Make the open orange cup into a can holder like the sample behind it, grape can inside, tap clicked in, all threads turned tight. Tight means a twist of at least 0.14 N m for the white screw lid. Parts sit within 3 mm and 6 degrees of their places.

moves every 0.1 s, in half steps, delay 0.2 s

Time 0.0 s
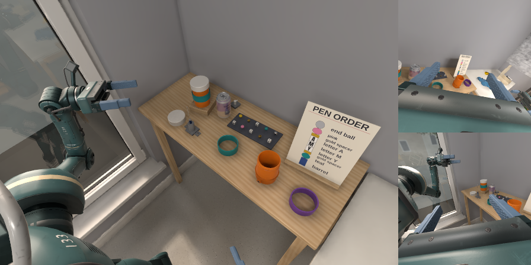C550 R483622271467506594594490534110e477679184 L441594371599506509511475404110e364663367

hold
B504500503
B514498511
B527497522
B540496532
B550495539
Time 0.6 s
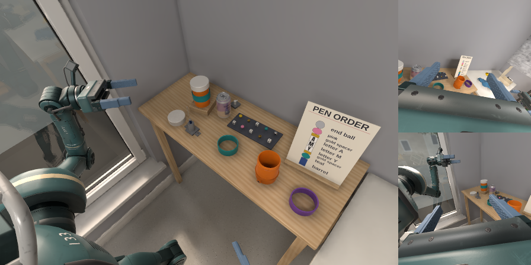C550 R486622274465506593593490536110e481679186 L441594373599506512513475404110e365663367

B557495545
B559495547
B560495548
B556495545
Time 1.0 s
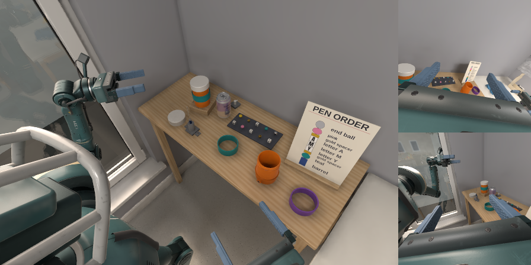C550 R504622294453506588588490547110e507679203 L447594386597506524525475406110e371663370

B551496541
B542496534
B530497524
B517498514
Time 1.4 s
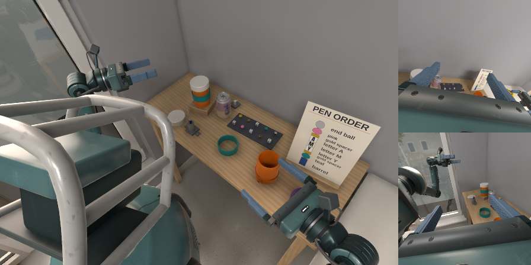C550 R520622317442506581580490559110e536679229 L451594402593507537537475411110e378663375

hold
hold
hold
hold
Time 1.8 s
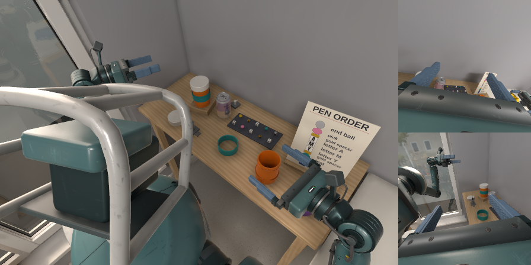C550 R523622324439506579578490562110e545679239 L451594405591507540541475412110e380663377

hold
hold
hold
L521512508496508502482
L547524515492518506500
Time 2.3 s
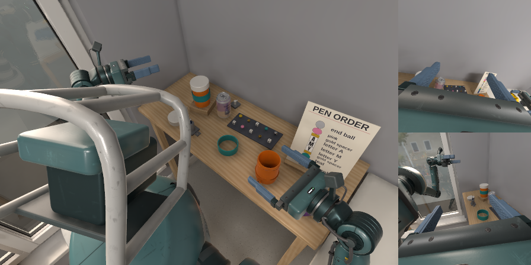C550 R523622323439506579578490561110e545679238 L451594405591506540540475412110e380663377

L568532521489526510500
L580540524487532510500
L586544519488534512500
R499502503 L590546513491534513500
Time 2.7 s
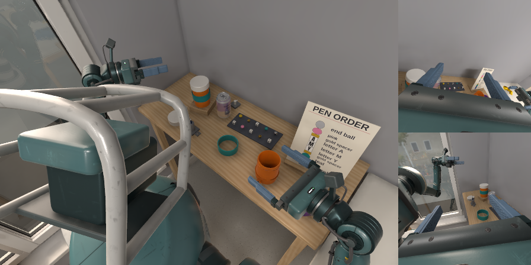C550 R523622323439506579578490561110e545679238 L461598408595513528531472409092e380660379

R496514515492502497500 L593548505493534514500
R493530532484504494500 L594550498495532518500e537458546
R489544547476506491500 L593552491498532519500e562472548
R488554559470508488500 L593556487499532521500e582488543
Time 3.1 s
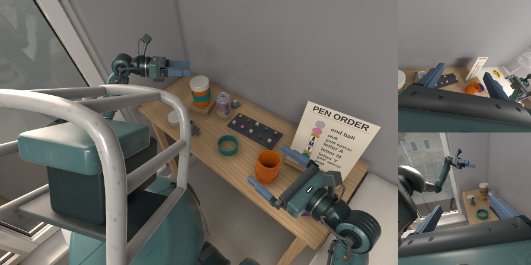C550 R523624325439509579579491561110e546679239 L481609411597524501510467406092e381651386

R488558563469508486500 L587558483501530522500e594498535
R486560564467508487500 L583558479504530522500
R485564567467510487500 L575560476507530523500
R483568572469512486500 L569564478507528525500
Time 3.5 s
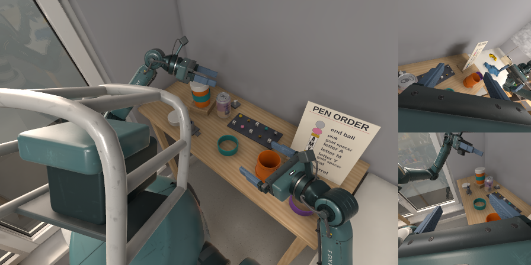C550 R520635337445530578581497559110e551675245 L501622409589539479493466406092e398647396

R483568572470512488500 L559566483510524526500
R482568575470510488500 L551568487513522527500
R484568574471510485500e485488580 L539566495513520527500
R484568574471512485500 L529564502515520528500
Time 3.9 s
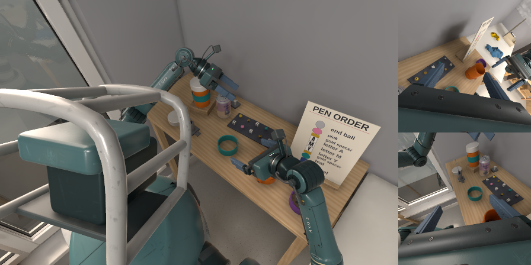C550 R515649353454553572585502553110e554671260 L516636405574557464479468408092e418646399

R483564572469514486500 L519560511518518529500
R485560567471514485500 L509556520518514529500
R486558564471514485500 L499552531518510529500
R487556561471514485500 L489548543521510530500
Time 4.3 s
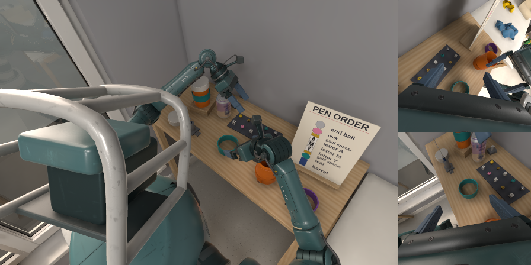C550 R511664369466572560589504545110e550667278 L523651405553576462471473408092e432642400

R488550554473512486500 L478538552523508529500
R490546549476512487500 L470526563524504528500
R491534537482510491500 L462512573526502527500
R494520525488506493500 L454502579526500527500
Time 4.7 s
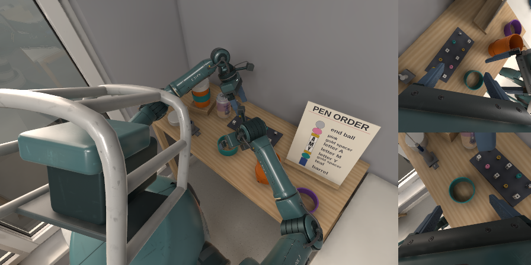C550 R508676382481587545593502536110e543660294 L521661414531591471470481407092e439636400

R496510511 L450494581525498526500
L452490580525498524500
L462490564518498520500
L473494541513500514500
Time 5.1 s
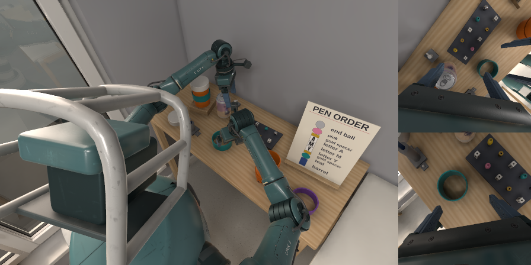C550 R506682388488592537595500531110e538656301 L511662432511599489472493404092e442628401

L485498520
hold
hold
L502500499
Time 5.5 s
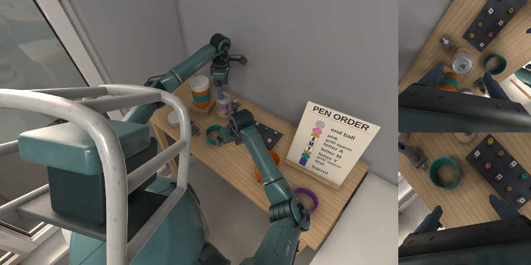C550 R506682388488592537595500531110e538656301 L504661442500600500473500404092e444623401

hold
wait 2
R513480485500504500500 L495500489501490497516
R526458470500508500500 L486500476504480494500
R535438457498510501500e528492485 L478500462506474488500
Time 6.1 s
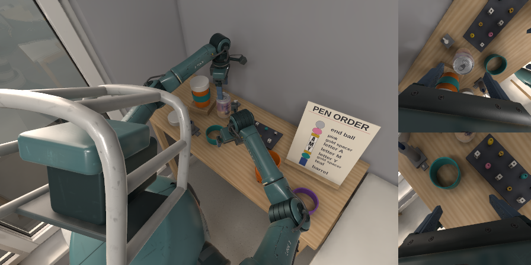C550 R506681388488592537595500531110e538656301 L504660442501600500474500403092e444623401

R541428447498510501500e542478480 L473498453505468487500
R548424442497512499500e566454471 L471498447503464488500
R551426438497514499500e576434464 L469500444502466486500e425516505
R554436432498514501500e578430450 L466506441501466484500
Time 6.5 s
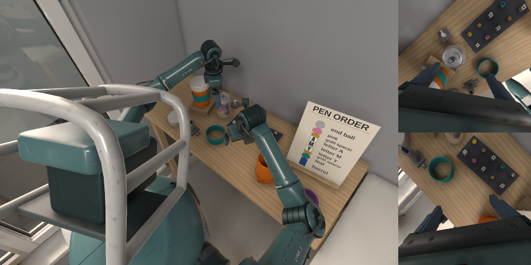C550 R515667378491592538597500523110e545653297 L499660432509599505496505400108e430629403

R558446426498514501500e576430435 L465514439501466484500
R564460421496514502500e566446425 L467534440499466485500
R566472420496514502500e556458416 L472554445499466485500
R569486417498514501500e547470407 L473572453499468485500
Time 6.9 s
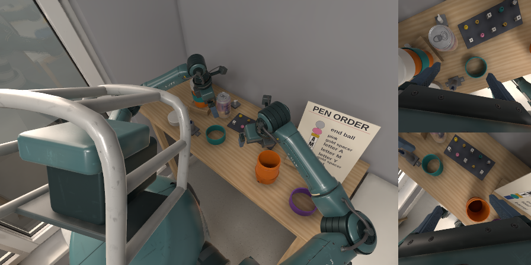C550 R528654362495593537599500512110e562639286 L492663419519598511523506403108e413633403

R568494415498514501500e536486403 L476580458498470486500
R568498415498514501500 L483566468497478488500
R567500417497514499500 L491542480498486492500
R569502417497516499500 L496520491
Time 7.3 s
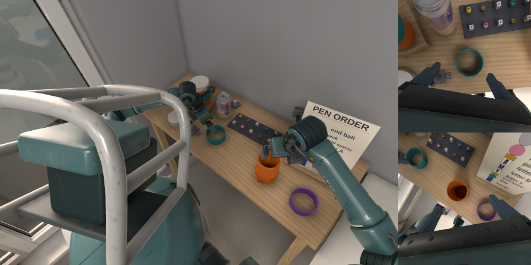C550 R544651344499593536600501502110e573633265 L486679409527595515545502411108e398639399

R568500415498518501500 L498506496
R564500419498516501500 L500500500500500500500
R561500427499516498500
R547500445499512498500
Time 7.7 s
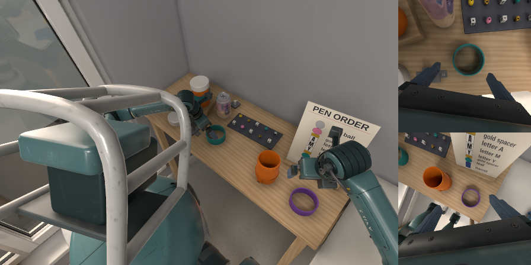C550 R559652325503594535599500489110e576632243 L485683407529594516549500413108e395640398

R531500463498508501500
R514500482
hold
R500500500
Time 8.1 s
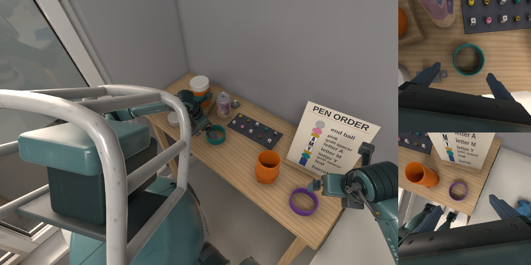C550 R568652315506594534598500481110e574630228 L485683407529594516549500413108e395640398

hold
L502502499
L516516501
L531532505
L532540507
L525542506500500500492
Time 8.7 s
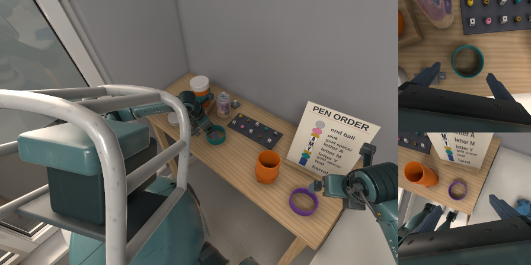C550 R568652314506594534598500481110e574630227 L488685407529594516549500413108e396641398

R500500500 L516538506
L511532504500500500480
L505520502
hold
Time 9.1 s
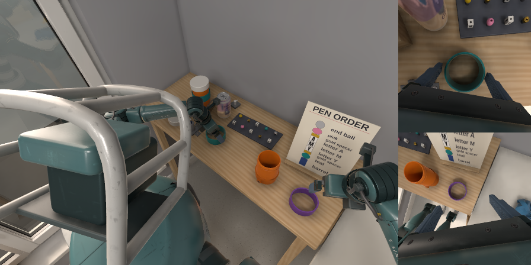C550 R568652314506594534598500481110e574630227 L493694409529594516549500413095e402646397

L499502503500500500493
hold
L500502500
L500500500
L500484500
L500464500
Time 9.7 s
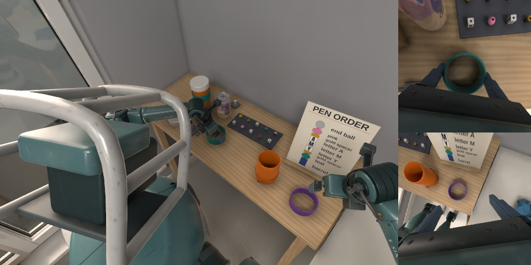C550 R568652314506594534598500481110e574630227 L493695409529594516549500413087e403647397

L500448500
L498444501
L498452501
L500466500
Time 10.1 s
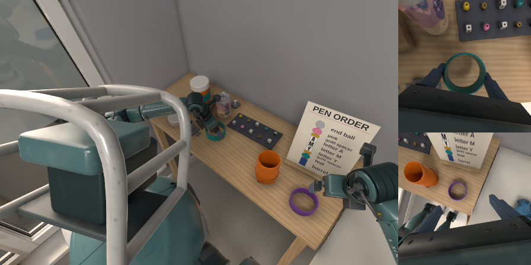C550 R568652314506594533598500481110e574630227 L493687409529594516549500413087e403645398

L502482499
L502494499
hold
hold
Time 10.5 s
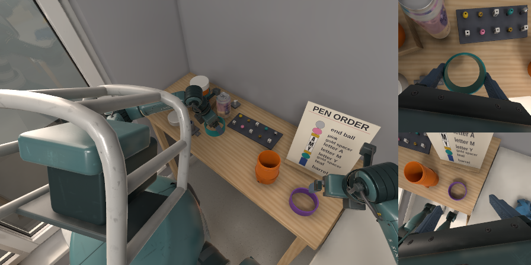C550 R568652314506594534598500481110e574630227 L493680409529594516549500413087e404642399

L512484488500502500500
L525466473500504500500
L536450459500506500500
L544440448500508500500
L550442441500510500500
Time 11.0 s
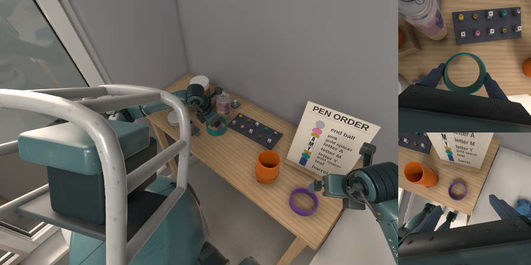C550 R568652314506594533598500481110e574630227 L496677406529594516548500412087e407642400

L556448436500510500500
L559464432500510500500
L562478429500510500500
L565488427500510500500
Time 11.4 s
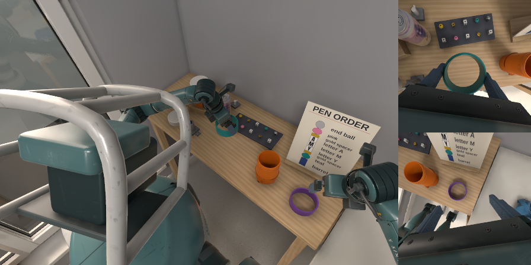C550 R568652314506594533598500481110e574630227 L507664394530594514542500409087e422640401

L566496425500510500500
L566500425499510498500e576484479
L563500428499510498500e571482477
L562498429499512498500
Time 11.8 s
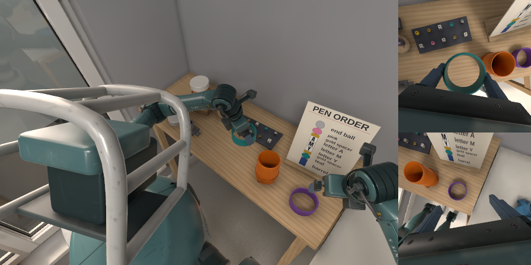C550 R568652314506594533598500481110e574630227 L521661377531595512535500406087e442640398

L554500437499510498500
L543500451500508500500
L527500467500506500500
L513500485
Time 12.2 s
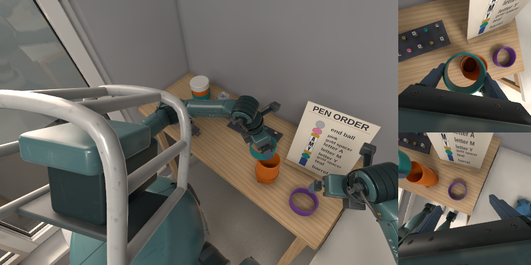C550 R568652314506594533598500481110e574630227 L535661362532594509527500404087e457637392

hold
hold
hold
hold
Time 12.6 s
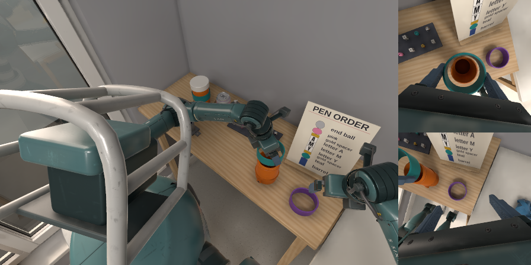C550 R568652314506594534598500481110e574630227 L539661358532594508525500403087e461636390

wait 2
L501514497
L502530495
L503532496
L501532497
L500544500
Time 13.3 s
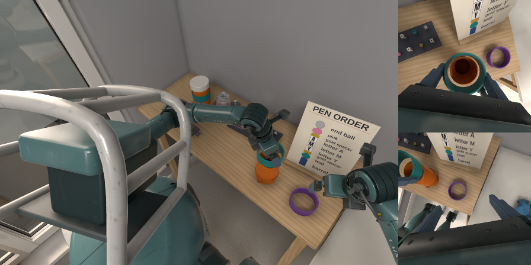C550 R568652314506594534598500481110e574630227 L539664357532594508525500403087e461638389

L499568503
L500564500
L500558500
L500546500
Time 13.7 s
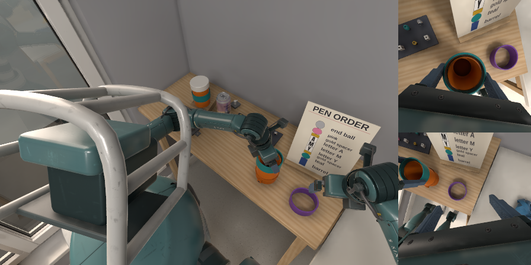C550 R568652314506594533598500481110e574630227 L539675357532594508525500403087e459643389

L500532500
L500516500
L499506498500500500519
hold
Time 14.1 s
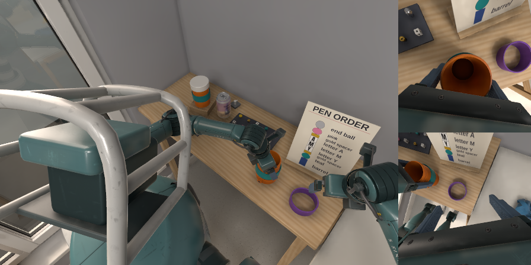C550 R568652314506594533598500481110e574630227 L539685357532594508524500403087e457648388

hold
hold
hold
L500500500
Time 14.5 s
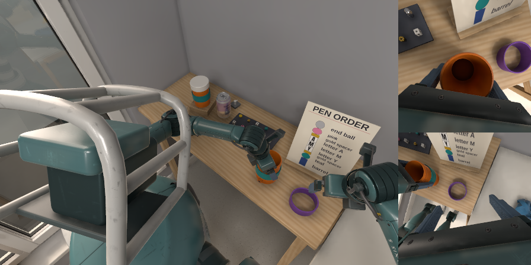C550 R568652314506594534598500481110e574630227 L539685357533594509525500403086e457648388

hold
hold
hold
hold
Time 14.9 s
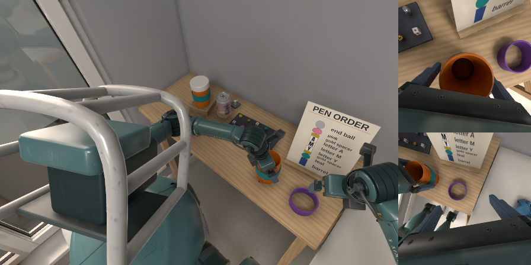C550 R568652314506594533598500481110e574630227 L539686357532594508524500403106e457648388

L500472500
L500442500
L500418500
L496404506498498501486
L487414533495488504500
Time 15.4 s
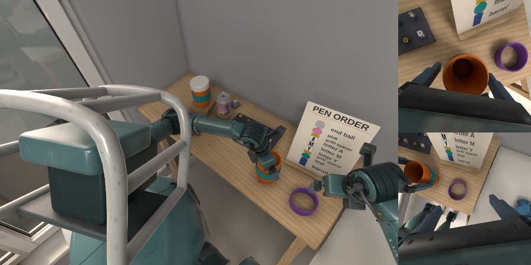C550 R568652314506594534598500481110e574630227 L539679357532594508524500403106e458645389

L477438559492478506500
L469470579490472507500
L464494588489468510500e457486527
L463502595489466510500e454478529
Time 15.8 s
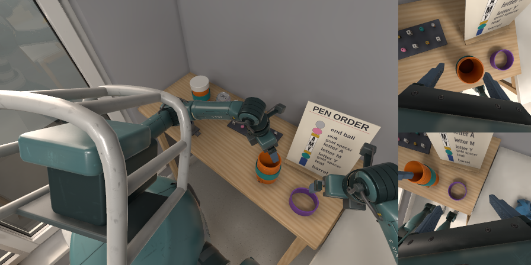C550 R568652314506594534598500481110e574630227 L536661364530595508533497406092e458636392

L462500598491466509500
L462502598491468509500
L460502598491470509500
L461500600493470508500
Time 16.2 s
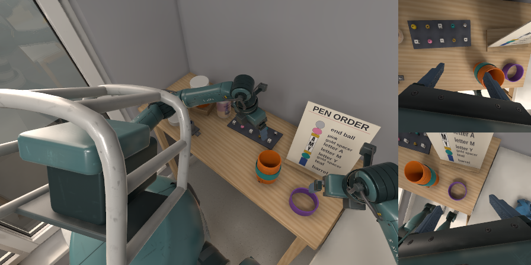C550 R568652314506594534598500481110e574630227 L528660385522597506556493418092e448633398

L460500598495470509500
L462502598495470509500
L463502599494468510500
L460500598494466510500
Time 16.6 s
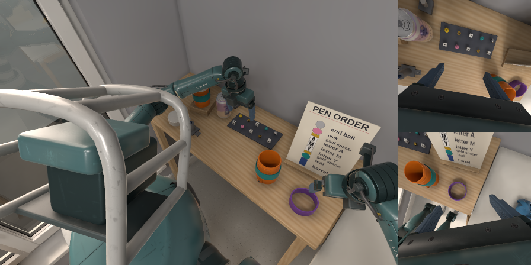C550 R568652314506594534598500481110e574630227 L519661407514599504575492434092e440631401

L462502593496468511500
L466502587498468510500
L471500578497470508500
L477500559497476508500
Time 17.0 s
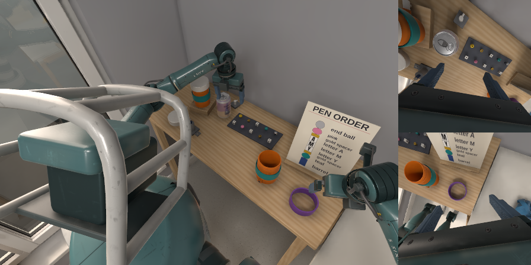C550 R568652314506594534598500481110e574630227 L510661429506600501589495455092e439627402

L486502540499484507500
L494500520
L498500505502498499500
hold
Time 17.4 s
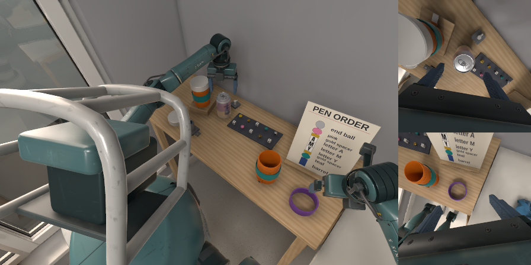C550 R568652314506594533598500481110e574630227 L504661442500600499596500473092e444622401

hold
hold
hold
hold
L500516500500500500494
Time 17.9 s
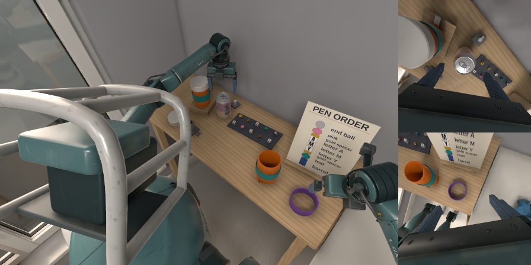C550 R568652314506594534598500481110e574630227 L504661443500600500596500473092e444622401

L501532502
L501538502
L500536500500500500492
L500532500
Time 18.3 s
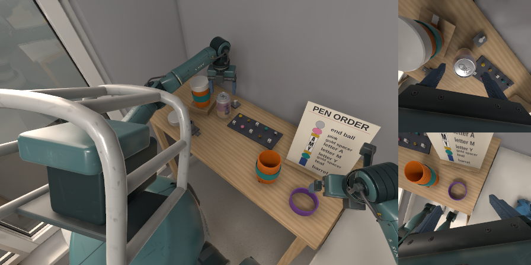C550 R568652314506594534598500481110e574630227 L504665443500600500596500473086e444624401

L500524500500500500477
L500512500
L500506500
hold
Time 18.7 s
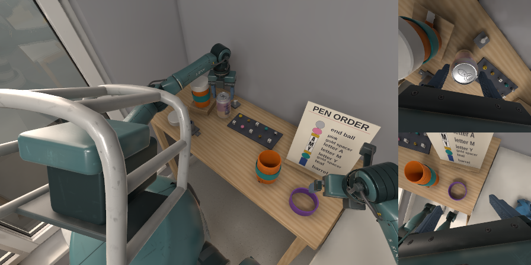C550 R568652314506594534598500481110e574630227 L504671443500600500596500473064e443627400

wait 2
L500500500
L500486500500500500490
L500470500
L500452500
L500448500
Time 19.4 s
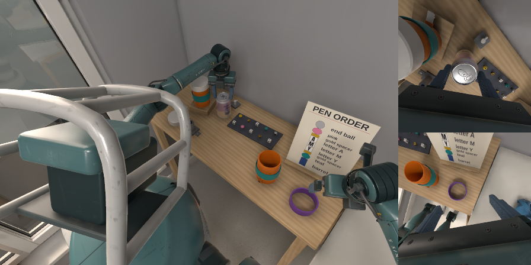C550 R568652314506594533598500481110e574630227 L504671443500600500596500473063e443627401

L502462499
hold
L500498500
hold
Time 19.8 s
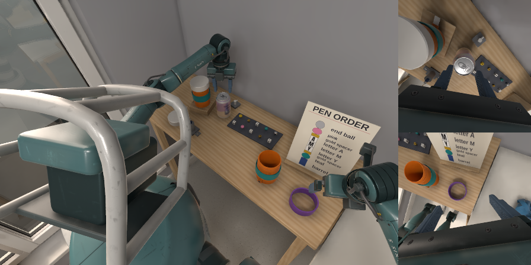C550 R568652314506594534598500481110e574630227 L504661443500600500596500473053e444622401

L500500500500500500503
hold
hold
hold
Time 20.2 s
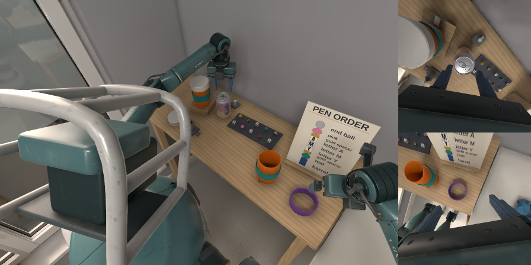C550 R568652314506594534598500481110e574630227 L504661443500600500596500473056e444622401

hold
hold
L500500500500500500532
hold
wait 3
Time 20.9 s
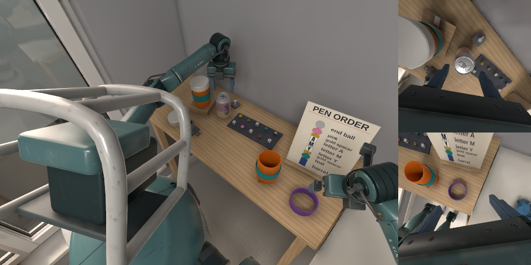C550 R568652314506594534598500481110e574630227 L504661443500600500596500473074e444622401

hold
L500510500
L499526498
L497540499
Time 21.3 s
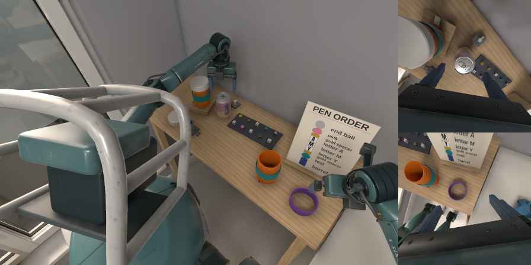C550 R568652314506594534598500481110e574630227 L504661443500600500596500473088e444622401

L497544499
L500538500500500500490
L500530500
L500520500500500500471
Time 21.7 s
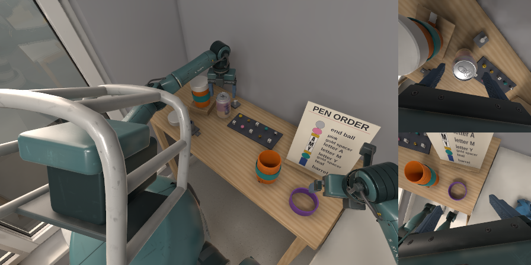C550 R568652314506594534598500481110e574630227 L504669443500600500596500473088e443626401

L500510500
L500504500
hold
hold
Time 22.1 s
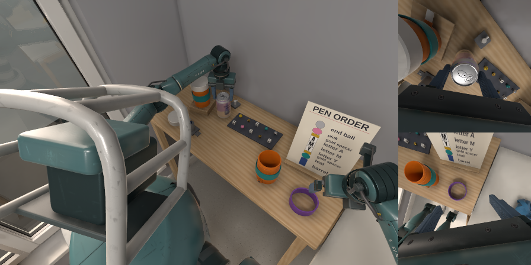C550 R568652314506594534598500481110e574630227 L504673443500600500596500473065e442628401

hold
L500494500
L500478500
L500458500
L502446499
L502446499
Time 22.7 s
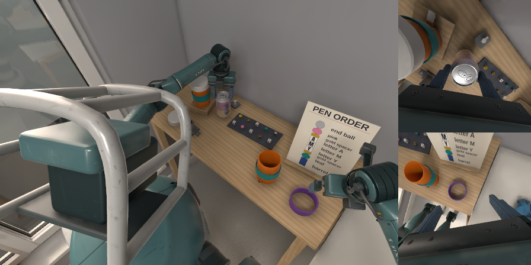C550 R568652315506594533598500481110e574630227 L504670443500600500596500473064e443627401

L500458500
L499476498
hold
L500496500
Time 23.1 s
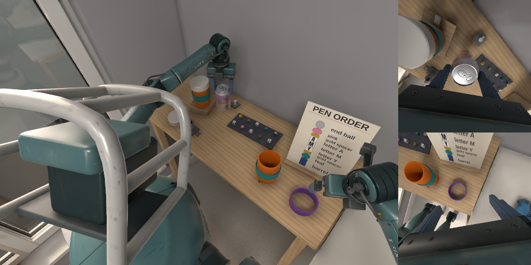C550 R568652314506594533598500481110e574630227 L504661443500600500596500473064e444622401

hold
hold
L508492483500506500500
L513488463500514500500
L520484444500522500500
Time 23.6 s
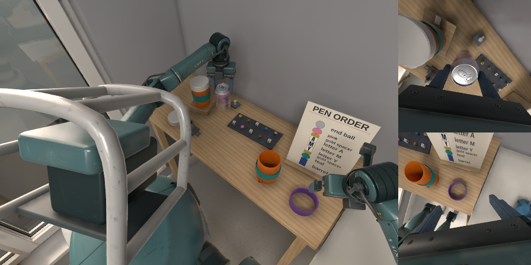C550 R568652314506594533598500481110e574630227 L504660443500600500596500473064e444622401

L528478429500528500500
L532476418500530500500e498484501
L531478417500530500500e501472502
L530476417500530500500e504468500
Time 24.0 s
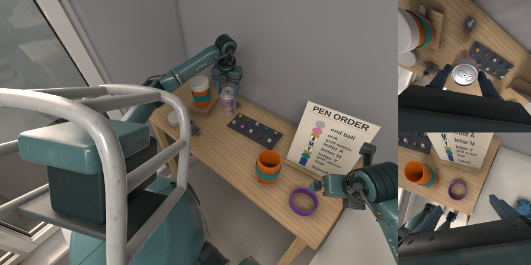C550 R568652314506594533598500481110e574630227 L510657429500600500590500456064e443623401

Re500500500 L532476418500528500500e512464497
L532478418500526500500e521470492
L532478418500526500500e526478490
L533476416499524498500e525468488
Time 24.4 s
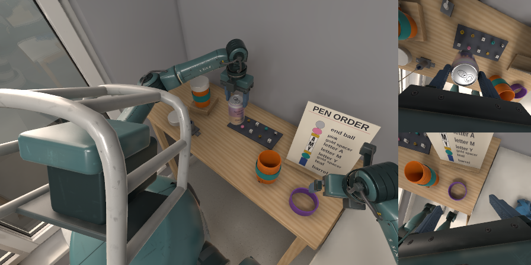C550 R568652314506594533598500481110e574630227 L517652411500600501578500437064e444616401

L532476418499524498500e531468485
L532478418498526501500e535482481
L532478418498526501500e543484478
L532476418500526500500e541470474
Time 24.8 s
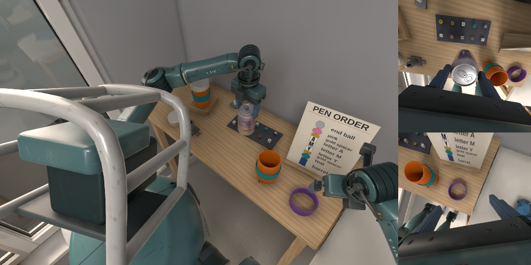C550 R568652314506594533598500481110e574630227 L524648392500600500564500423064e450610398

L531476417500528500500e537466471
L530478419500528500500
L529478422500530500500
L527480430500528500500
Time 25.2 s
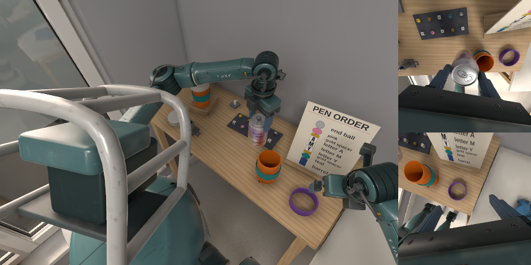C550 R568652314506594533598500481110e574630227 L531643374500600500547500412064e459604393

L524484442499522498500
L517488457499516498500
L510490471500512500500
L505494487
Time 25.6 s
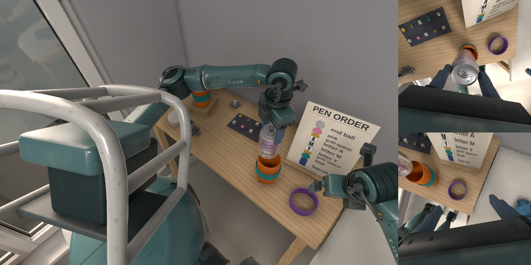C550 R568652314506594533598500481110e574630227 L537640359500600500529500404064e468602386

hold
hold
hold
hold
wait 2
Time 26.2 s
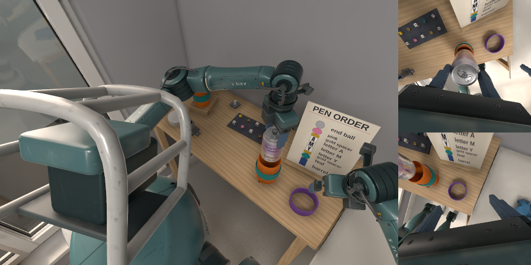C550 R568652314506594534598500481110e574630227 L538639357500600500525500403064e470601383

L501512502
L504526503
L502534504
L501536502
L500552500
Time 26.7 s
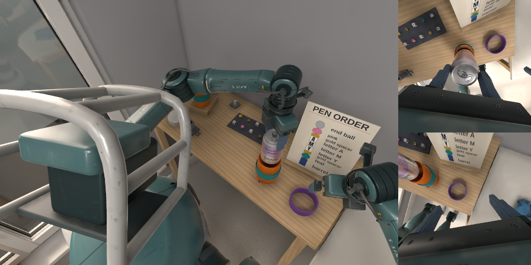C550 R568652314506594533598500481110e574630227 L539643357500600500525500403064e471603384

L500566500
L500572500
L499566498
L499552498
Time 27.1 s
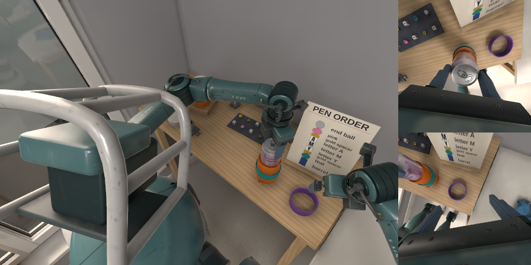C550 R568652314506594533598500481110e574630227 L539656358500600500525500403064e470609385

L500538500
L500528500
L500520500
L498510501
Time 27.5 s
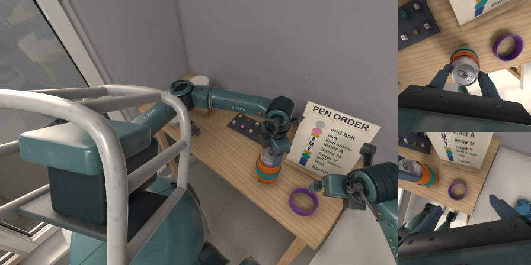C550 R568652314506594533598500481110e574630227 L539668357500600500525500403064e470615386

L498504501500500500510
L500502500500500500505
L500500500
L500494500
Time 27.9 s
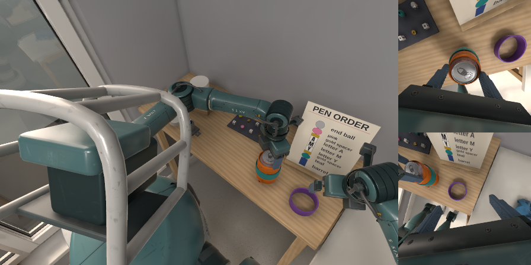C550 R568652314506594534598500481110e574630227 L539670357500600500525500403074e470617386

L499488498498500501514
L500490500
L500494500
hold
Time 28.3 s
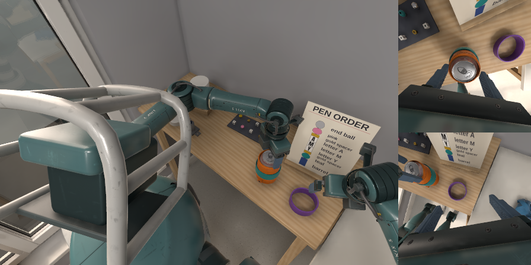C550 R568652314506594534598500481110e574630227 L539668357500600500525500403077e470616386

hold
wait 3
R492502511500490500496 L500472504
R484504523497480499500 L496450515501498497466
R479508534496472500500 L489468552504492494500
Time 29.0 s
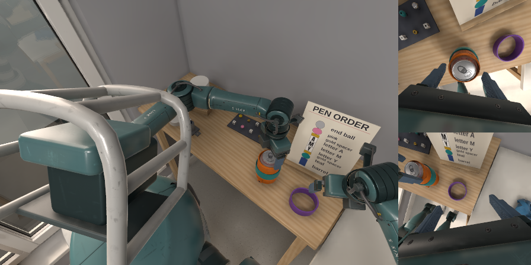C550 R568652314506594534598500481110e574630227 L539668357500600500525500403083e470616386

R473508541496466500500 L480500589506488490500
R471510547497466499500 L478520603507488488500
R469510548498464501500 L476526604507488488500
R466510549498464501500 L476526604508488489500
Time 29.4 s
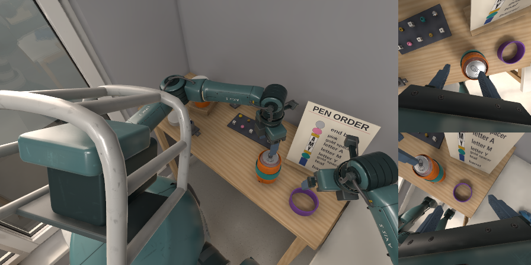C550 R564653321500595532600500502106e575632236 L536662368504600503530501405061e463613391

R466512554500464500500 L477528606506488490500
R466510554500464500500 L478528603506490488500
R466510554501462502500 L476528604506490488500
R468510550503464501500 L476528604505490491500
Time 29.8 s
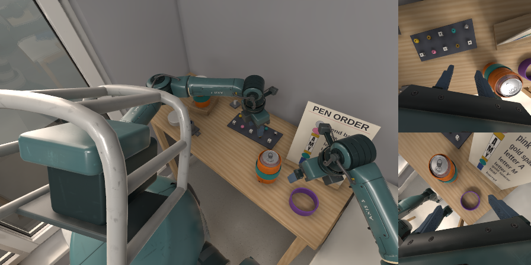C550 R556656332491595530596500529106e575634249 L531668392512599509539503408049e450616398

R471510547503464501500 L477526606505488491500
R473508541503466501500 L476526604506488488500
R473508537503468501500 L476526604506490488500
R480506527503476501500 L476526604506490488500
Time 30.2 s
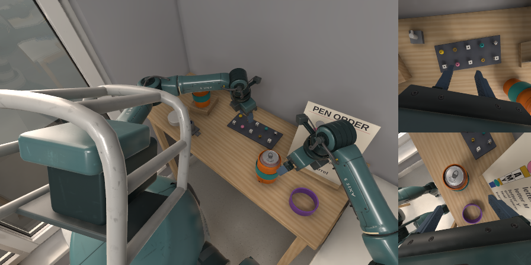C550 R549658343482595527584501555106e573635261 L525674415519597513546503411049e440620402

R489504519503486501500 L478526603505488487500
R495502509501494502500 L480526598505488487500
L480524594505488487500
R500500500500500500500 L483518572504490489500
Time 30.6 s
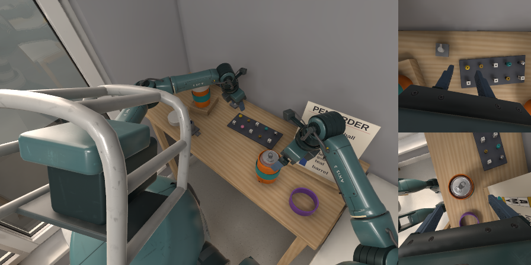C550 R544659350476594524572500570106e572636268 L520680438526595519554502416049e435624403

L491510546503494492500
L495504522503498496500
hold
L500500500
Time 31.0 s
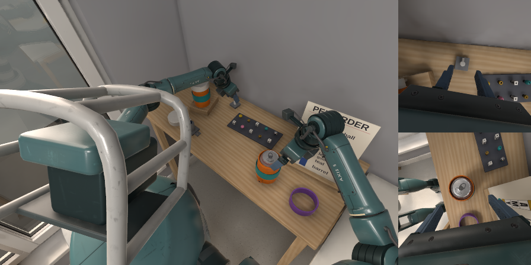C550 R544659350476594524571500570106e571636268 L516684455532592523560500420049e435627403

hold
hold
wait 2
R492524506 L505516502500496500480
R481552511 L510532506500492500500
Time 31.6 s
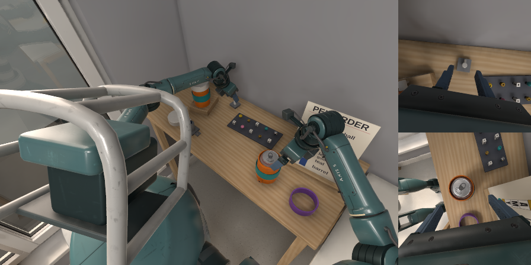C550 R544659350476594524571500570106e571636268 L516684455532592524560500420049e434627403

R474578519 L511538508500492500500
R471590523 L511536508500494500482
R476580520 L511530508
R484566517 L508522507
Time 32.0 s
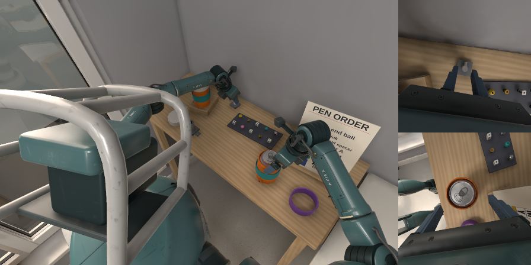C550 R539672353475594524571501570106e570641269 L518690457531592526563500423026e438630402

R489548514 L504512503
R492536511499500498460 L501504502500500500478
R495520504499500498460
R496508502500500500460 L502502499
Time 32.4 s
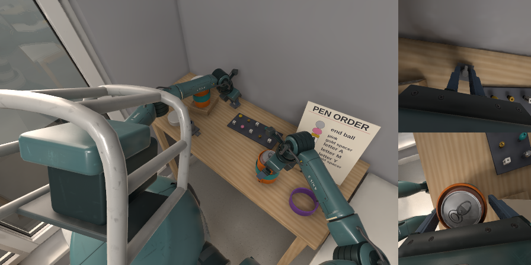C550 R536685357476594524571501570105e566648271 L519694458531591526564500423017e442632400

R500500500502500499460
R500500500502500499490
R500500500500500500490
R500500500500500500490 L500500500
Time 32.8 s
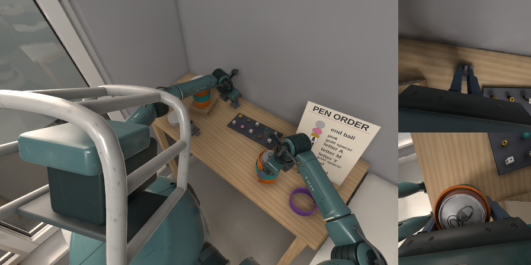C550 R535687357476594524571500570086e566649271 L519694458531591526564500423012e442632400

R501500502 L500484500
L500466500
L501458502
L500464500
L500478500
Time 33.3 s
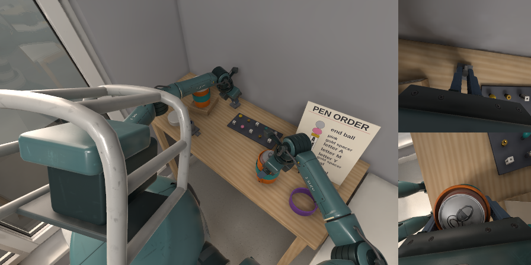C550 R535687357476594524571500570086e566649271 L519691458531591526564500423012e442631400

hold
hold
hold
L500498482506506499500
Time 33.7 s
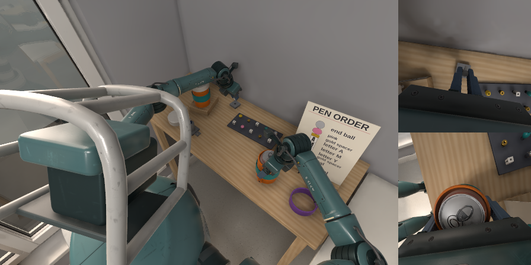C550 R535687357476594524571500570086e566649271 L519686458531592526564500423012e441628401

L499498461513514500500
R500500500500500500500 L498500439518520500500e444492513
L500498425522524499500e446488512
L499496419523528498500
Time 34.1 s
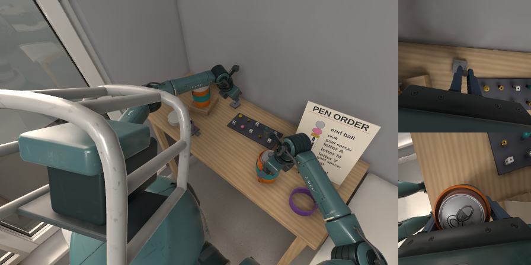C550 R535687357476594524571500570086e566649271 L519686452533590530558506419012e436628402

L499498419523528498500
L500498416524526500500
L501498413523526502500
L501498409523526502500
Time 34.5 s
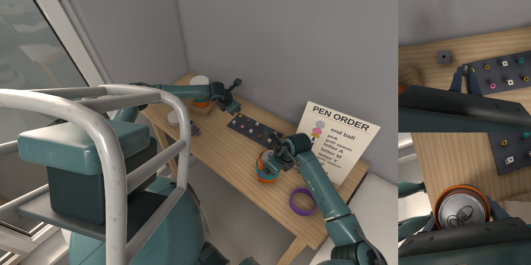C550 R535687357476594524571500570086e566648271 L519685434541583538541521411012e424626404

L500498407525524501500
L498498408525522501500
L498498412521520501500
L500498434516514501500
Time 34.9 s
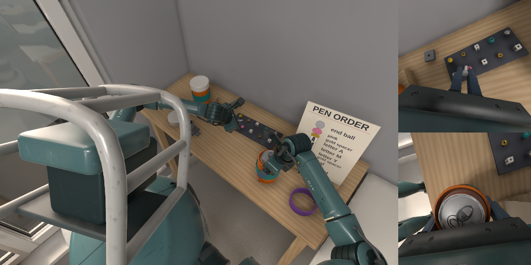C550 R535687357476594524571500570086e566648271 L519685414548575545523539411012e421627404

L501500455513514505500
L500500478524532518500e516480501
L500500496538552533500
L501500502544560541500
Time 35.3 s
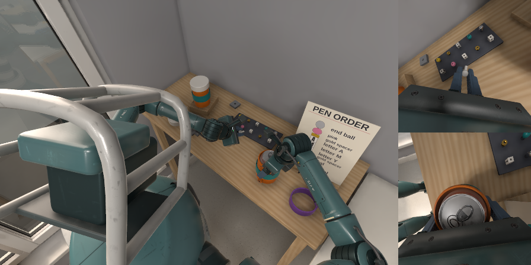C550 R535687357476594524571500570086e566648271 L519684400552571548509551415012e424629404

L500500500544560541500
L499500498544560541500
L500500500544560541500e518460500
L500500500544560541500
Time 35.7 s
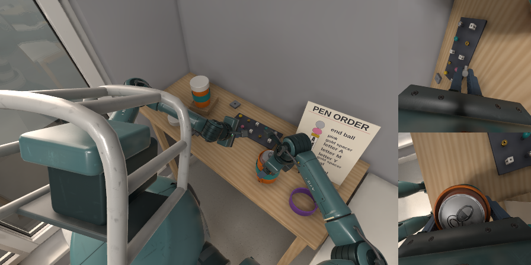C550 R535687357476594524571500570086e566649271 L519684400552571548457570443012e427622405

L502500499544560541500
L500502500544562541500
L500500496540558538500e523456492
L498498472532540525500
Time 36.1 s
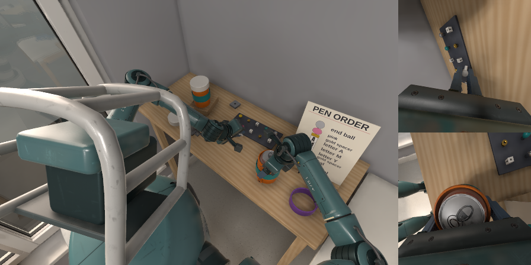C550 R535687357476594524571500570086e566648271 L519684400552571549420561497012e431613404

L500498445525522510500
L499498419525516506500
L497498400527518505500
L498496397531518505500
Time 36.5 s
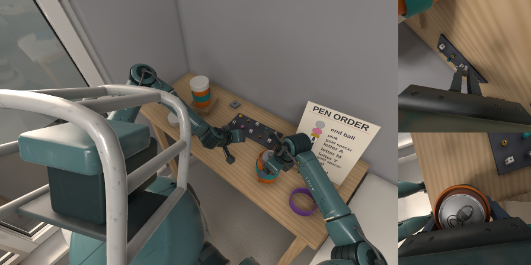C550 R535687357476594524571500570086e566649271 L519684392554567551416543531012e437607402

L499496401532518507500
L500496407532518507500
L497498409532518507500
L497496415532516507500e594514422
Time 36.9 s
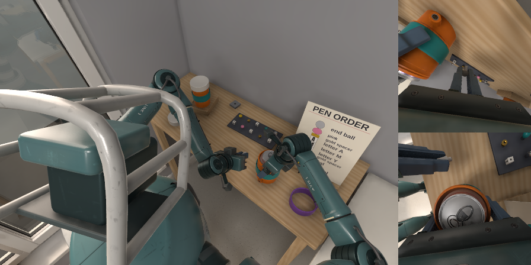C550 R535687357476594524571500570086e566649271 L519683369558557558420529552012e456610395

L500498416533516509500e599494400
L503504421530514508500e592488386
L508510437528512507500e567496404
L514520469518508505500
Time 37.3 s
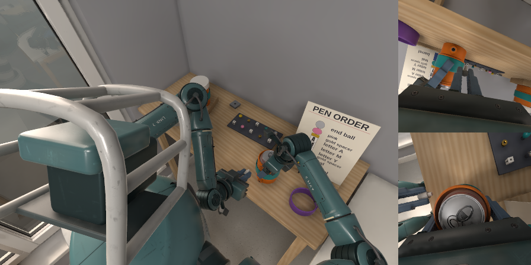C550 R535687357476594524571500570086e566648271 L519683350563546563426509567012e478612377

L515528499505504502500
L511520508
L504506503
hold
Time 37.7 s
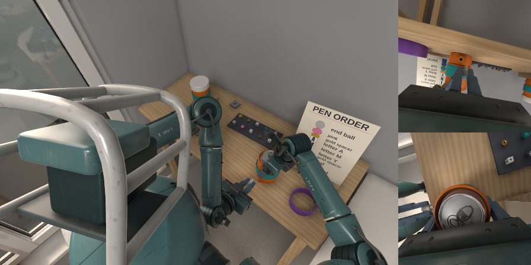C550 R535687357476594524571500570086e566648271 L522687345565540564430500571012e487614364

hold
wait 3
L511514499500498500500
L520528500497496499500
L521532497497496499500
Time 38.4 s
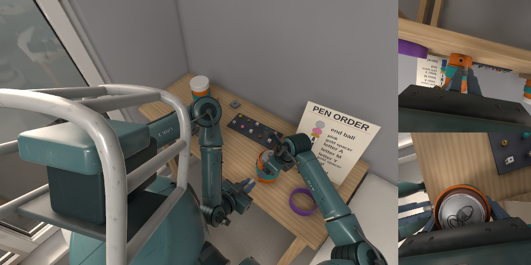C550 R535687357476594524571500570086e566648271 L522688345565541564430500571012e487614364

L519528498497496499500
L514516502
L510506506
L509500509500500500500
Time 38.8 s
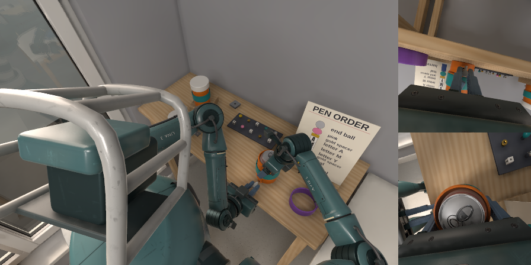C550 R535687357476594524571500570086e566648271 L526694345563541566428501569012e488619362

L509500509
L506500508
L505500506
L508500507
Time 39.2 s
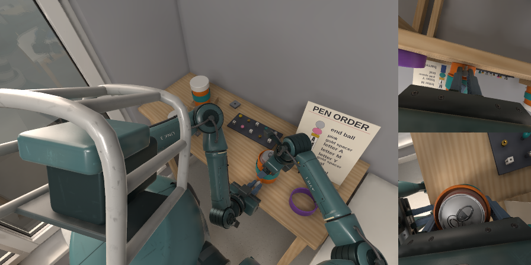C550 R535687357476594524571500570086e566648271 L528695347563541566427502569012e488619362

L509500509
L506500508
hold
hold
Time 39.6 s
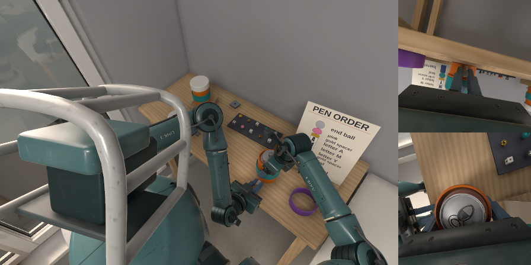C550 R535687357476594524571500570086e566648271 L530694348563541566427502569012e488618363

R496502495495500504500 L505500506
R492504493493500508500 L506500508
R486508489490498511500 L510500513
R482512484484498514500 L516500519
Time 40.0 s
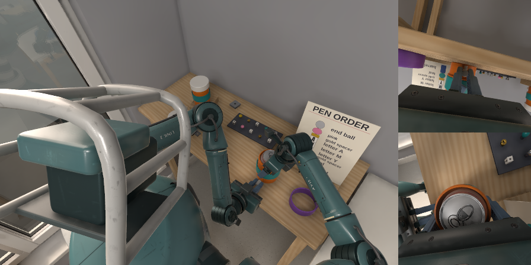C550 R535687357475594524572501570086e566648271 L530694348563541565428502569012e488618363

R477514480482498517500 L520500524
R473516475480496518500 L524500528
R469516472475496523500 L528500531
R466516470473496526500 L531500534
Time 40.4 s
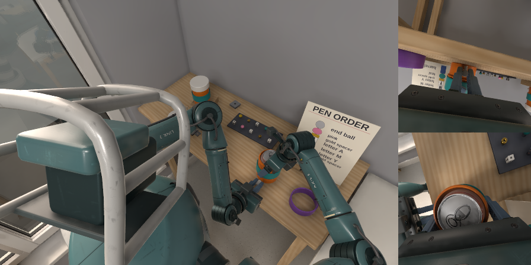C550 R536687357472594521572506569086e565648272 L530695348563543565428502569012e488617363

R465518468 L531500536
R466518470 L528498536
R470520474482494513500 L523498529
R475520481488494508500 L516498524
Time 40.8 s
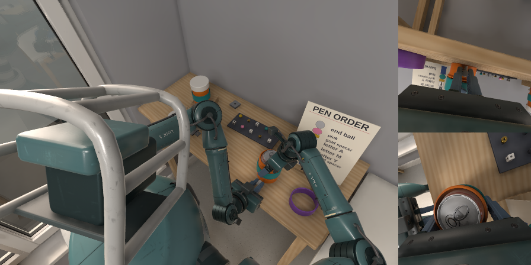C550 R536687357470593520573509568086e565648273 L530695348563544564428502569012e488617364

R482516486496494500500 L510498515
R488510493502494495500 L502498508
R492506497503496496500 L496498502
R497504499503498496500 L494498496
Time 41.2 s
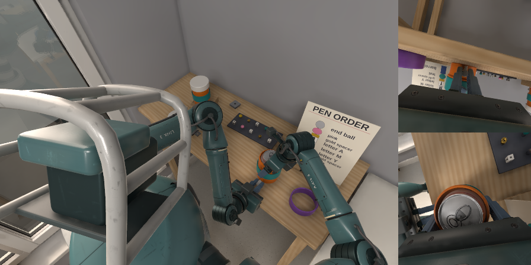C550 R535687357474594522572504569086e566648272 L530695348563543565428502569012e488617363

R500502500503498496500 L493498494
R503502501 L493498494
hold
hold
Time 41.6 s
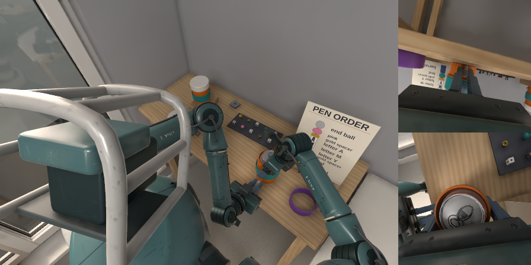C550 R535687357475594524571501571086e566648271 L529695347563542566427502569012e488618363

hold
L487488491
L473474486
L471466490
L479466499
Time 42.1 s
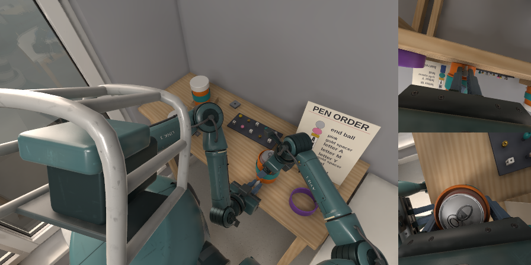C550 R535687357475594524571501571086e566648271 L528694346563541566427502569012e488618362

L490478502
hold
hold
L500502500
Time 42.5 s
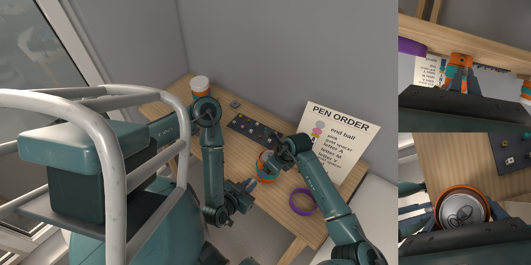C550 R535687357475594524571501571086e566648271 L523687345563541566427502569012e487613364

hold
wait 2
L508516498
L516530497
L518532496500498500500
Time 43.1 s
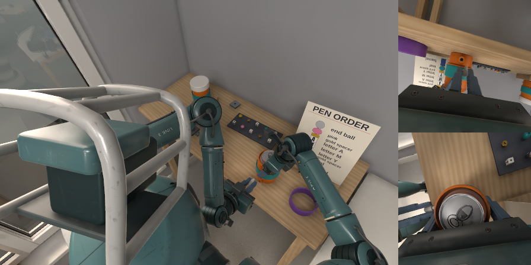C550 R535687357475594524571501571086e566648271 L523687345563541566427502569012e488613364

L514530498
L512518503
L511506508
L507500510e494502512
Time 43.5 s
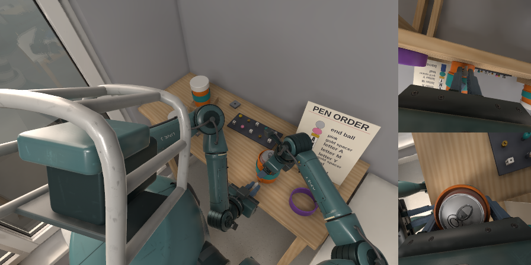C550 R535687357475594524571501571086e566648271 L526694345562541566427502568012e489618361

L506500508
L508502507
L508500507
L506500508
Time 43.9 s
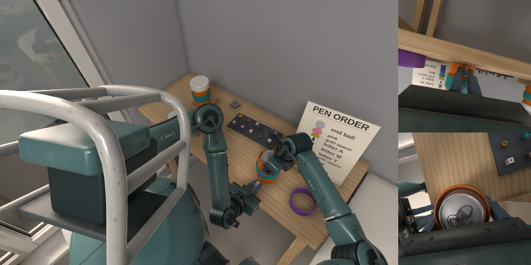C550 R535687357475594524571501571086e566648271 L528694346563541566427502568012e488619362

L508498507
hold
hold
L501498502
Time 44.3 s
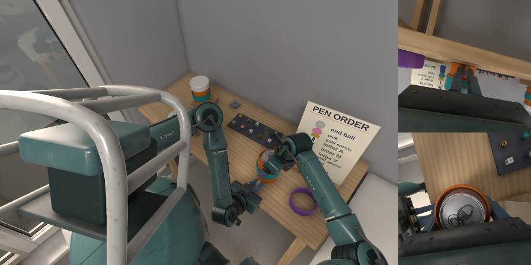C550 R535687357475594524571501571086e566648271 L530695348562542566427502568012e488618363

hold
R499504498
R496506495497500504500 L505498506
R492508493492500506500 L509498509
R488510488487500510500 L513498514
R483512482483500515500 L518498520
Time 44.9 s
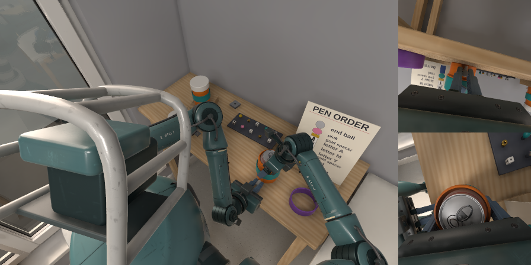C550 R535687357474594523571502570086e566648271 L530695348563542566427502568012e488618363

R478514477480498518500 L522500527
R471516472477496522500 L526500532
R465518468474496524500 L531500536
R461518465469496528500 L533500542
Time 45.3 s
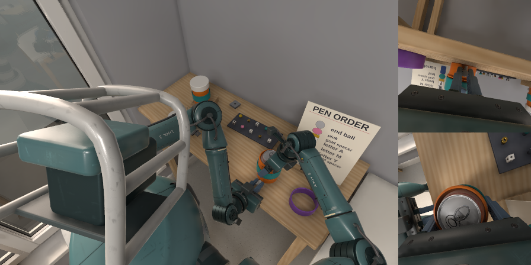C550 R536687357471593520572507569086e566648273 L530695348563543565428502569012e488617364

R459518464 L534498544
R503502501500500500500 L503502501500500500500
hold
R502500499 L503502501
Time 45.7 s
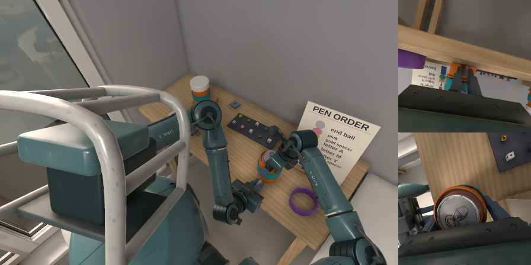C550 R536686357470593519573510568086e566648273 L531695348563544564428502569012e487617364

hold
hold
hold
R498502501503500496500
R501504502506500493500
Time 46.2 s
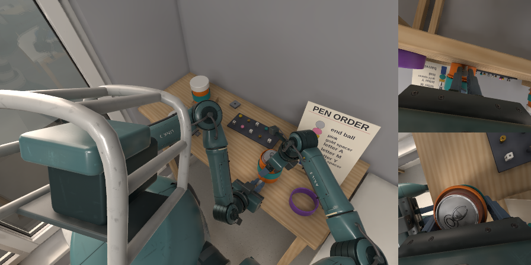C550 R536686357470593520573509568086e566648273 L531695348563544564428502569012e488617364

R503506501506500490500
R503504501507500492500
R503506501 L496502497
L496502495
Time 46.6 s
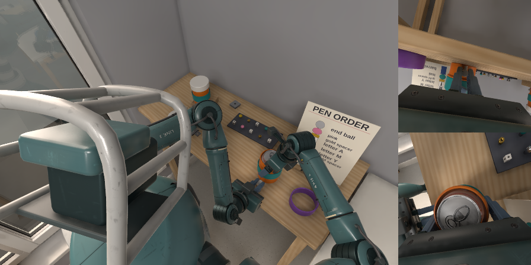C550 R536687357474594523573504568086e566648272 L531695348563544564428502569012e487617364

L496500495
R503508501500500496500 L496500495
hold
hold
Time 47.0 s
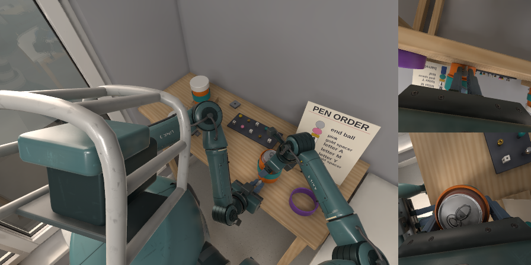C550 R536686357475594524573502568086e566648271 L530695347563544564428502569012e488617363

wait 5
L504500503
L505500506
R500508500 L505500506
R497508499 L505502506
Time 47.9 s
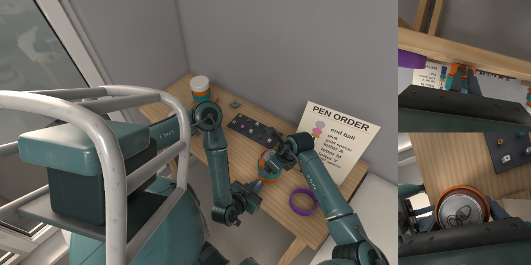C550 R536686357475594524573502568086e566648271 L530695347563544564428502569012e488617363

R494510496496500502500 L509502509
R489514492494500507500 L510500511
R486514489491498509500 L514500516
R482512484489498510500 L518500520
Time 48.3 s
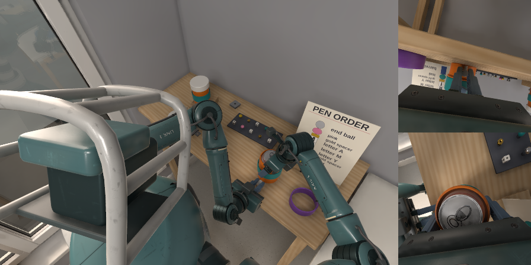C550 R536687357475594524573502568086e566648272 L531695348563544564428502569012e488617364

R478512482487498510500 L520500524
R475512479484496514500 L523500525
R474512477 L524500526
hold
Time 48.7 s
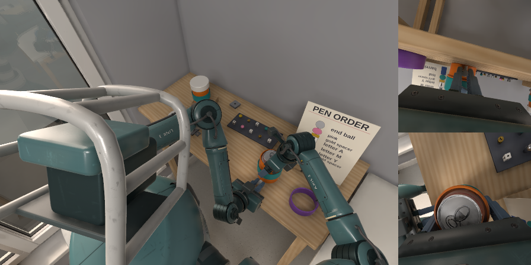C550 R536687357474594523574505567086e566648272 L531695348563545564428502570012e487616364

hold
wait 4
R470516479 L525500530
R469516477 L526500532
R467516476 L529500533
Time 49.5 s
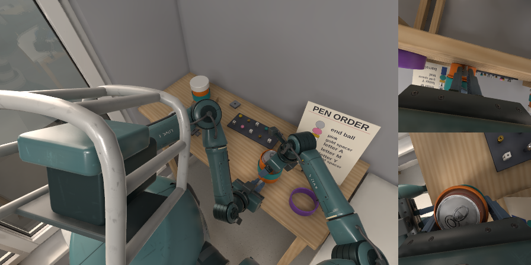C550 R536686357473594522574506566086e566648271 L531695348563545563428501570012e487616364

R466516474 L530500535
hold
hold
hold
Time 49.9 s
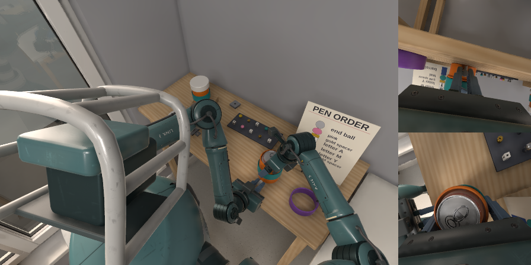C550 R536686357474594523575505566086e566648271 L531695348563545563429501570012e487616364

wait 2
R471516481487494510500 L525500530
R478514486490494507500 L518500525
R484512490494494505500 L513500518
R488510494498496501500 L508500512
R495508498501498497500 L503500507
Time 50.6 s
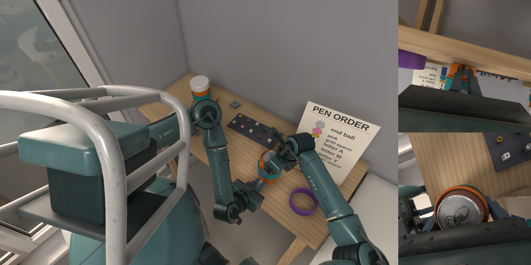C550 R536687357475594524575503566086e566648271 L531695348563545563428502570012e487616364

R498506501501500497500 L501500502
R501506502501500497500 L501498502
hold
hold
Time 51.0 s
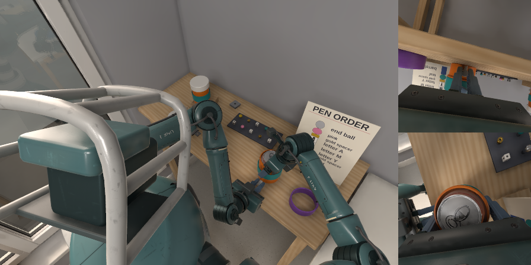C550 R536687357476594524574502567086e566648271 L531695348563544564428502569012e488617364

hold
L497500499
L496500495
hold
hold
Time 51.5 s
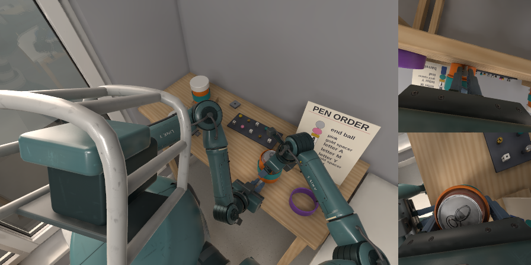C550 R536687357476594524574502567086e566648271 L531695348563544564428502569012e488617364

hold
L489498492
L482494484
L477480489
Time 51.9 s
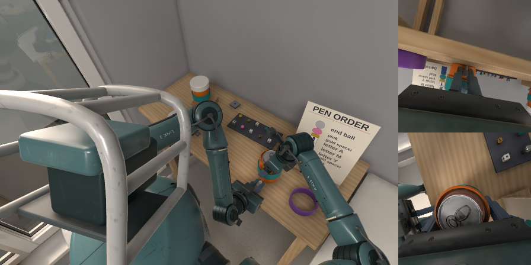C550 R536687357476594524574502567086e566648271 L530695347563544564428502569012e488617363

L479468497
R500508500502500499500 L483468501
L487478502
L494488501
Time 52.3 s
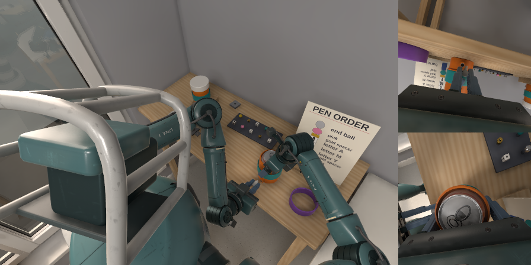C550 R536687357476594524574502567086e566648271 L525689345563544564428502569012e488615364

hold
hold
hold
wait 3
L509516500
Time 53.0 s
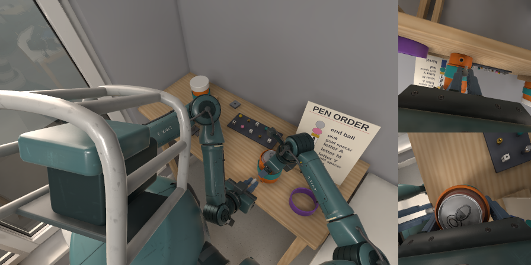C550 R536687357476594525574502567086e566648271 L524687345563544564428502569012e487612364

L517530499502498499500
L519534498504498498500
L515528499
L512516506
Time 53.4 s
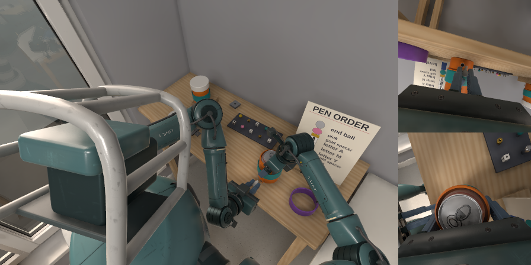C550 R536687357476594525574502567086e566648271 L527691345562543566427501568012e488615363

L511506508
L509502509
L508502507
L508502507
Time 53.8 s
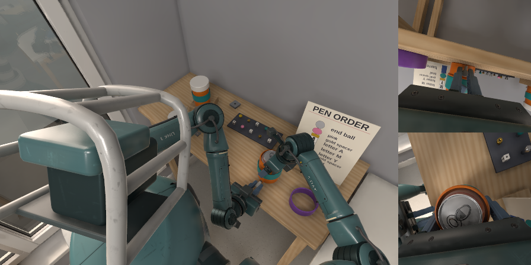C550 R536687357476594525574502567086e566648271 L529694346562542566427501569012e489618361

L506500508
L506500508
L508500507
hold
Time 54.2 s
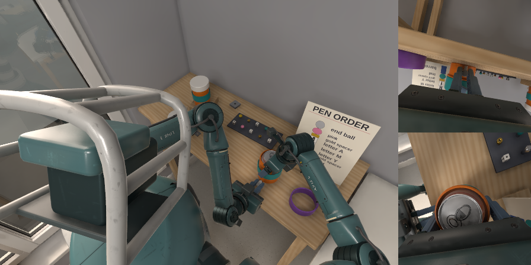C550 R536687357476594525574502567086e566648271 L531695348562542566427501569012e488617362

hold
R494510496498500501500 L506498508501500497500
R489512492495500503500 L510498511
R486512489494500505500 L512498516503498496500
R482514484491498509500 L517498521
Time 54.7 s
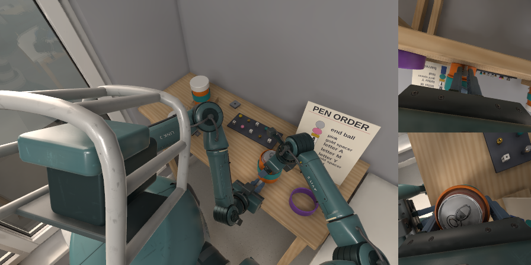C550 R536687357476594525574502567086e566648271 L531695348563543565428501569012e488617363

R475514481489498510500 L521496526
R472514478485496511500 L524496528
R471514476 L528496531505498496500
R468516475484496514500 L529496533
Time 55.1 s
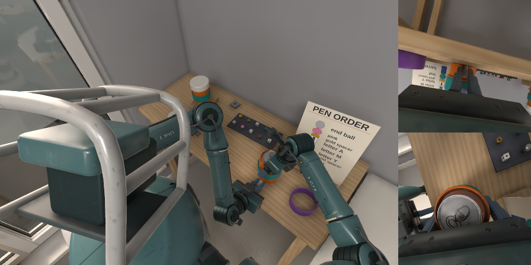C550 R536687357475594525576502565086e566648270 L531695348563543565428501569012e488617362

hold
L527496534
hold
hold
hold
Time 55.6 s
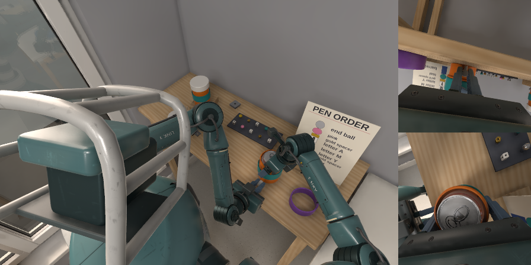C550 R536686357476594525576502565086e567648270 L531695348563542565428501569012e488617362

R466518474 L528496536
L531496536
R464518475
hold
R470518479485494511500 L524496533
R477516484489494510500 L519498526503498496500
R483514488492494506500 L514498520e497504508
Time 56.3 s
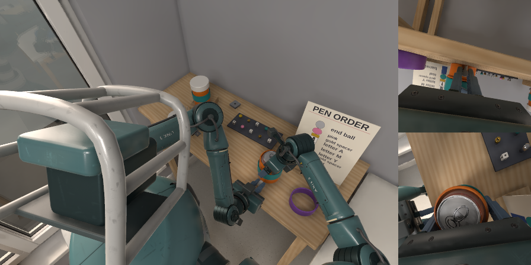C550 R536686356476594525576502565086e567648270 L531695348563542565428501569012e488617362

R488510493495496503500 L508498512502496499500e495508509
R494508496498498501500 L503500507e499502503
R497508499500498500500 L499500503
R500508500 L497500499500500500500
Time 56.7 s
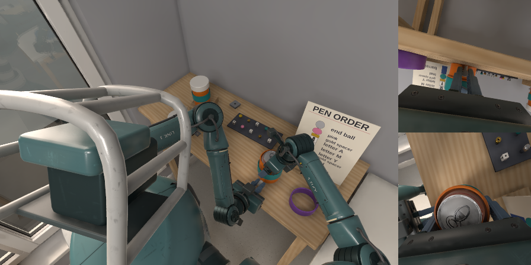C550 R536686357477594525575501566086e567648270 L531695348563542565427501569012e488618363

R500508500499500498500 L496500497
hold
hold
hold
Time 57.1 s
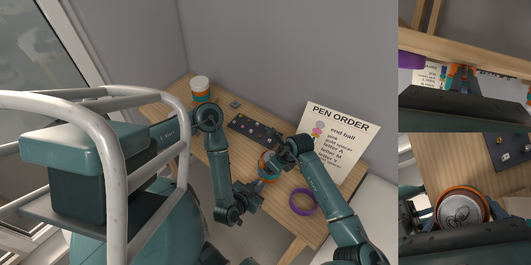C550 R536687357476594525575502566086e567648270 L531695348563542566427501569012e488618362

L496500497
L496500495
hold
hold
hold
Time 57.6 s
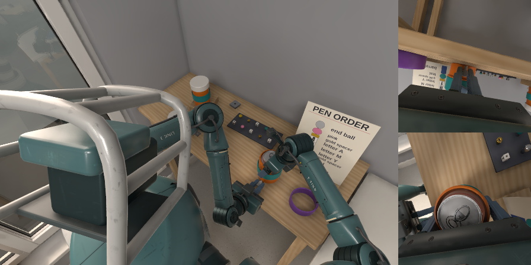C550 R536687357476594525575501566086e567648270 L530695347563542566427501569012e488618362

L504500505
L506500508
L505500506
L502500504500500500510
L501500502500500500507
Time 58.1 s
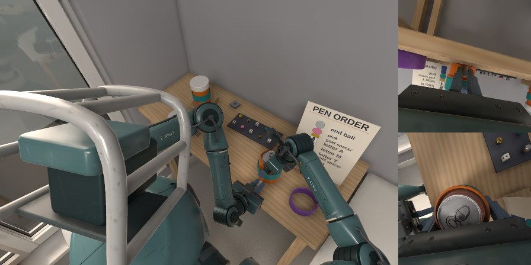C550 R536687357476594525575501566086e567648270 L531695348563542566427501569012e488618363

hold
hold
hold
L496500495
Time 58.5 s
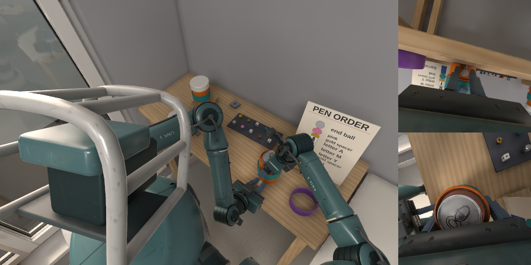C550 R536687357476594525575501566086e567648270 L531695348563542566427501569022e488618363

L494500492
L495502494
hold
L500500500
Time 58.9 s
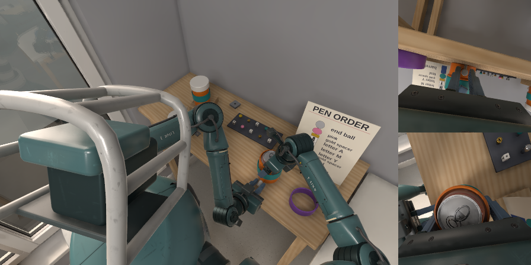C550 R536687357476594525575501566086e567648270 L530695347563542566427501569019e488618362

L500500500500500500481
hold
hold
hold
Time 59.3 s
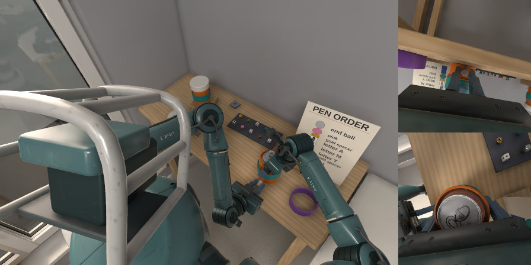C550 R536687357476594525575501566086e567648270 L530695347563542566427501569017e488618362

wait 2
R496510495498500501500 L505500506
R489512492495500504500 L510500511502500499500
R483514488492500506500 L512498516
R477514484488498508500 L518498520
R473516480487498510500 L524498526503498496500
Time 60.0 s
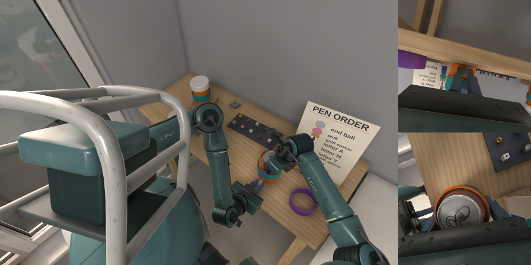C550 R536687357476594525575502566086e567648270 L530695347563542565428501569012e488618362

R469516477486496513500 L527498529
R468516475484496517500 L529498533
R467518476 L529496533
R467522476483496515500 L529494533
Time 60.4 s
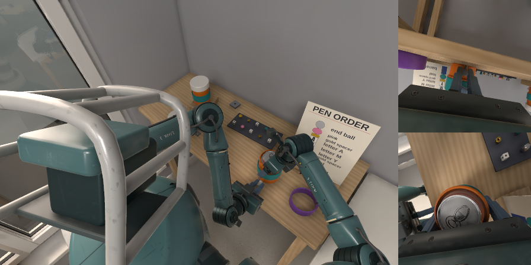C550 R536686356476594526576501565086e567648270 L530695347563543565428501569012e488618362

hold
L528496531506498493500
hold
hold
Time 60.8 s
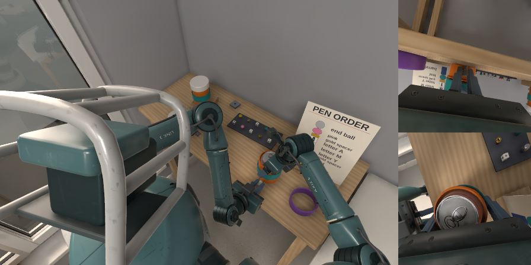C550 R536686356476594526576502565086e567648270 L531695347562544565428501569012e488617363

R466522474 L529494533
L531494534
hold
hold
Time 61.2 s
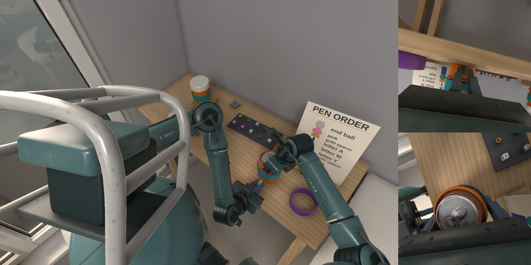C550 R536686356476594526576502565086e567648270 L531695347563543565428501569013e488617363

R470522479484496512500 L524496528
R476520482486496509500 L520496524505498496500
R483518488490496507500 L513496518
R489516492494498505500 L508498512503498496500
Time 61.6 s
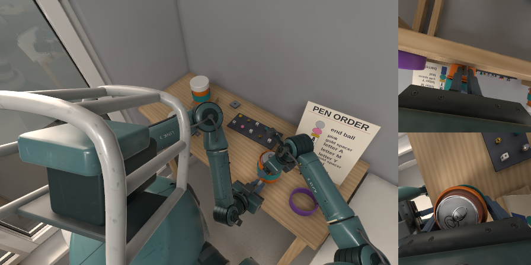C550 R536686356477594526576501565086e567648270 L531695347563543565428501569012e488617363

R494514496496498502500 L503498505
R497510499498498501500 L498500501
R500508500 L495500498
L490500494
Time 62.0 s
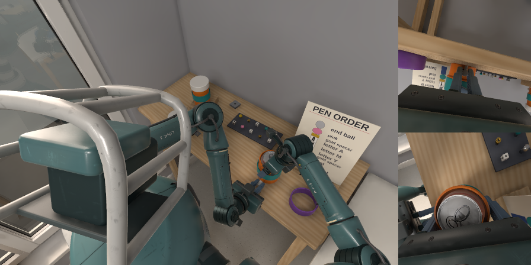C550 R536686356477594526576500565086e567648270 L531695347562543565427501569013e488617363

R502508499499500498500
hold
hold
L496500495500500500521
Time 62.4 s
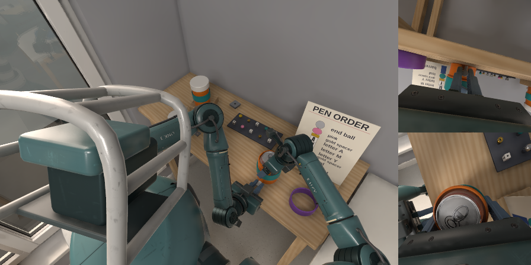C550 R535686356476594526576501565086e567648270 L530695347563542566427502568013e488618362

hold
L498500496
hold
hold
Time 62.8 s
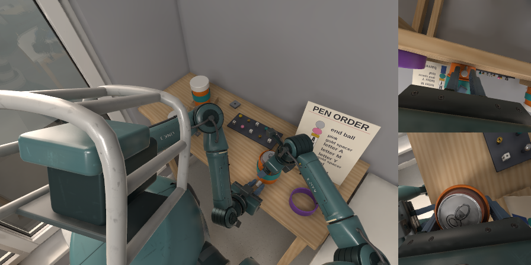C550 R536686356476594526576501565086e567648270 L529695346563542566427502568027e488618362

hold
L497498499
L483488488
L470476483498498501540
L461460505487494502540
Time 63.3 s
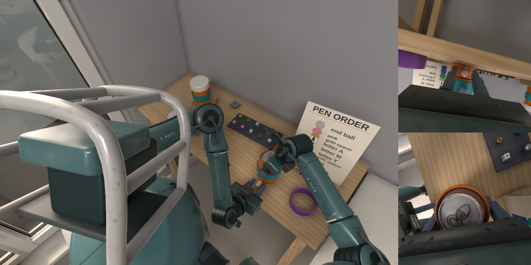C550 R536686356476594526576501565086e567648270 L529695346563542566427502568034e489618362

L454450537478488500540e456452576
L450444559471486500540e432442594
R502508499499500498520 L450442568469484499540e411436597
L449442570469482499540
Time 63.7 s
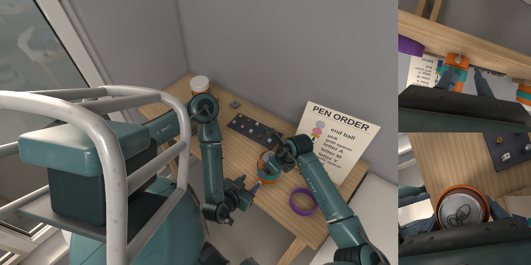C550 R536686356476594526576501565086e567648270 L521686348559548564424508564051e484612369

R502500499 L447446571468482502536
R505476496 L445452575468482502500
R509450491 L443460576470482501500
R515426484 L440468579470480503500
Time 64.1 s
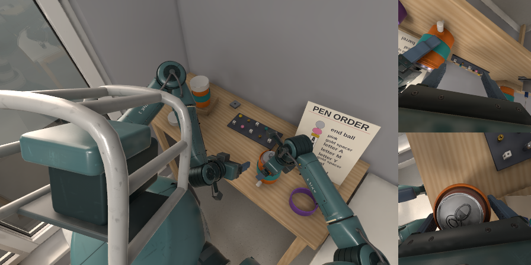C550 R536687356477594525576501565106e567648270 L509674363551564557416522550087e460597390

R519410480503500501500 L437476583470478503500
R520416477510500506500 L436484584471476505500
R517434479515500513500 L436490584473476504500e350534500
R513468485520500519500 L436498584474478506500e367546490
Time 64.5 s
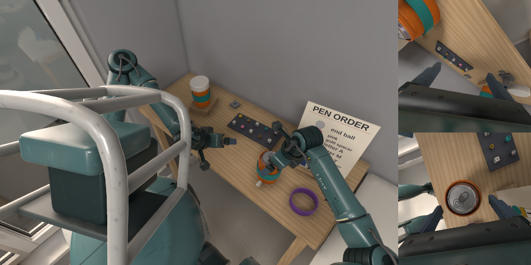C550 R539672353477594526576500565106e570642268 L496666380543577547410531531105e423592401

R507496492525500521500e499536445 L435504586475476507500e387552485
R504512494528500522500 L434510584475476507500e408552479
R504516494528500522500 L435516582475476507500
R506516493528500522500 L436522581476474509500
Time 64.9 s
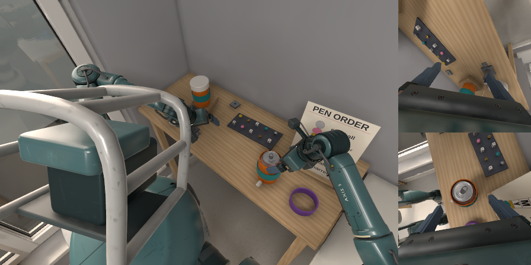C550 R542664349466585540576500565106e572644258 L481665398532587537405531508105e393602399

R505518491526500523500 L439524577476474511500
R506520490526500523500 L440528575479472512500
R508518489528500522500 L443534571479472512500
R507516488528500522500 L444540569479472512500
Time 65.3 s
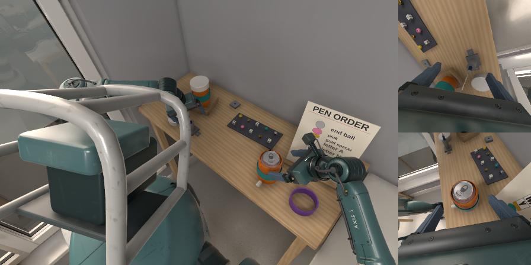C550 R543667348452567556576500565106e569652245 L467670416521595524404525484105e381609395

R506516488526500523500 L448540564479474512500
R506516490526500523500 L449540562480474514500
R506514490525500521500 L456536556484476512500
R506514490525500521500 L465528543488482508500
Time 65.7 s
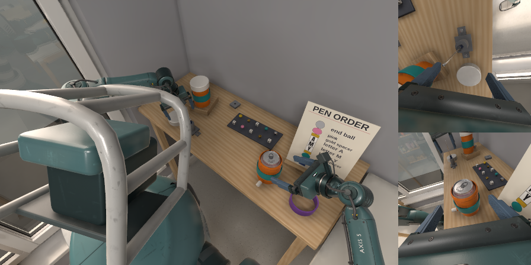C550 R545671345442545568576500565106e563660235 L454678431508599510409511461105e382611396

R505512491528500522500 L476518529492480506500
R504512494527500520500 L489508514495452504500
R501516497522502518500 L498502505499420503500
R494520505515500513500 L501500502503406501500
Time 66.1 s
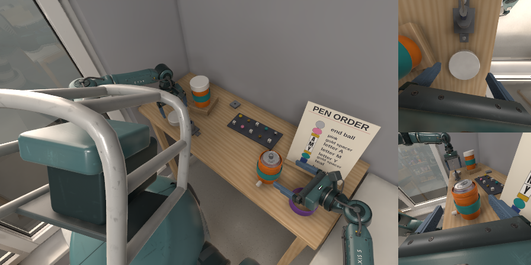C550 R546673343437519575577500564106e555669231 L446684441500600500416500445105e387611398

R488520512507500506500 L500500500503404501500
R490512511 L499502498500402500500e503494501
L500500500500402500500
L500498500501404502500
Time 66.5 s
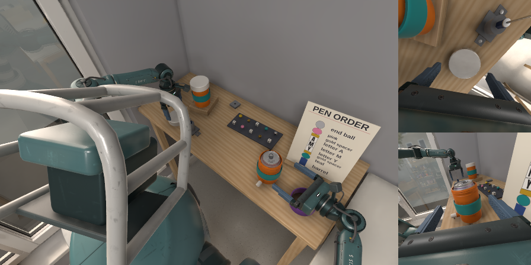C550 R545677344437504577577500564106e549675233 L445685442499600500468500405105e388612398

L500500500501402502500
L500500500500402500500
L500500500500404500500
L500500500501404502500
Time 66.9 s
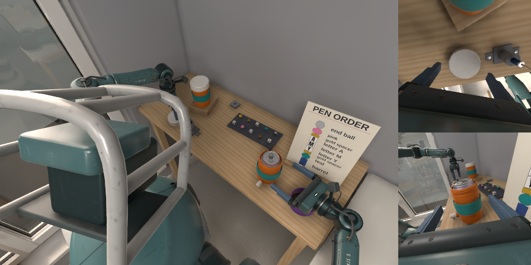C550 R545678344437504577577500563106e549676234 L445685442499600500541500409105e388611398

L500500500501402502500
L500500500501402502500
L500500500501402502500
L500500500500404500500
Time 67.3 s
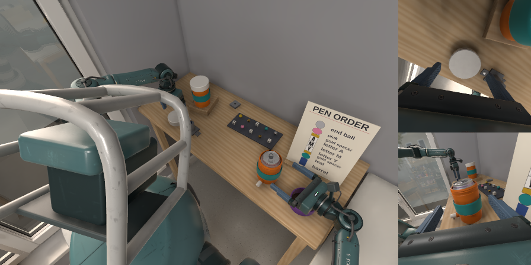C550 R545678344437504577577500563106e549676234 L445685442500600500592500460105e388611398

L500500500500402500500
L500500500501402502500
L500500500501410502500
L500500500500444500500
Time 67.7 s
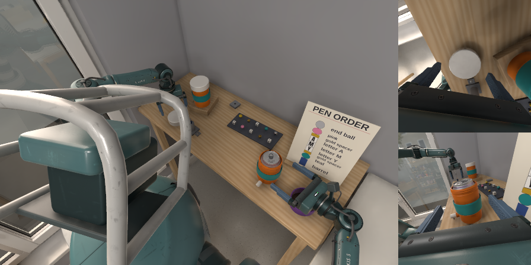C550 R545678344437504577577500563106e549676234 L445685442500600499594500534105e387612398

hold
L500500500500498500500
hold
hold
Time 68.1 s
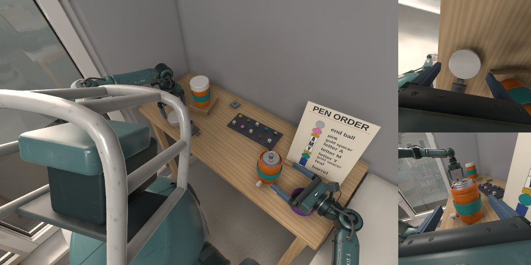C550 R545678344437504577577500563106e549676234 L445685442500600500571500570105e387612398

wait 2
R488498517 L502520499e505498502
R478496533 L502538499e508500503
R474498539 L500544500
R473500537 L500540500500500500490
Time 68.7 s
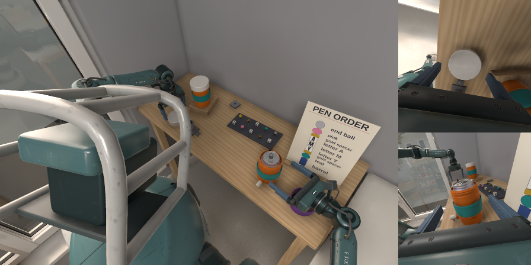C550 R543677347436504577577500564106e549676235 L446687442500600500571500570105e388612398

R472500535 L500534500
R475500532500500500492 L500526500
R478500528 L500514500
R482500524500500500464 L500504500500500500487
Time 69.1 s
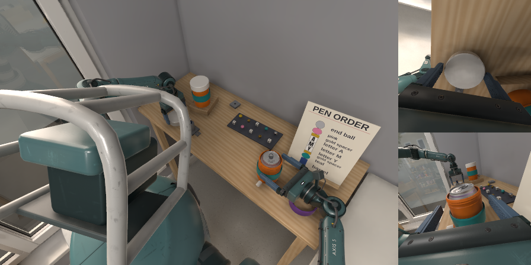C550 R537677355436504577577500564106e548677241 L445696442500600500571501570095e390614399

R491502513 L500502500
hold
R500502500
L500502500500500500494
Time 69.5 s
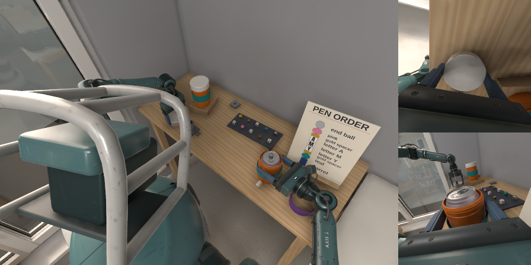C550 R534677359437504577577500564078e547678245 L446697442500600500571500570087e391614400

hold
L500500500
R500502500500500500490 L500484500
L500464500
L500448500
L500442500
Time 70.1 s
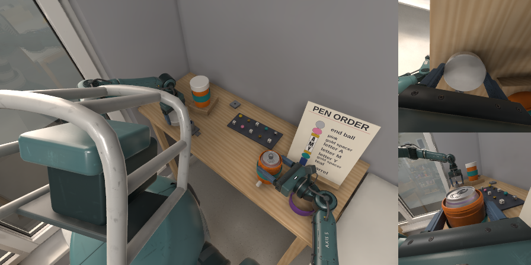C550 R534677359436504577577500564077e547678245 L445696442500600500571501570086e390614399

L500452500
L500468500
L503482501
hold
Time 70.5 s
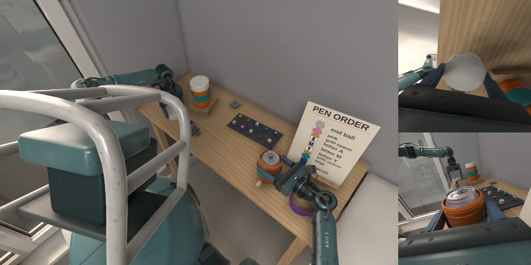C550 R534677359436504577577500564077e547678245 L445684442500600500571500570086e387612398

L500500500
hold
L500496500
L502476499
L505450496
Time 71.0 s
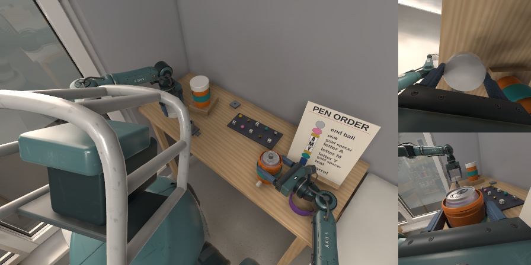C550 R534677359436503577577500564077e547678245 L445682442500600500571500570086e387612398

L507422492e496478495
L512406488e501472497
L528412476
L546424461
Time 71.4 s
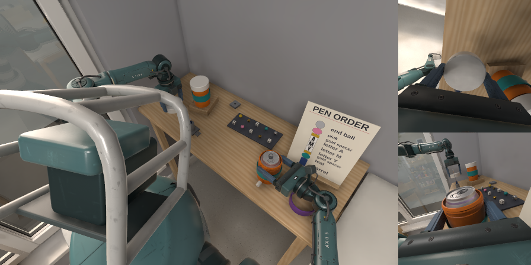C550 R534677359436503577577500564077e547678245 L446671441500600500571500570086e386609397

L558442446
L568460437
L573476435500500500500
L576486431e546472509
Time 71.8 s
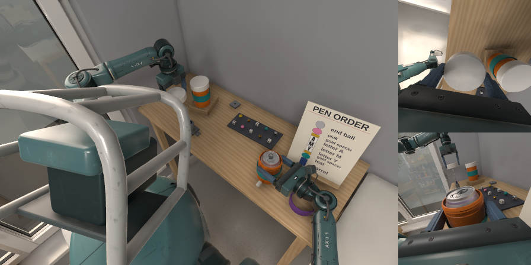C550 R534677359436503577577500564077e547678245 L456654432500600500571500570086e390603398

L578492430e553470508
L576494431
L576498431
L576500431
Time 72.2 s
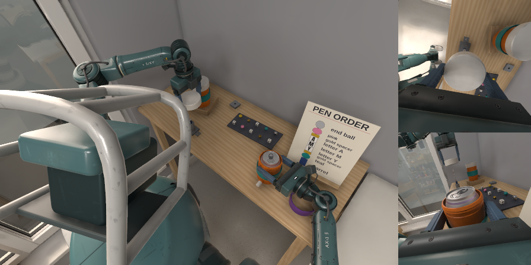C550 R534677359436503577577500564077e547678245 L473650417500600500571500570086e400598400

L576502431
L576504431500502500500
L576506431e580480491
L576506431
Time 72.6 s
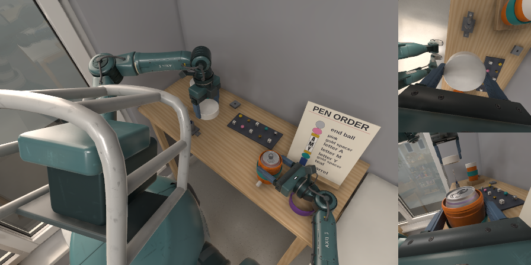C550 R534677359436503577577500564077e547678245 L490650402500600500571500570086e415594401

L576506431
L578510430
L576514431
L574518432
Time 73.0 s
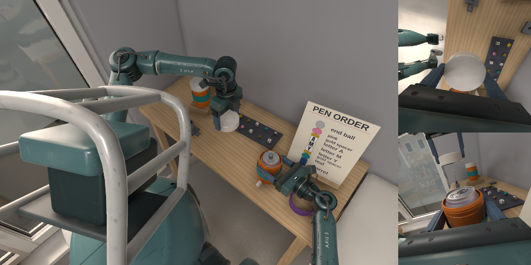C550 R534677359436503577577500564077e547678245 L507651386499600500571500570086e434590399

L574522432
L574526432
L569526436
L564524443
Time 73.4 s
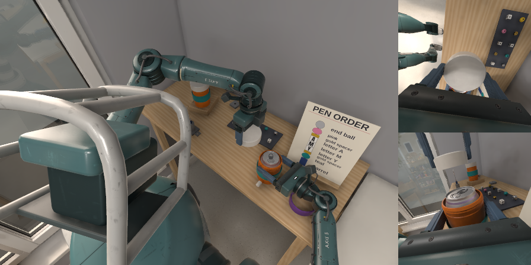C550 R534677359436503577577500564077e547678245 L524655371499600500571500570086e453591392

L548520457
L533514471
L514506487
hold
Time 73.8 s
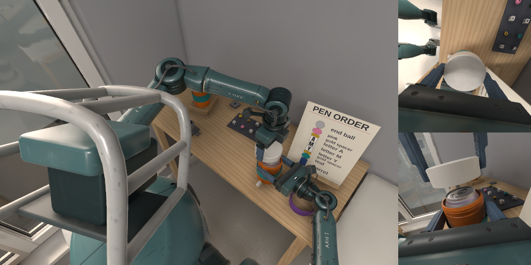C550 R534677359436503577577500564077e547678245 L538661359499600500572500570086e468595383

hold
L501500502
hold
hold
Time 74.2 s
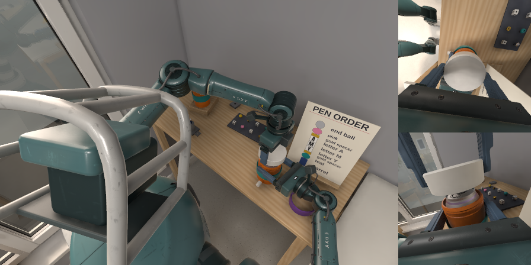C550 R534677359436503577577500564077e547678245 L539661357500600500572500570086e470595382

hold
L500514500500500500507
L498528501
L498530501
L500522500
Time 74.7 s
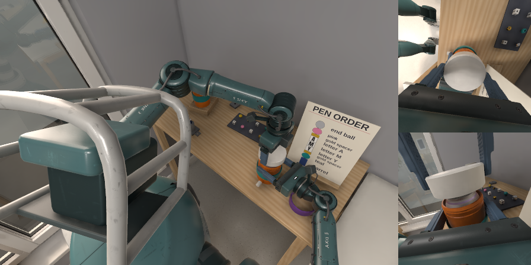C550 R534677359436503577577500564077e547678245 L539664357500600500572500570087e470596382

L500518500
L501516502500506500500
L501512502500544500500
L501504502499584498500
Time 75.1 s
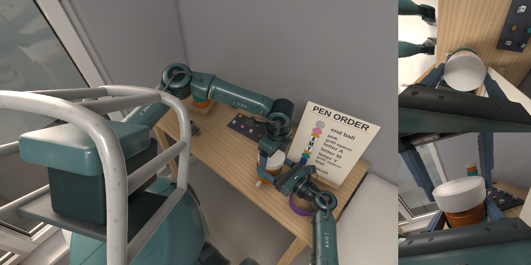C550 R534677359437503577577500564077e547678245 L539669357500600500572500569087e471598382

L501504502499600498500
L501504502499602498500
L501504502499602498500e501506502
L501504502499604498500
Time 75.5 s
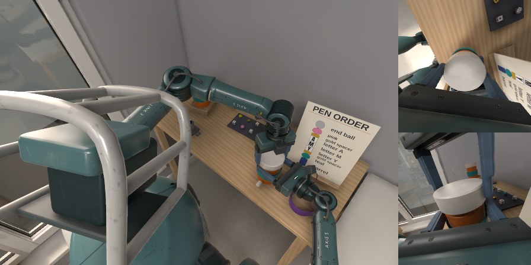C550 R534677359437503577577500563077e547679245 L539669357500600500599500515087e471601383

L501504502499606498500
L504504503499606498500
L504504503497604499500
L503504501496604497500
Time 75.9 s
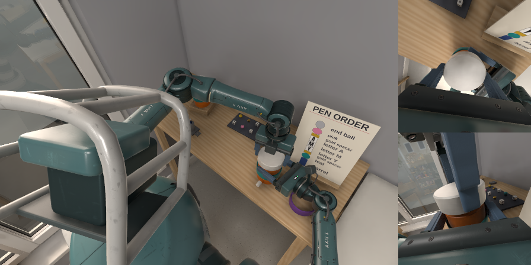C550 R534677359437503577577500563077e547679245 L539669357499600501580501440087e471603383

L503504501496604497500
L503504501496604497500
L503504501496604497500
L503504501496604500500
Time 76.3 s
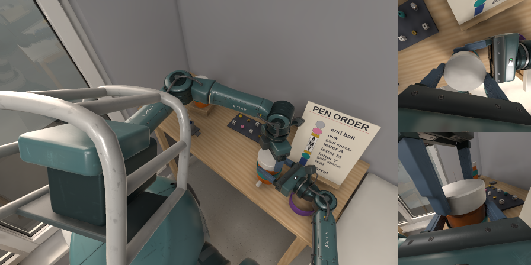C550 R534677359437503577577500564077e547679245 L539669357499600502514502401087e471605384

L503504501496604500500
L503504501496604500500
L502504499496604500500
L502504499497604499500e501506502
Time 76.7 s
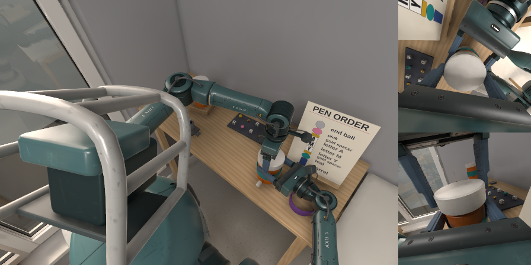C550 R534677359437503577577501563077e547678245 L539670357500600501439501421087e470608385

L500504500498604501500
L501504502498602501500
L501504502498604501500
L503504501498606501500
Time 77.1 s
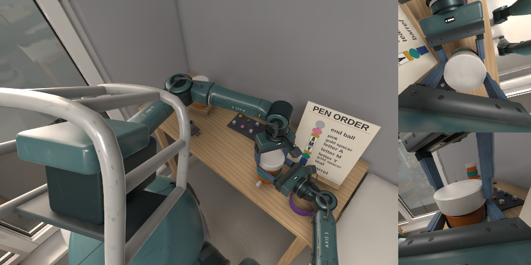C550 R534677359437503577577500564077e547678245 L539670357501600501401501487087e470609385

L501504502498604501500
L501504502500604500500
L501504502500604500500
L501504502500604500500
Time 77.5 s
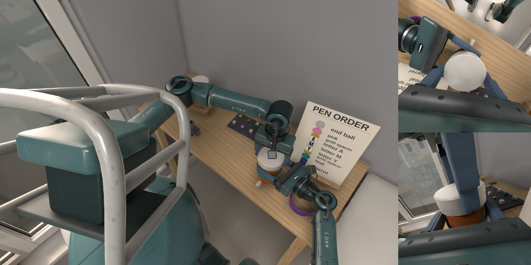C550 R534677359437503577577500563077e547678245 L539670357501600500421500562087e470611386

L501504502500604500500
L501504502500598500500
L501504502500560500500
hold
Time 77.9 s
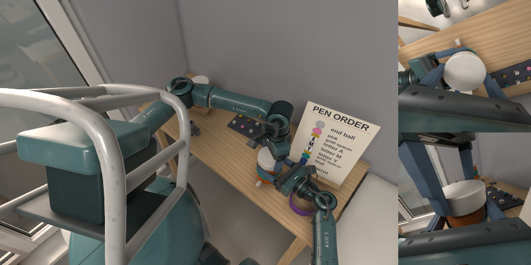C550 R534677359437503577577500563077e547678245 L539670357500600500489500599087e470612386

hold
hold
L501504502500500500512
hold
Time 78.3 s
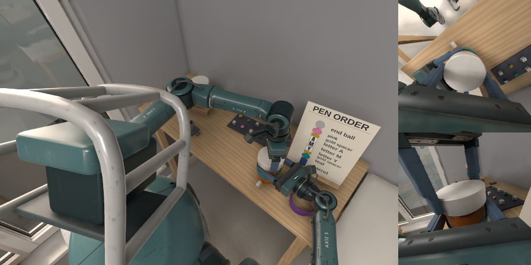C550 R534677359437503577577500563077e547678245 L539670357500600501506499600087e470612385

hold
hold
L500500500500476500500
L500500500500434500500
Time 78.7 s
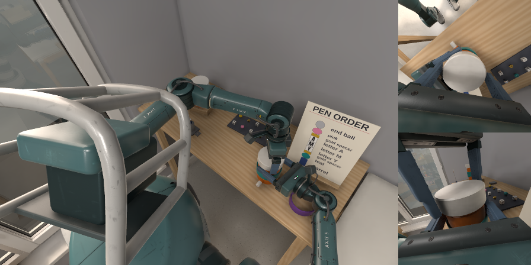C550 R534677359437503577577500563077e547678245 L539671357500600501506499600099e470613385

L500500500500406500500e498492501
L500498500500398500500
L500498500500396500500
L500500500501398502500
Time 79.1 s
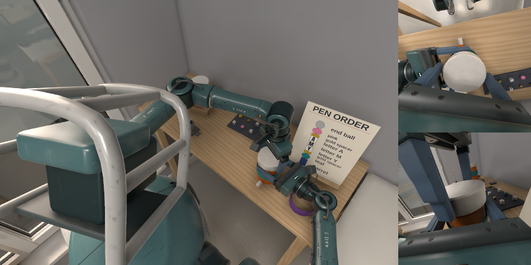C550 R534677359437503577577500563077e547678245 L539671357500600500454500589099e470612386

L500500500501398502500
L500500500500398500500
L500500500500396500500e501488497
L500500500500396500500
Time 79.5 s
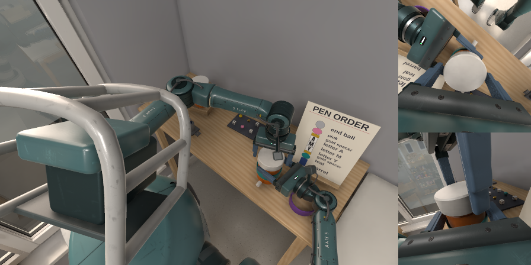C550 R534677359437503577577500563077e547678245 L539670357500600500405500530099e470611385

L502500499500396500500
L501500502501396502500
L500500500501396502500
L500500500500396500500
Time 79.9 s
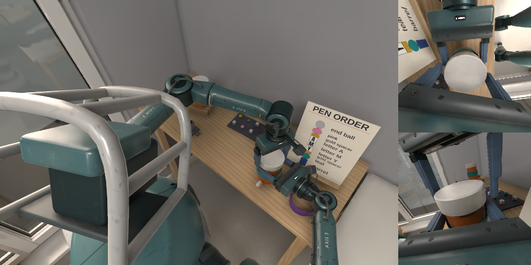C550 R534677359437503577577500563077e547679245 L539670357500600500412500453099e470609385

L500500500500396500500
L500500500501398502500
L500500500501398502500
L500500500500396500500
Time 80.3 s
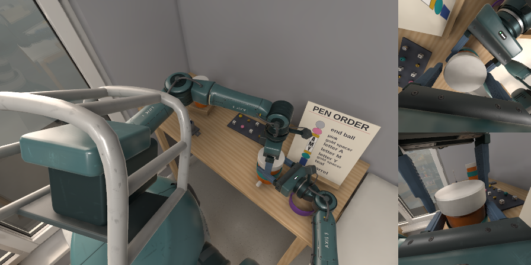C550 R534677359437503577577500563077e547679245 L539670357500600500472500404099e470608385

L500500500500396500500
L500500500501396502500
L500500500501396502500
L500500500501398502500
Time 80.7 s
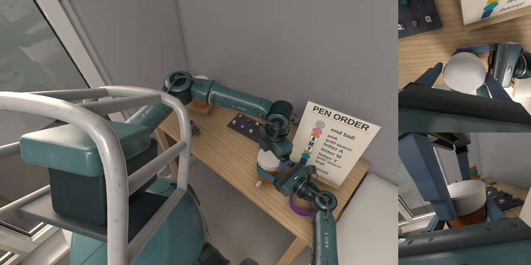C550 R534677359437503577577500563077e547679245 L539670357500600500549500413099e470606385

L500500500501398502500
L500500500503398501500e500482496
L500500500502396499500
L500500500500396500500
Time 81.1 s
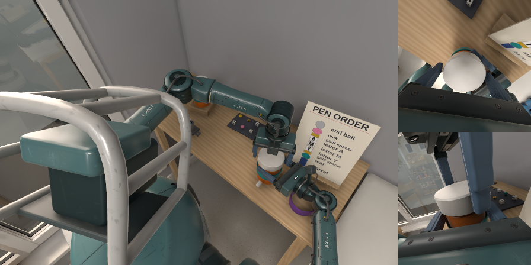C550 R534677359437503577577500563077e547679245 L539670357500600500596500473099e471604384

L500500500501398502500
L500500500501398502500
L500502500500418500486
L500502500500462500500
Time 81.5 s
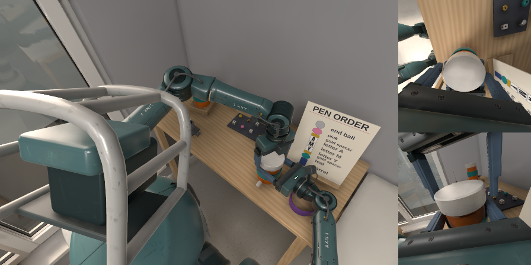C550 R534677359437503577577500563077e547679245 L539670357500600501587500550099e471601383

L500502500500516500500
L500502500500566500500
L501502502499596498497
L501502502499604498500
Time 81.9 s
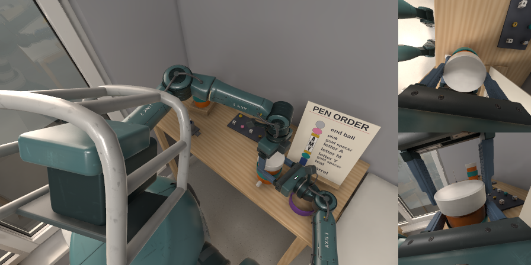C550 R534677359437503577577500563077e547679245 L539670357500600500580500560087e471600383

L501502502499604498500
L501502502499606498500
L501502502499606498500
L501502502499606498500
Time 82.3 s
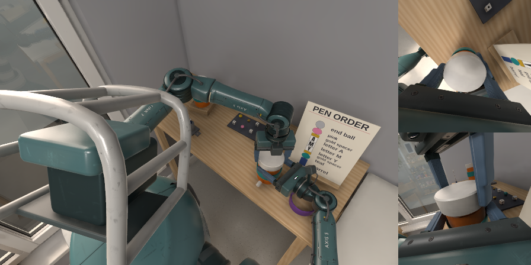C550 R534677359437503577577500563077e547679245 L539671357500600500599500486086e471603384

L503500501499604498500
L503500501497606499500e498502501
L503500501497604499500
L503500501496606497500
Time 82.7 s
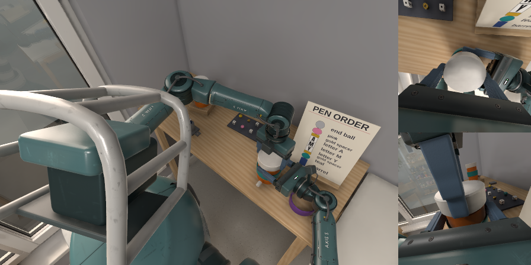C550 R534677359437503577577500563077e547678245 L539671357499600501558501419086e471606384

L503500501496606497500
L503500501497604499500
L502500499497606499500
L502500499497606499500
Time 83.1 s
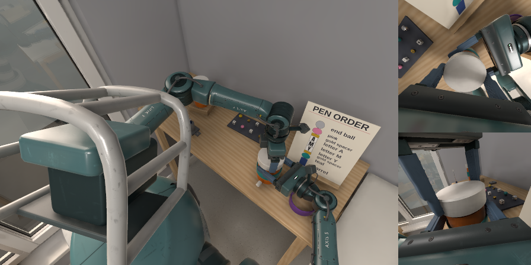C550 R534677359437503577577501563077e547679245 L539671357500600501481501402086e471607384

L500500500496606500500
L500500500496606500500
L500500500497606499500
L500500500498606501500
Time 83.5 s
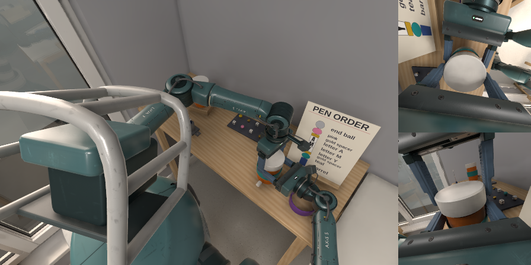C550 R534677359437503577577501563077e547679245 L539671357500600501416501446086e470609385

L501500502498606501500
L501500502498606501500e502500499
L501500497498608501500
L499500498500608500500
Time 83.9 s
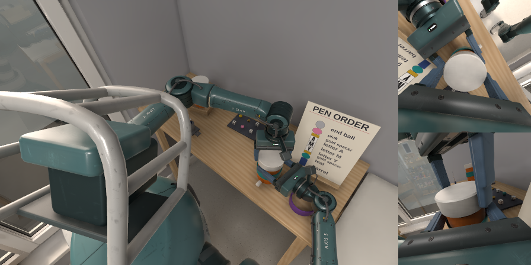C550 R534677359438503579579500562077e547679244 L539671358501600501402500522087e470611386

L498502496500612500500
L498502496498612501500
L496502497498612501500
L497502499499612498500
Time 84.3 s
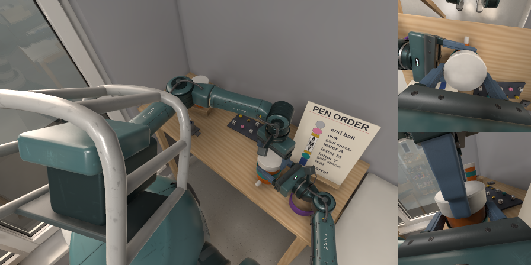C550 R534677359439503579579500561077e547679244 L540671357500600501447500585087e470612385

L500502500499588498500
L500502500498548501500
hold
L500500500500508500495
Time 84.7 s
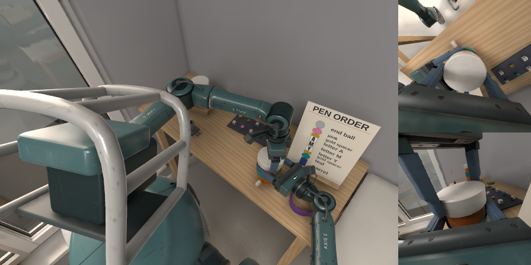C550 R534677359439503579579500561077e547679244 L539671357500600501510499599088e470613385

hold
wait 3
R498502496498494501527 L500500500500504500515
hold
hold
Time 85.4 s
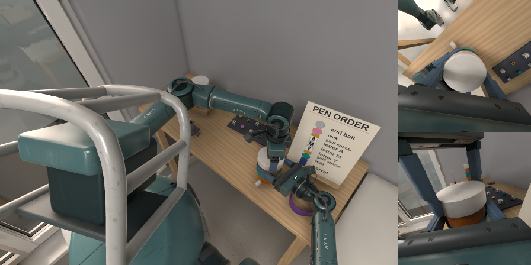C550 R534677359439503579579500561077e547679244 L539671357500600501513499599087e470613385

hold
hold
hold
R507498492 L500486500
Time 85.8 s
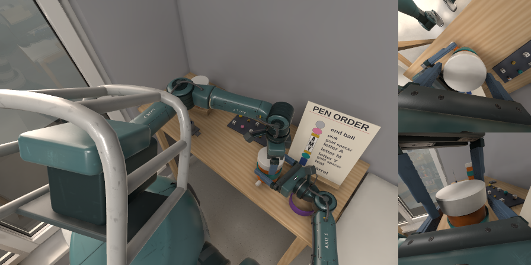C550 R534678359437504577577501563104e547678245 L539671357500600501514499599102e470613385

R520494477 L498458501
R533492458 L498430501
R546490443 L500410500
R550488437 L500414500
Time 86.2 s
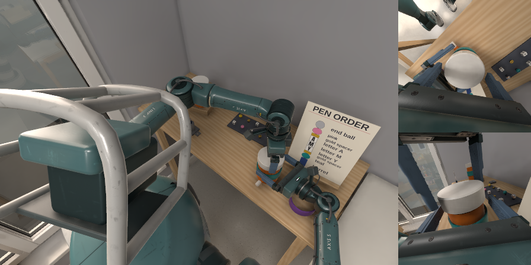C550 R536677357436504577577501564104e548678243 L539667357500600501514499599102e470611385

R547488440 L500436500500502500500
R540492453 L500464500
R530494466 L500486500
R517496481 L500498500
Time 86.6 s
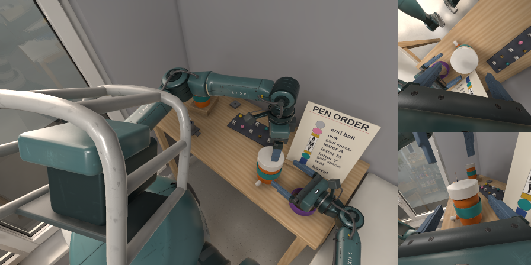C550 R546675344437504577577501563104e550674233 L539649357500600500515500599102e470602384

hold
R500500500
R500500500
hold
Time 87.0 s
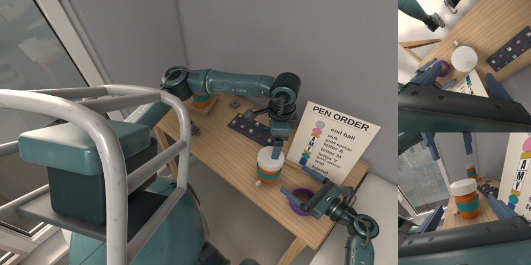C550 R551674339436504577577501564104e551673230 L539647357500600501515499599102e470601384

hold
hold
hold
hold
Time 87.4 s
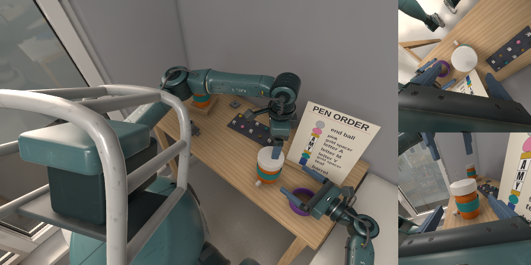C550 R551674339436504577577501564104e551673230 L539647357500600501515499599102e470601384

hold
hold
hold
hold
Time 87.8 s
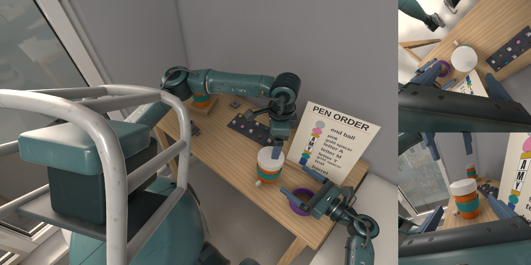C550 R551674339436504577577501564104e551673230 L539648357500600501515499599102e470601384

done
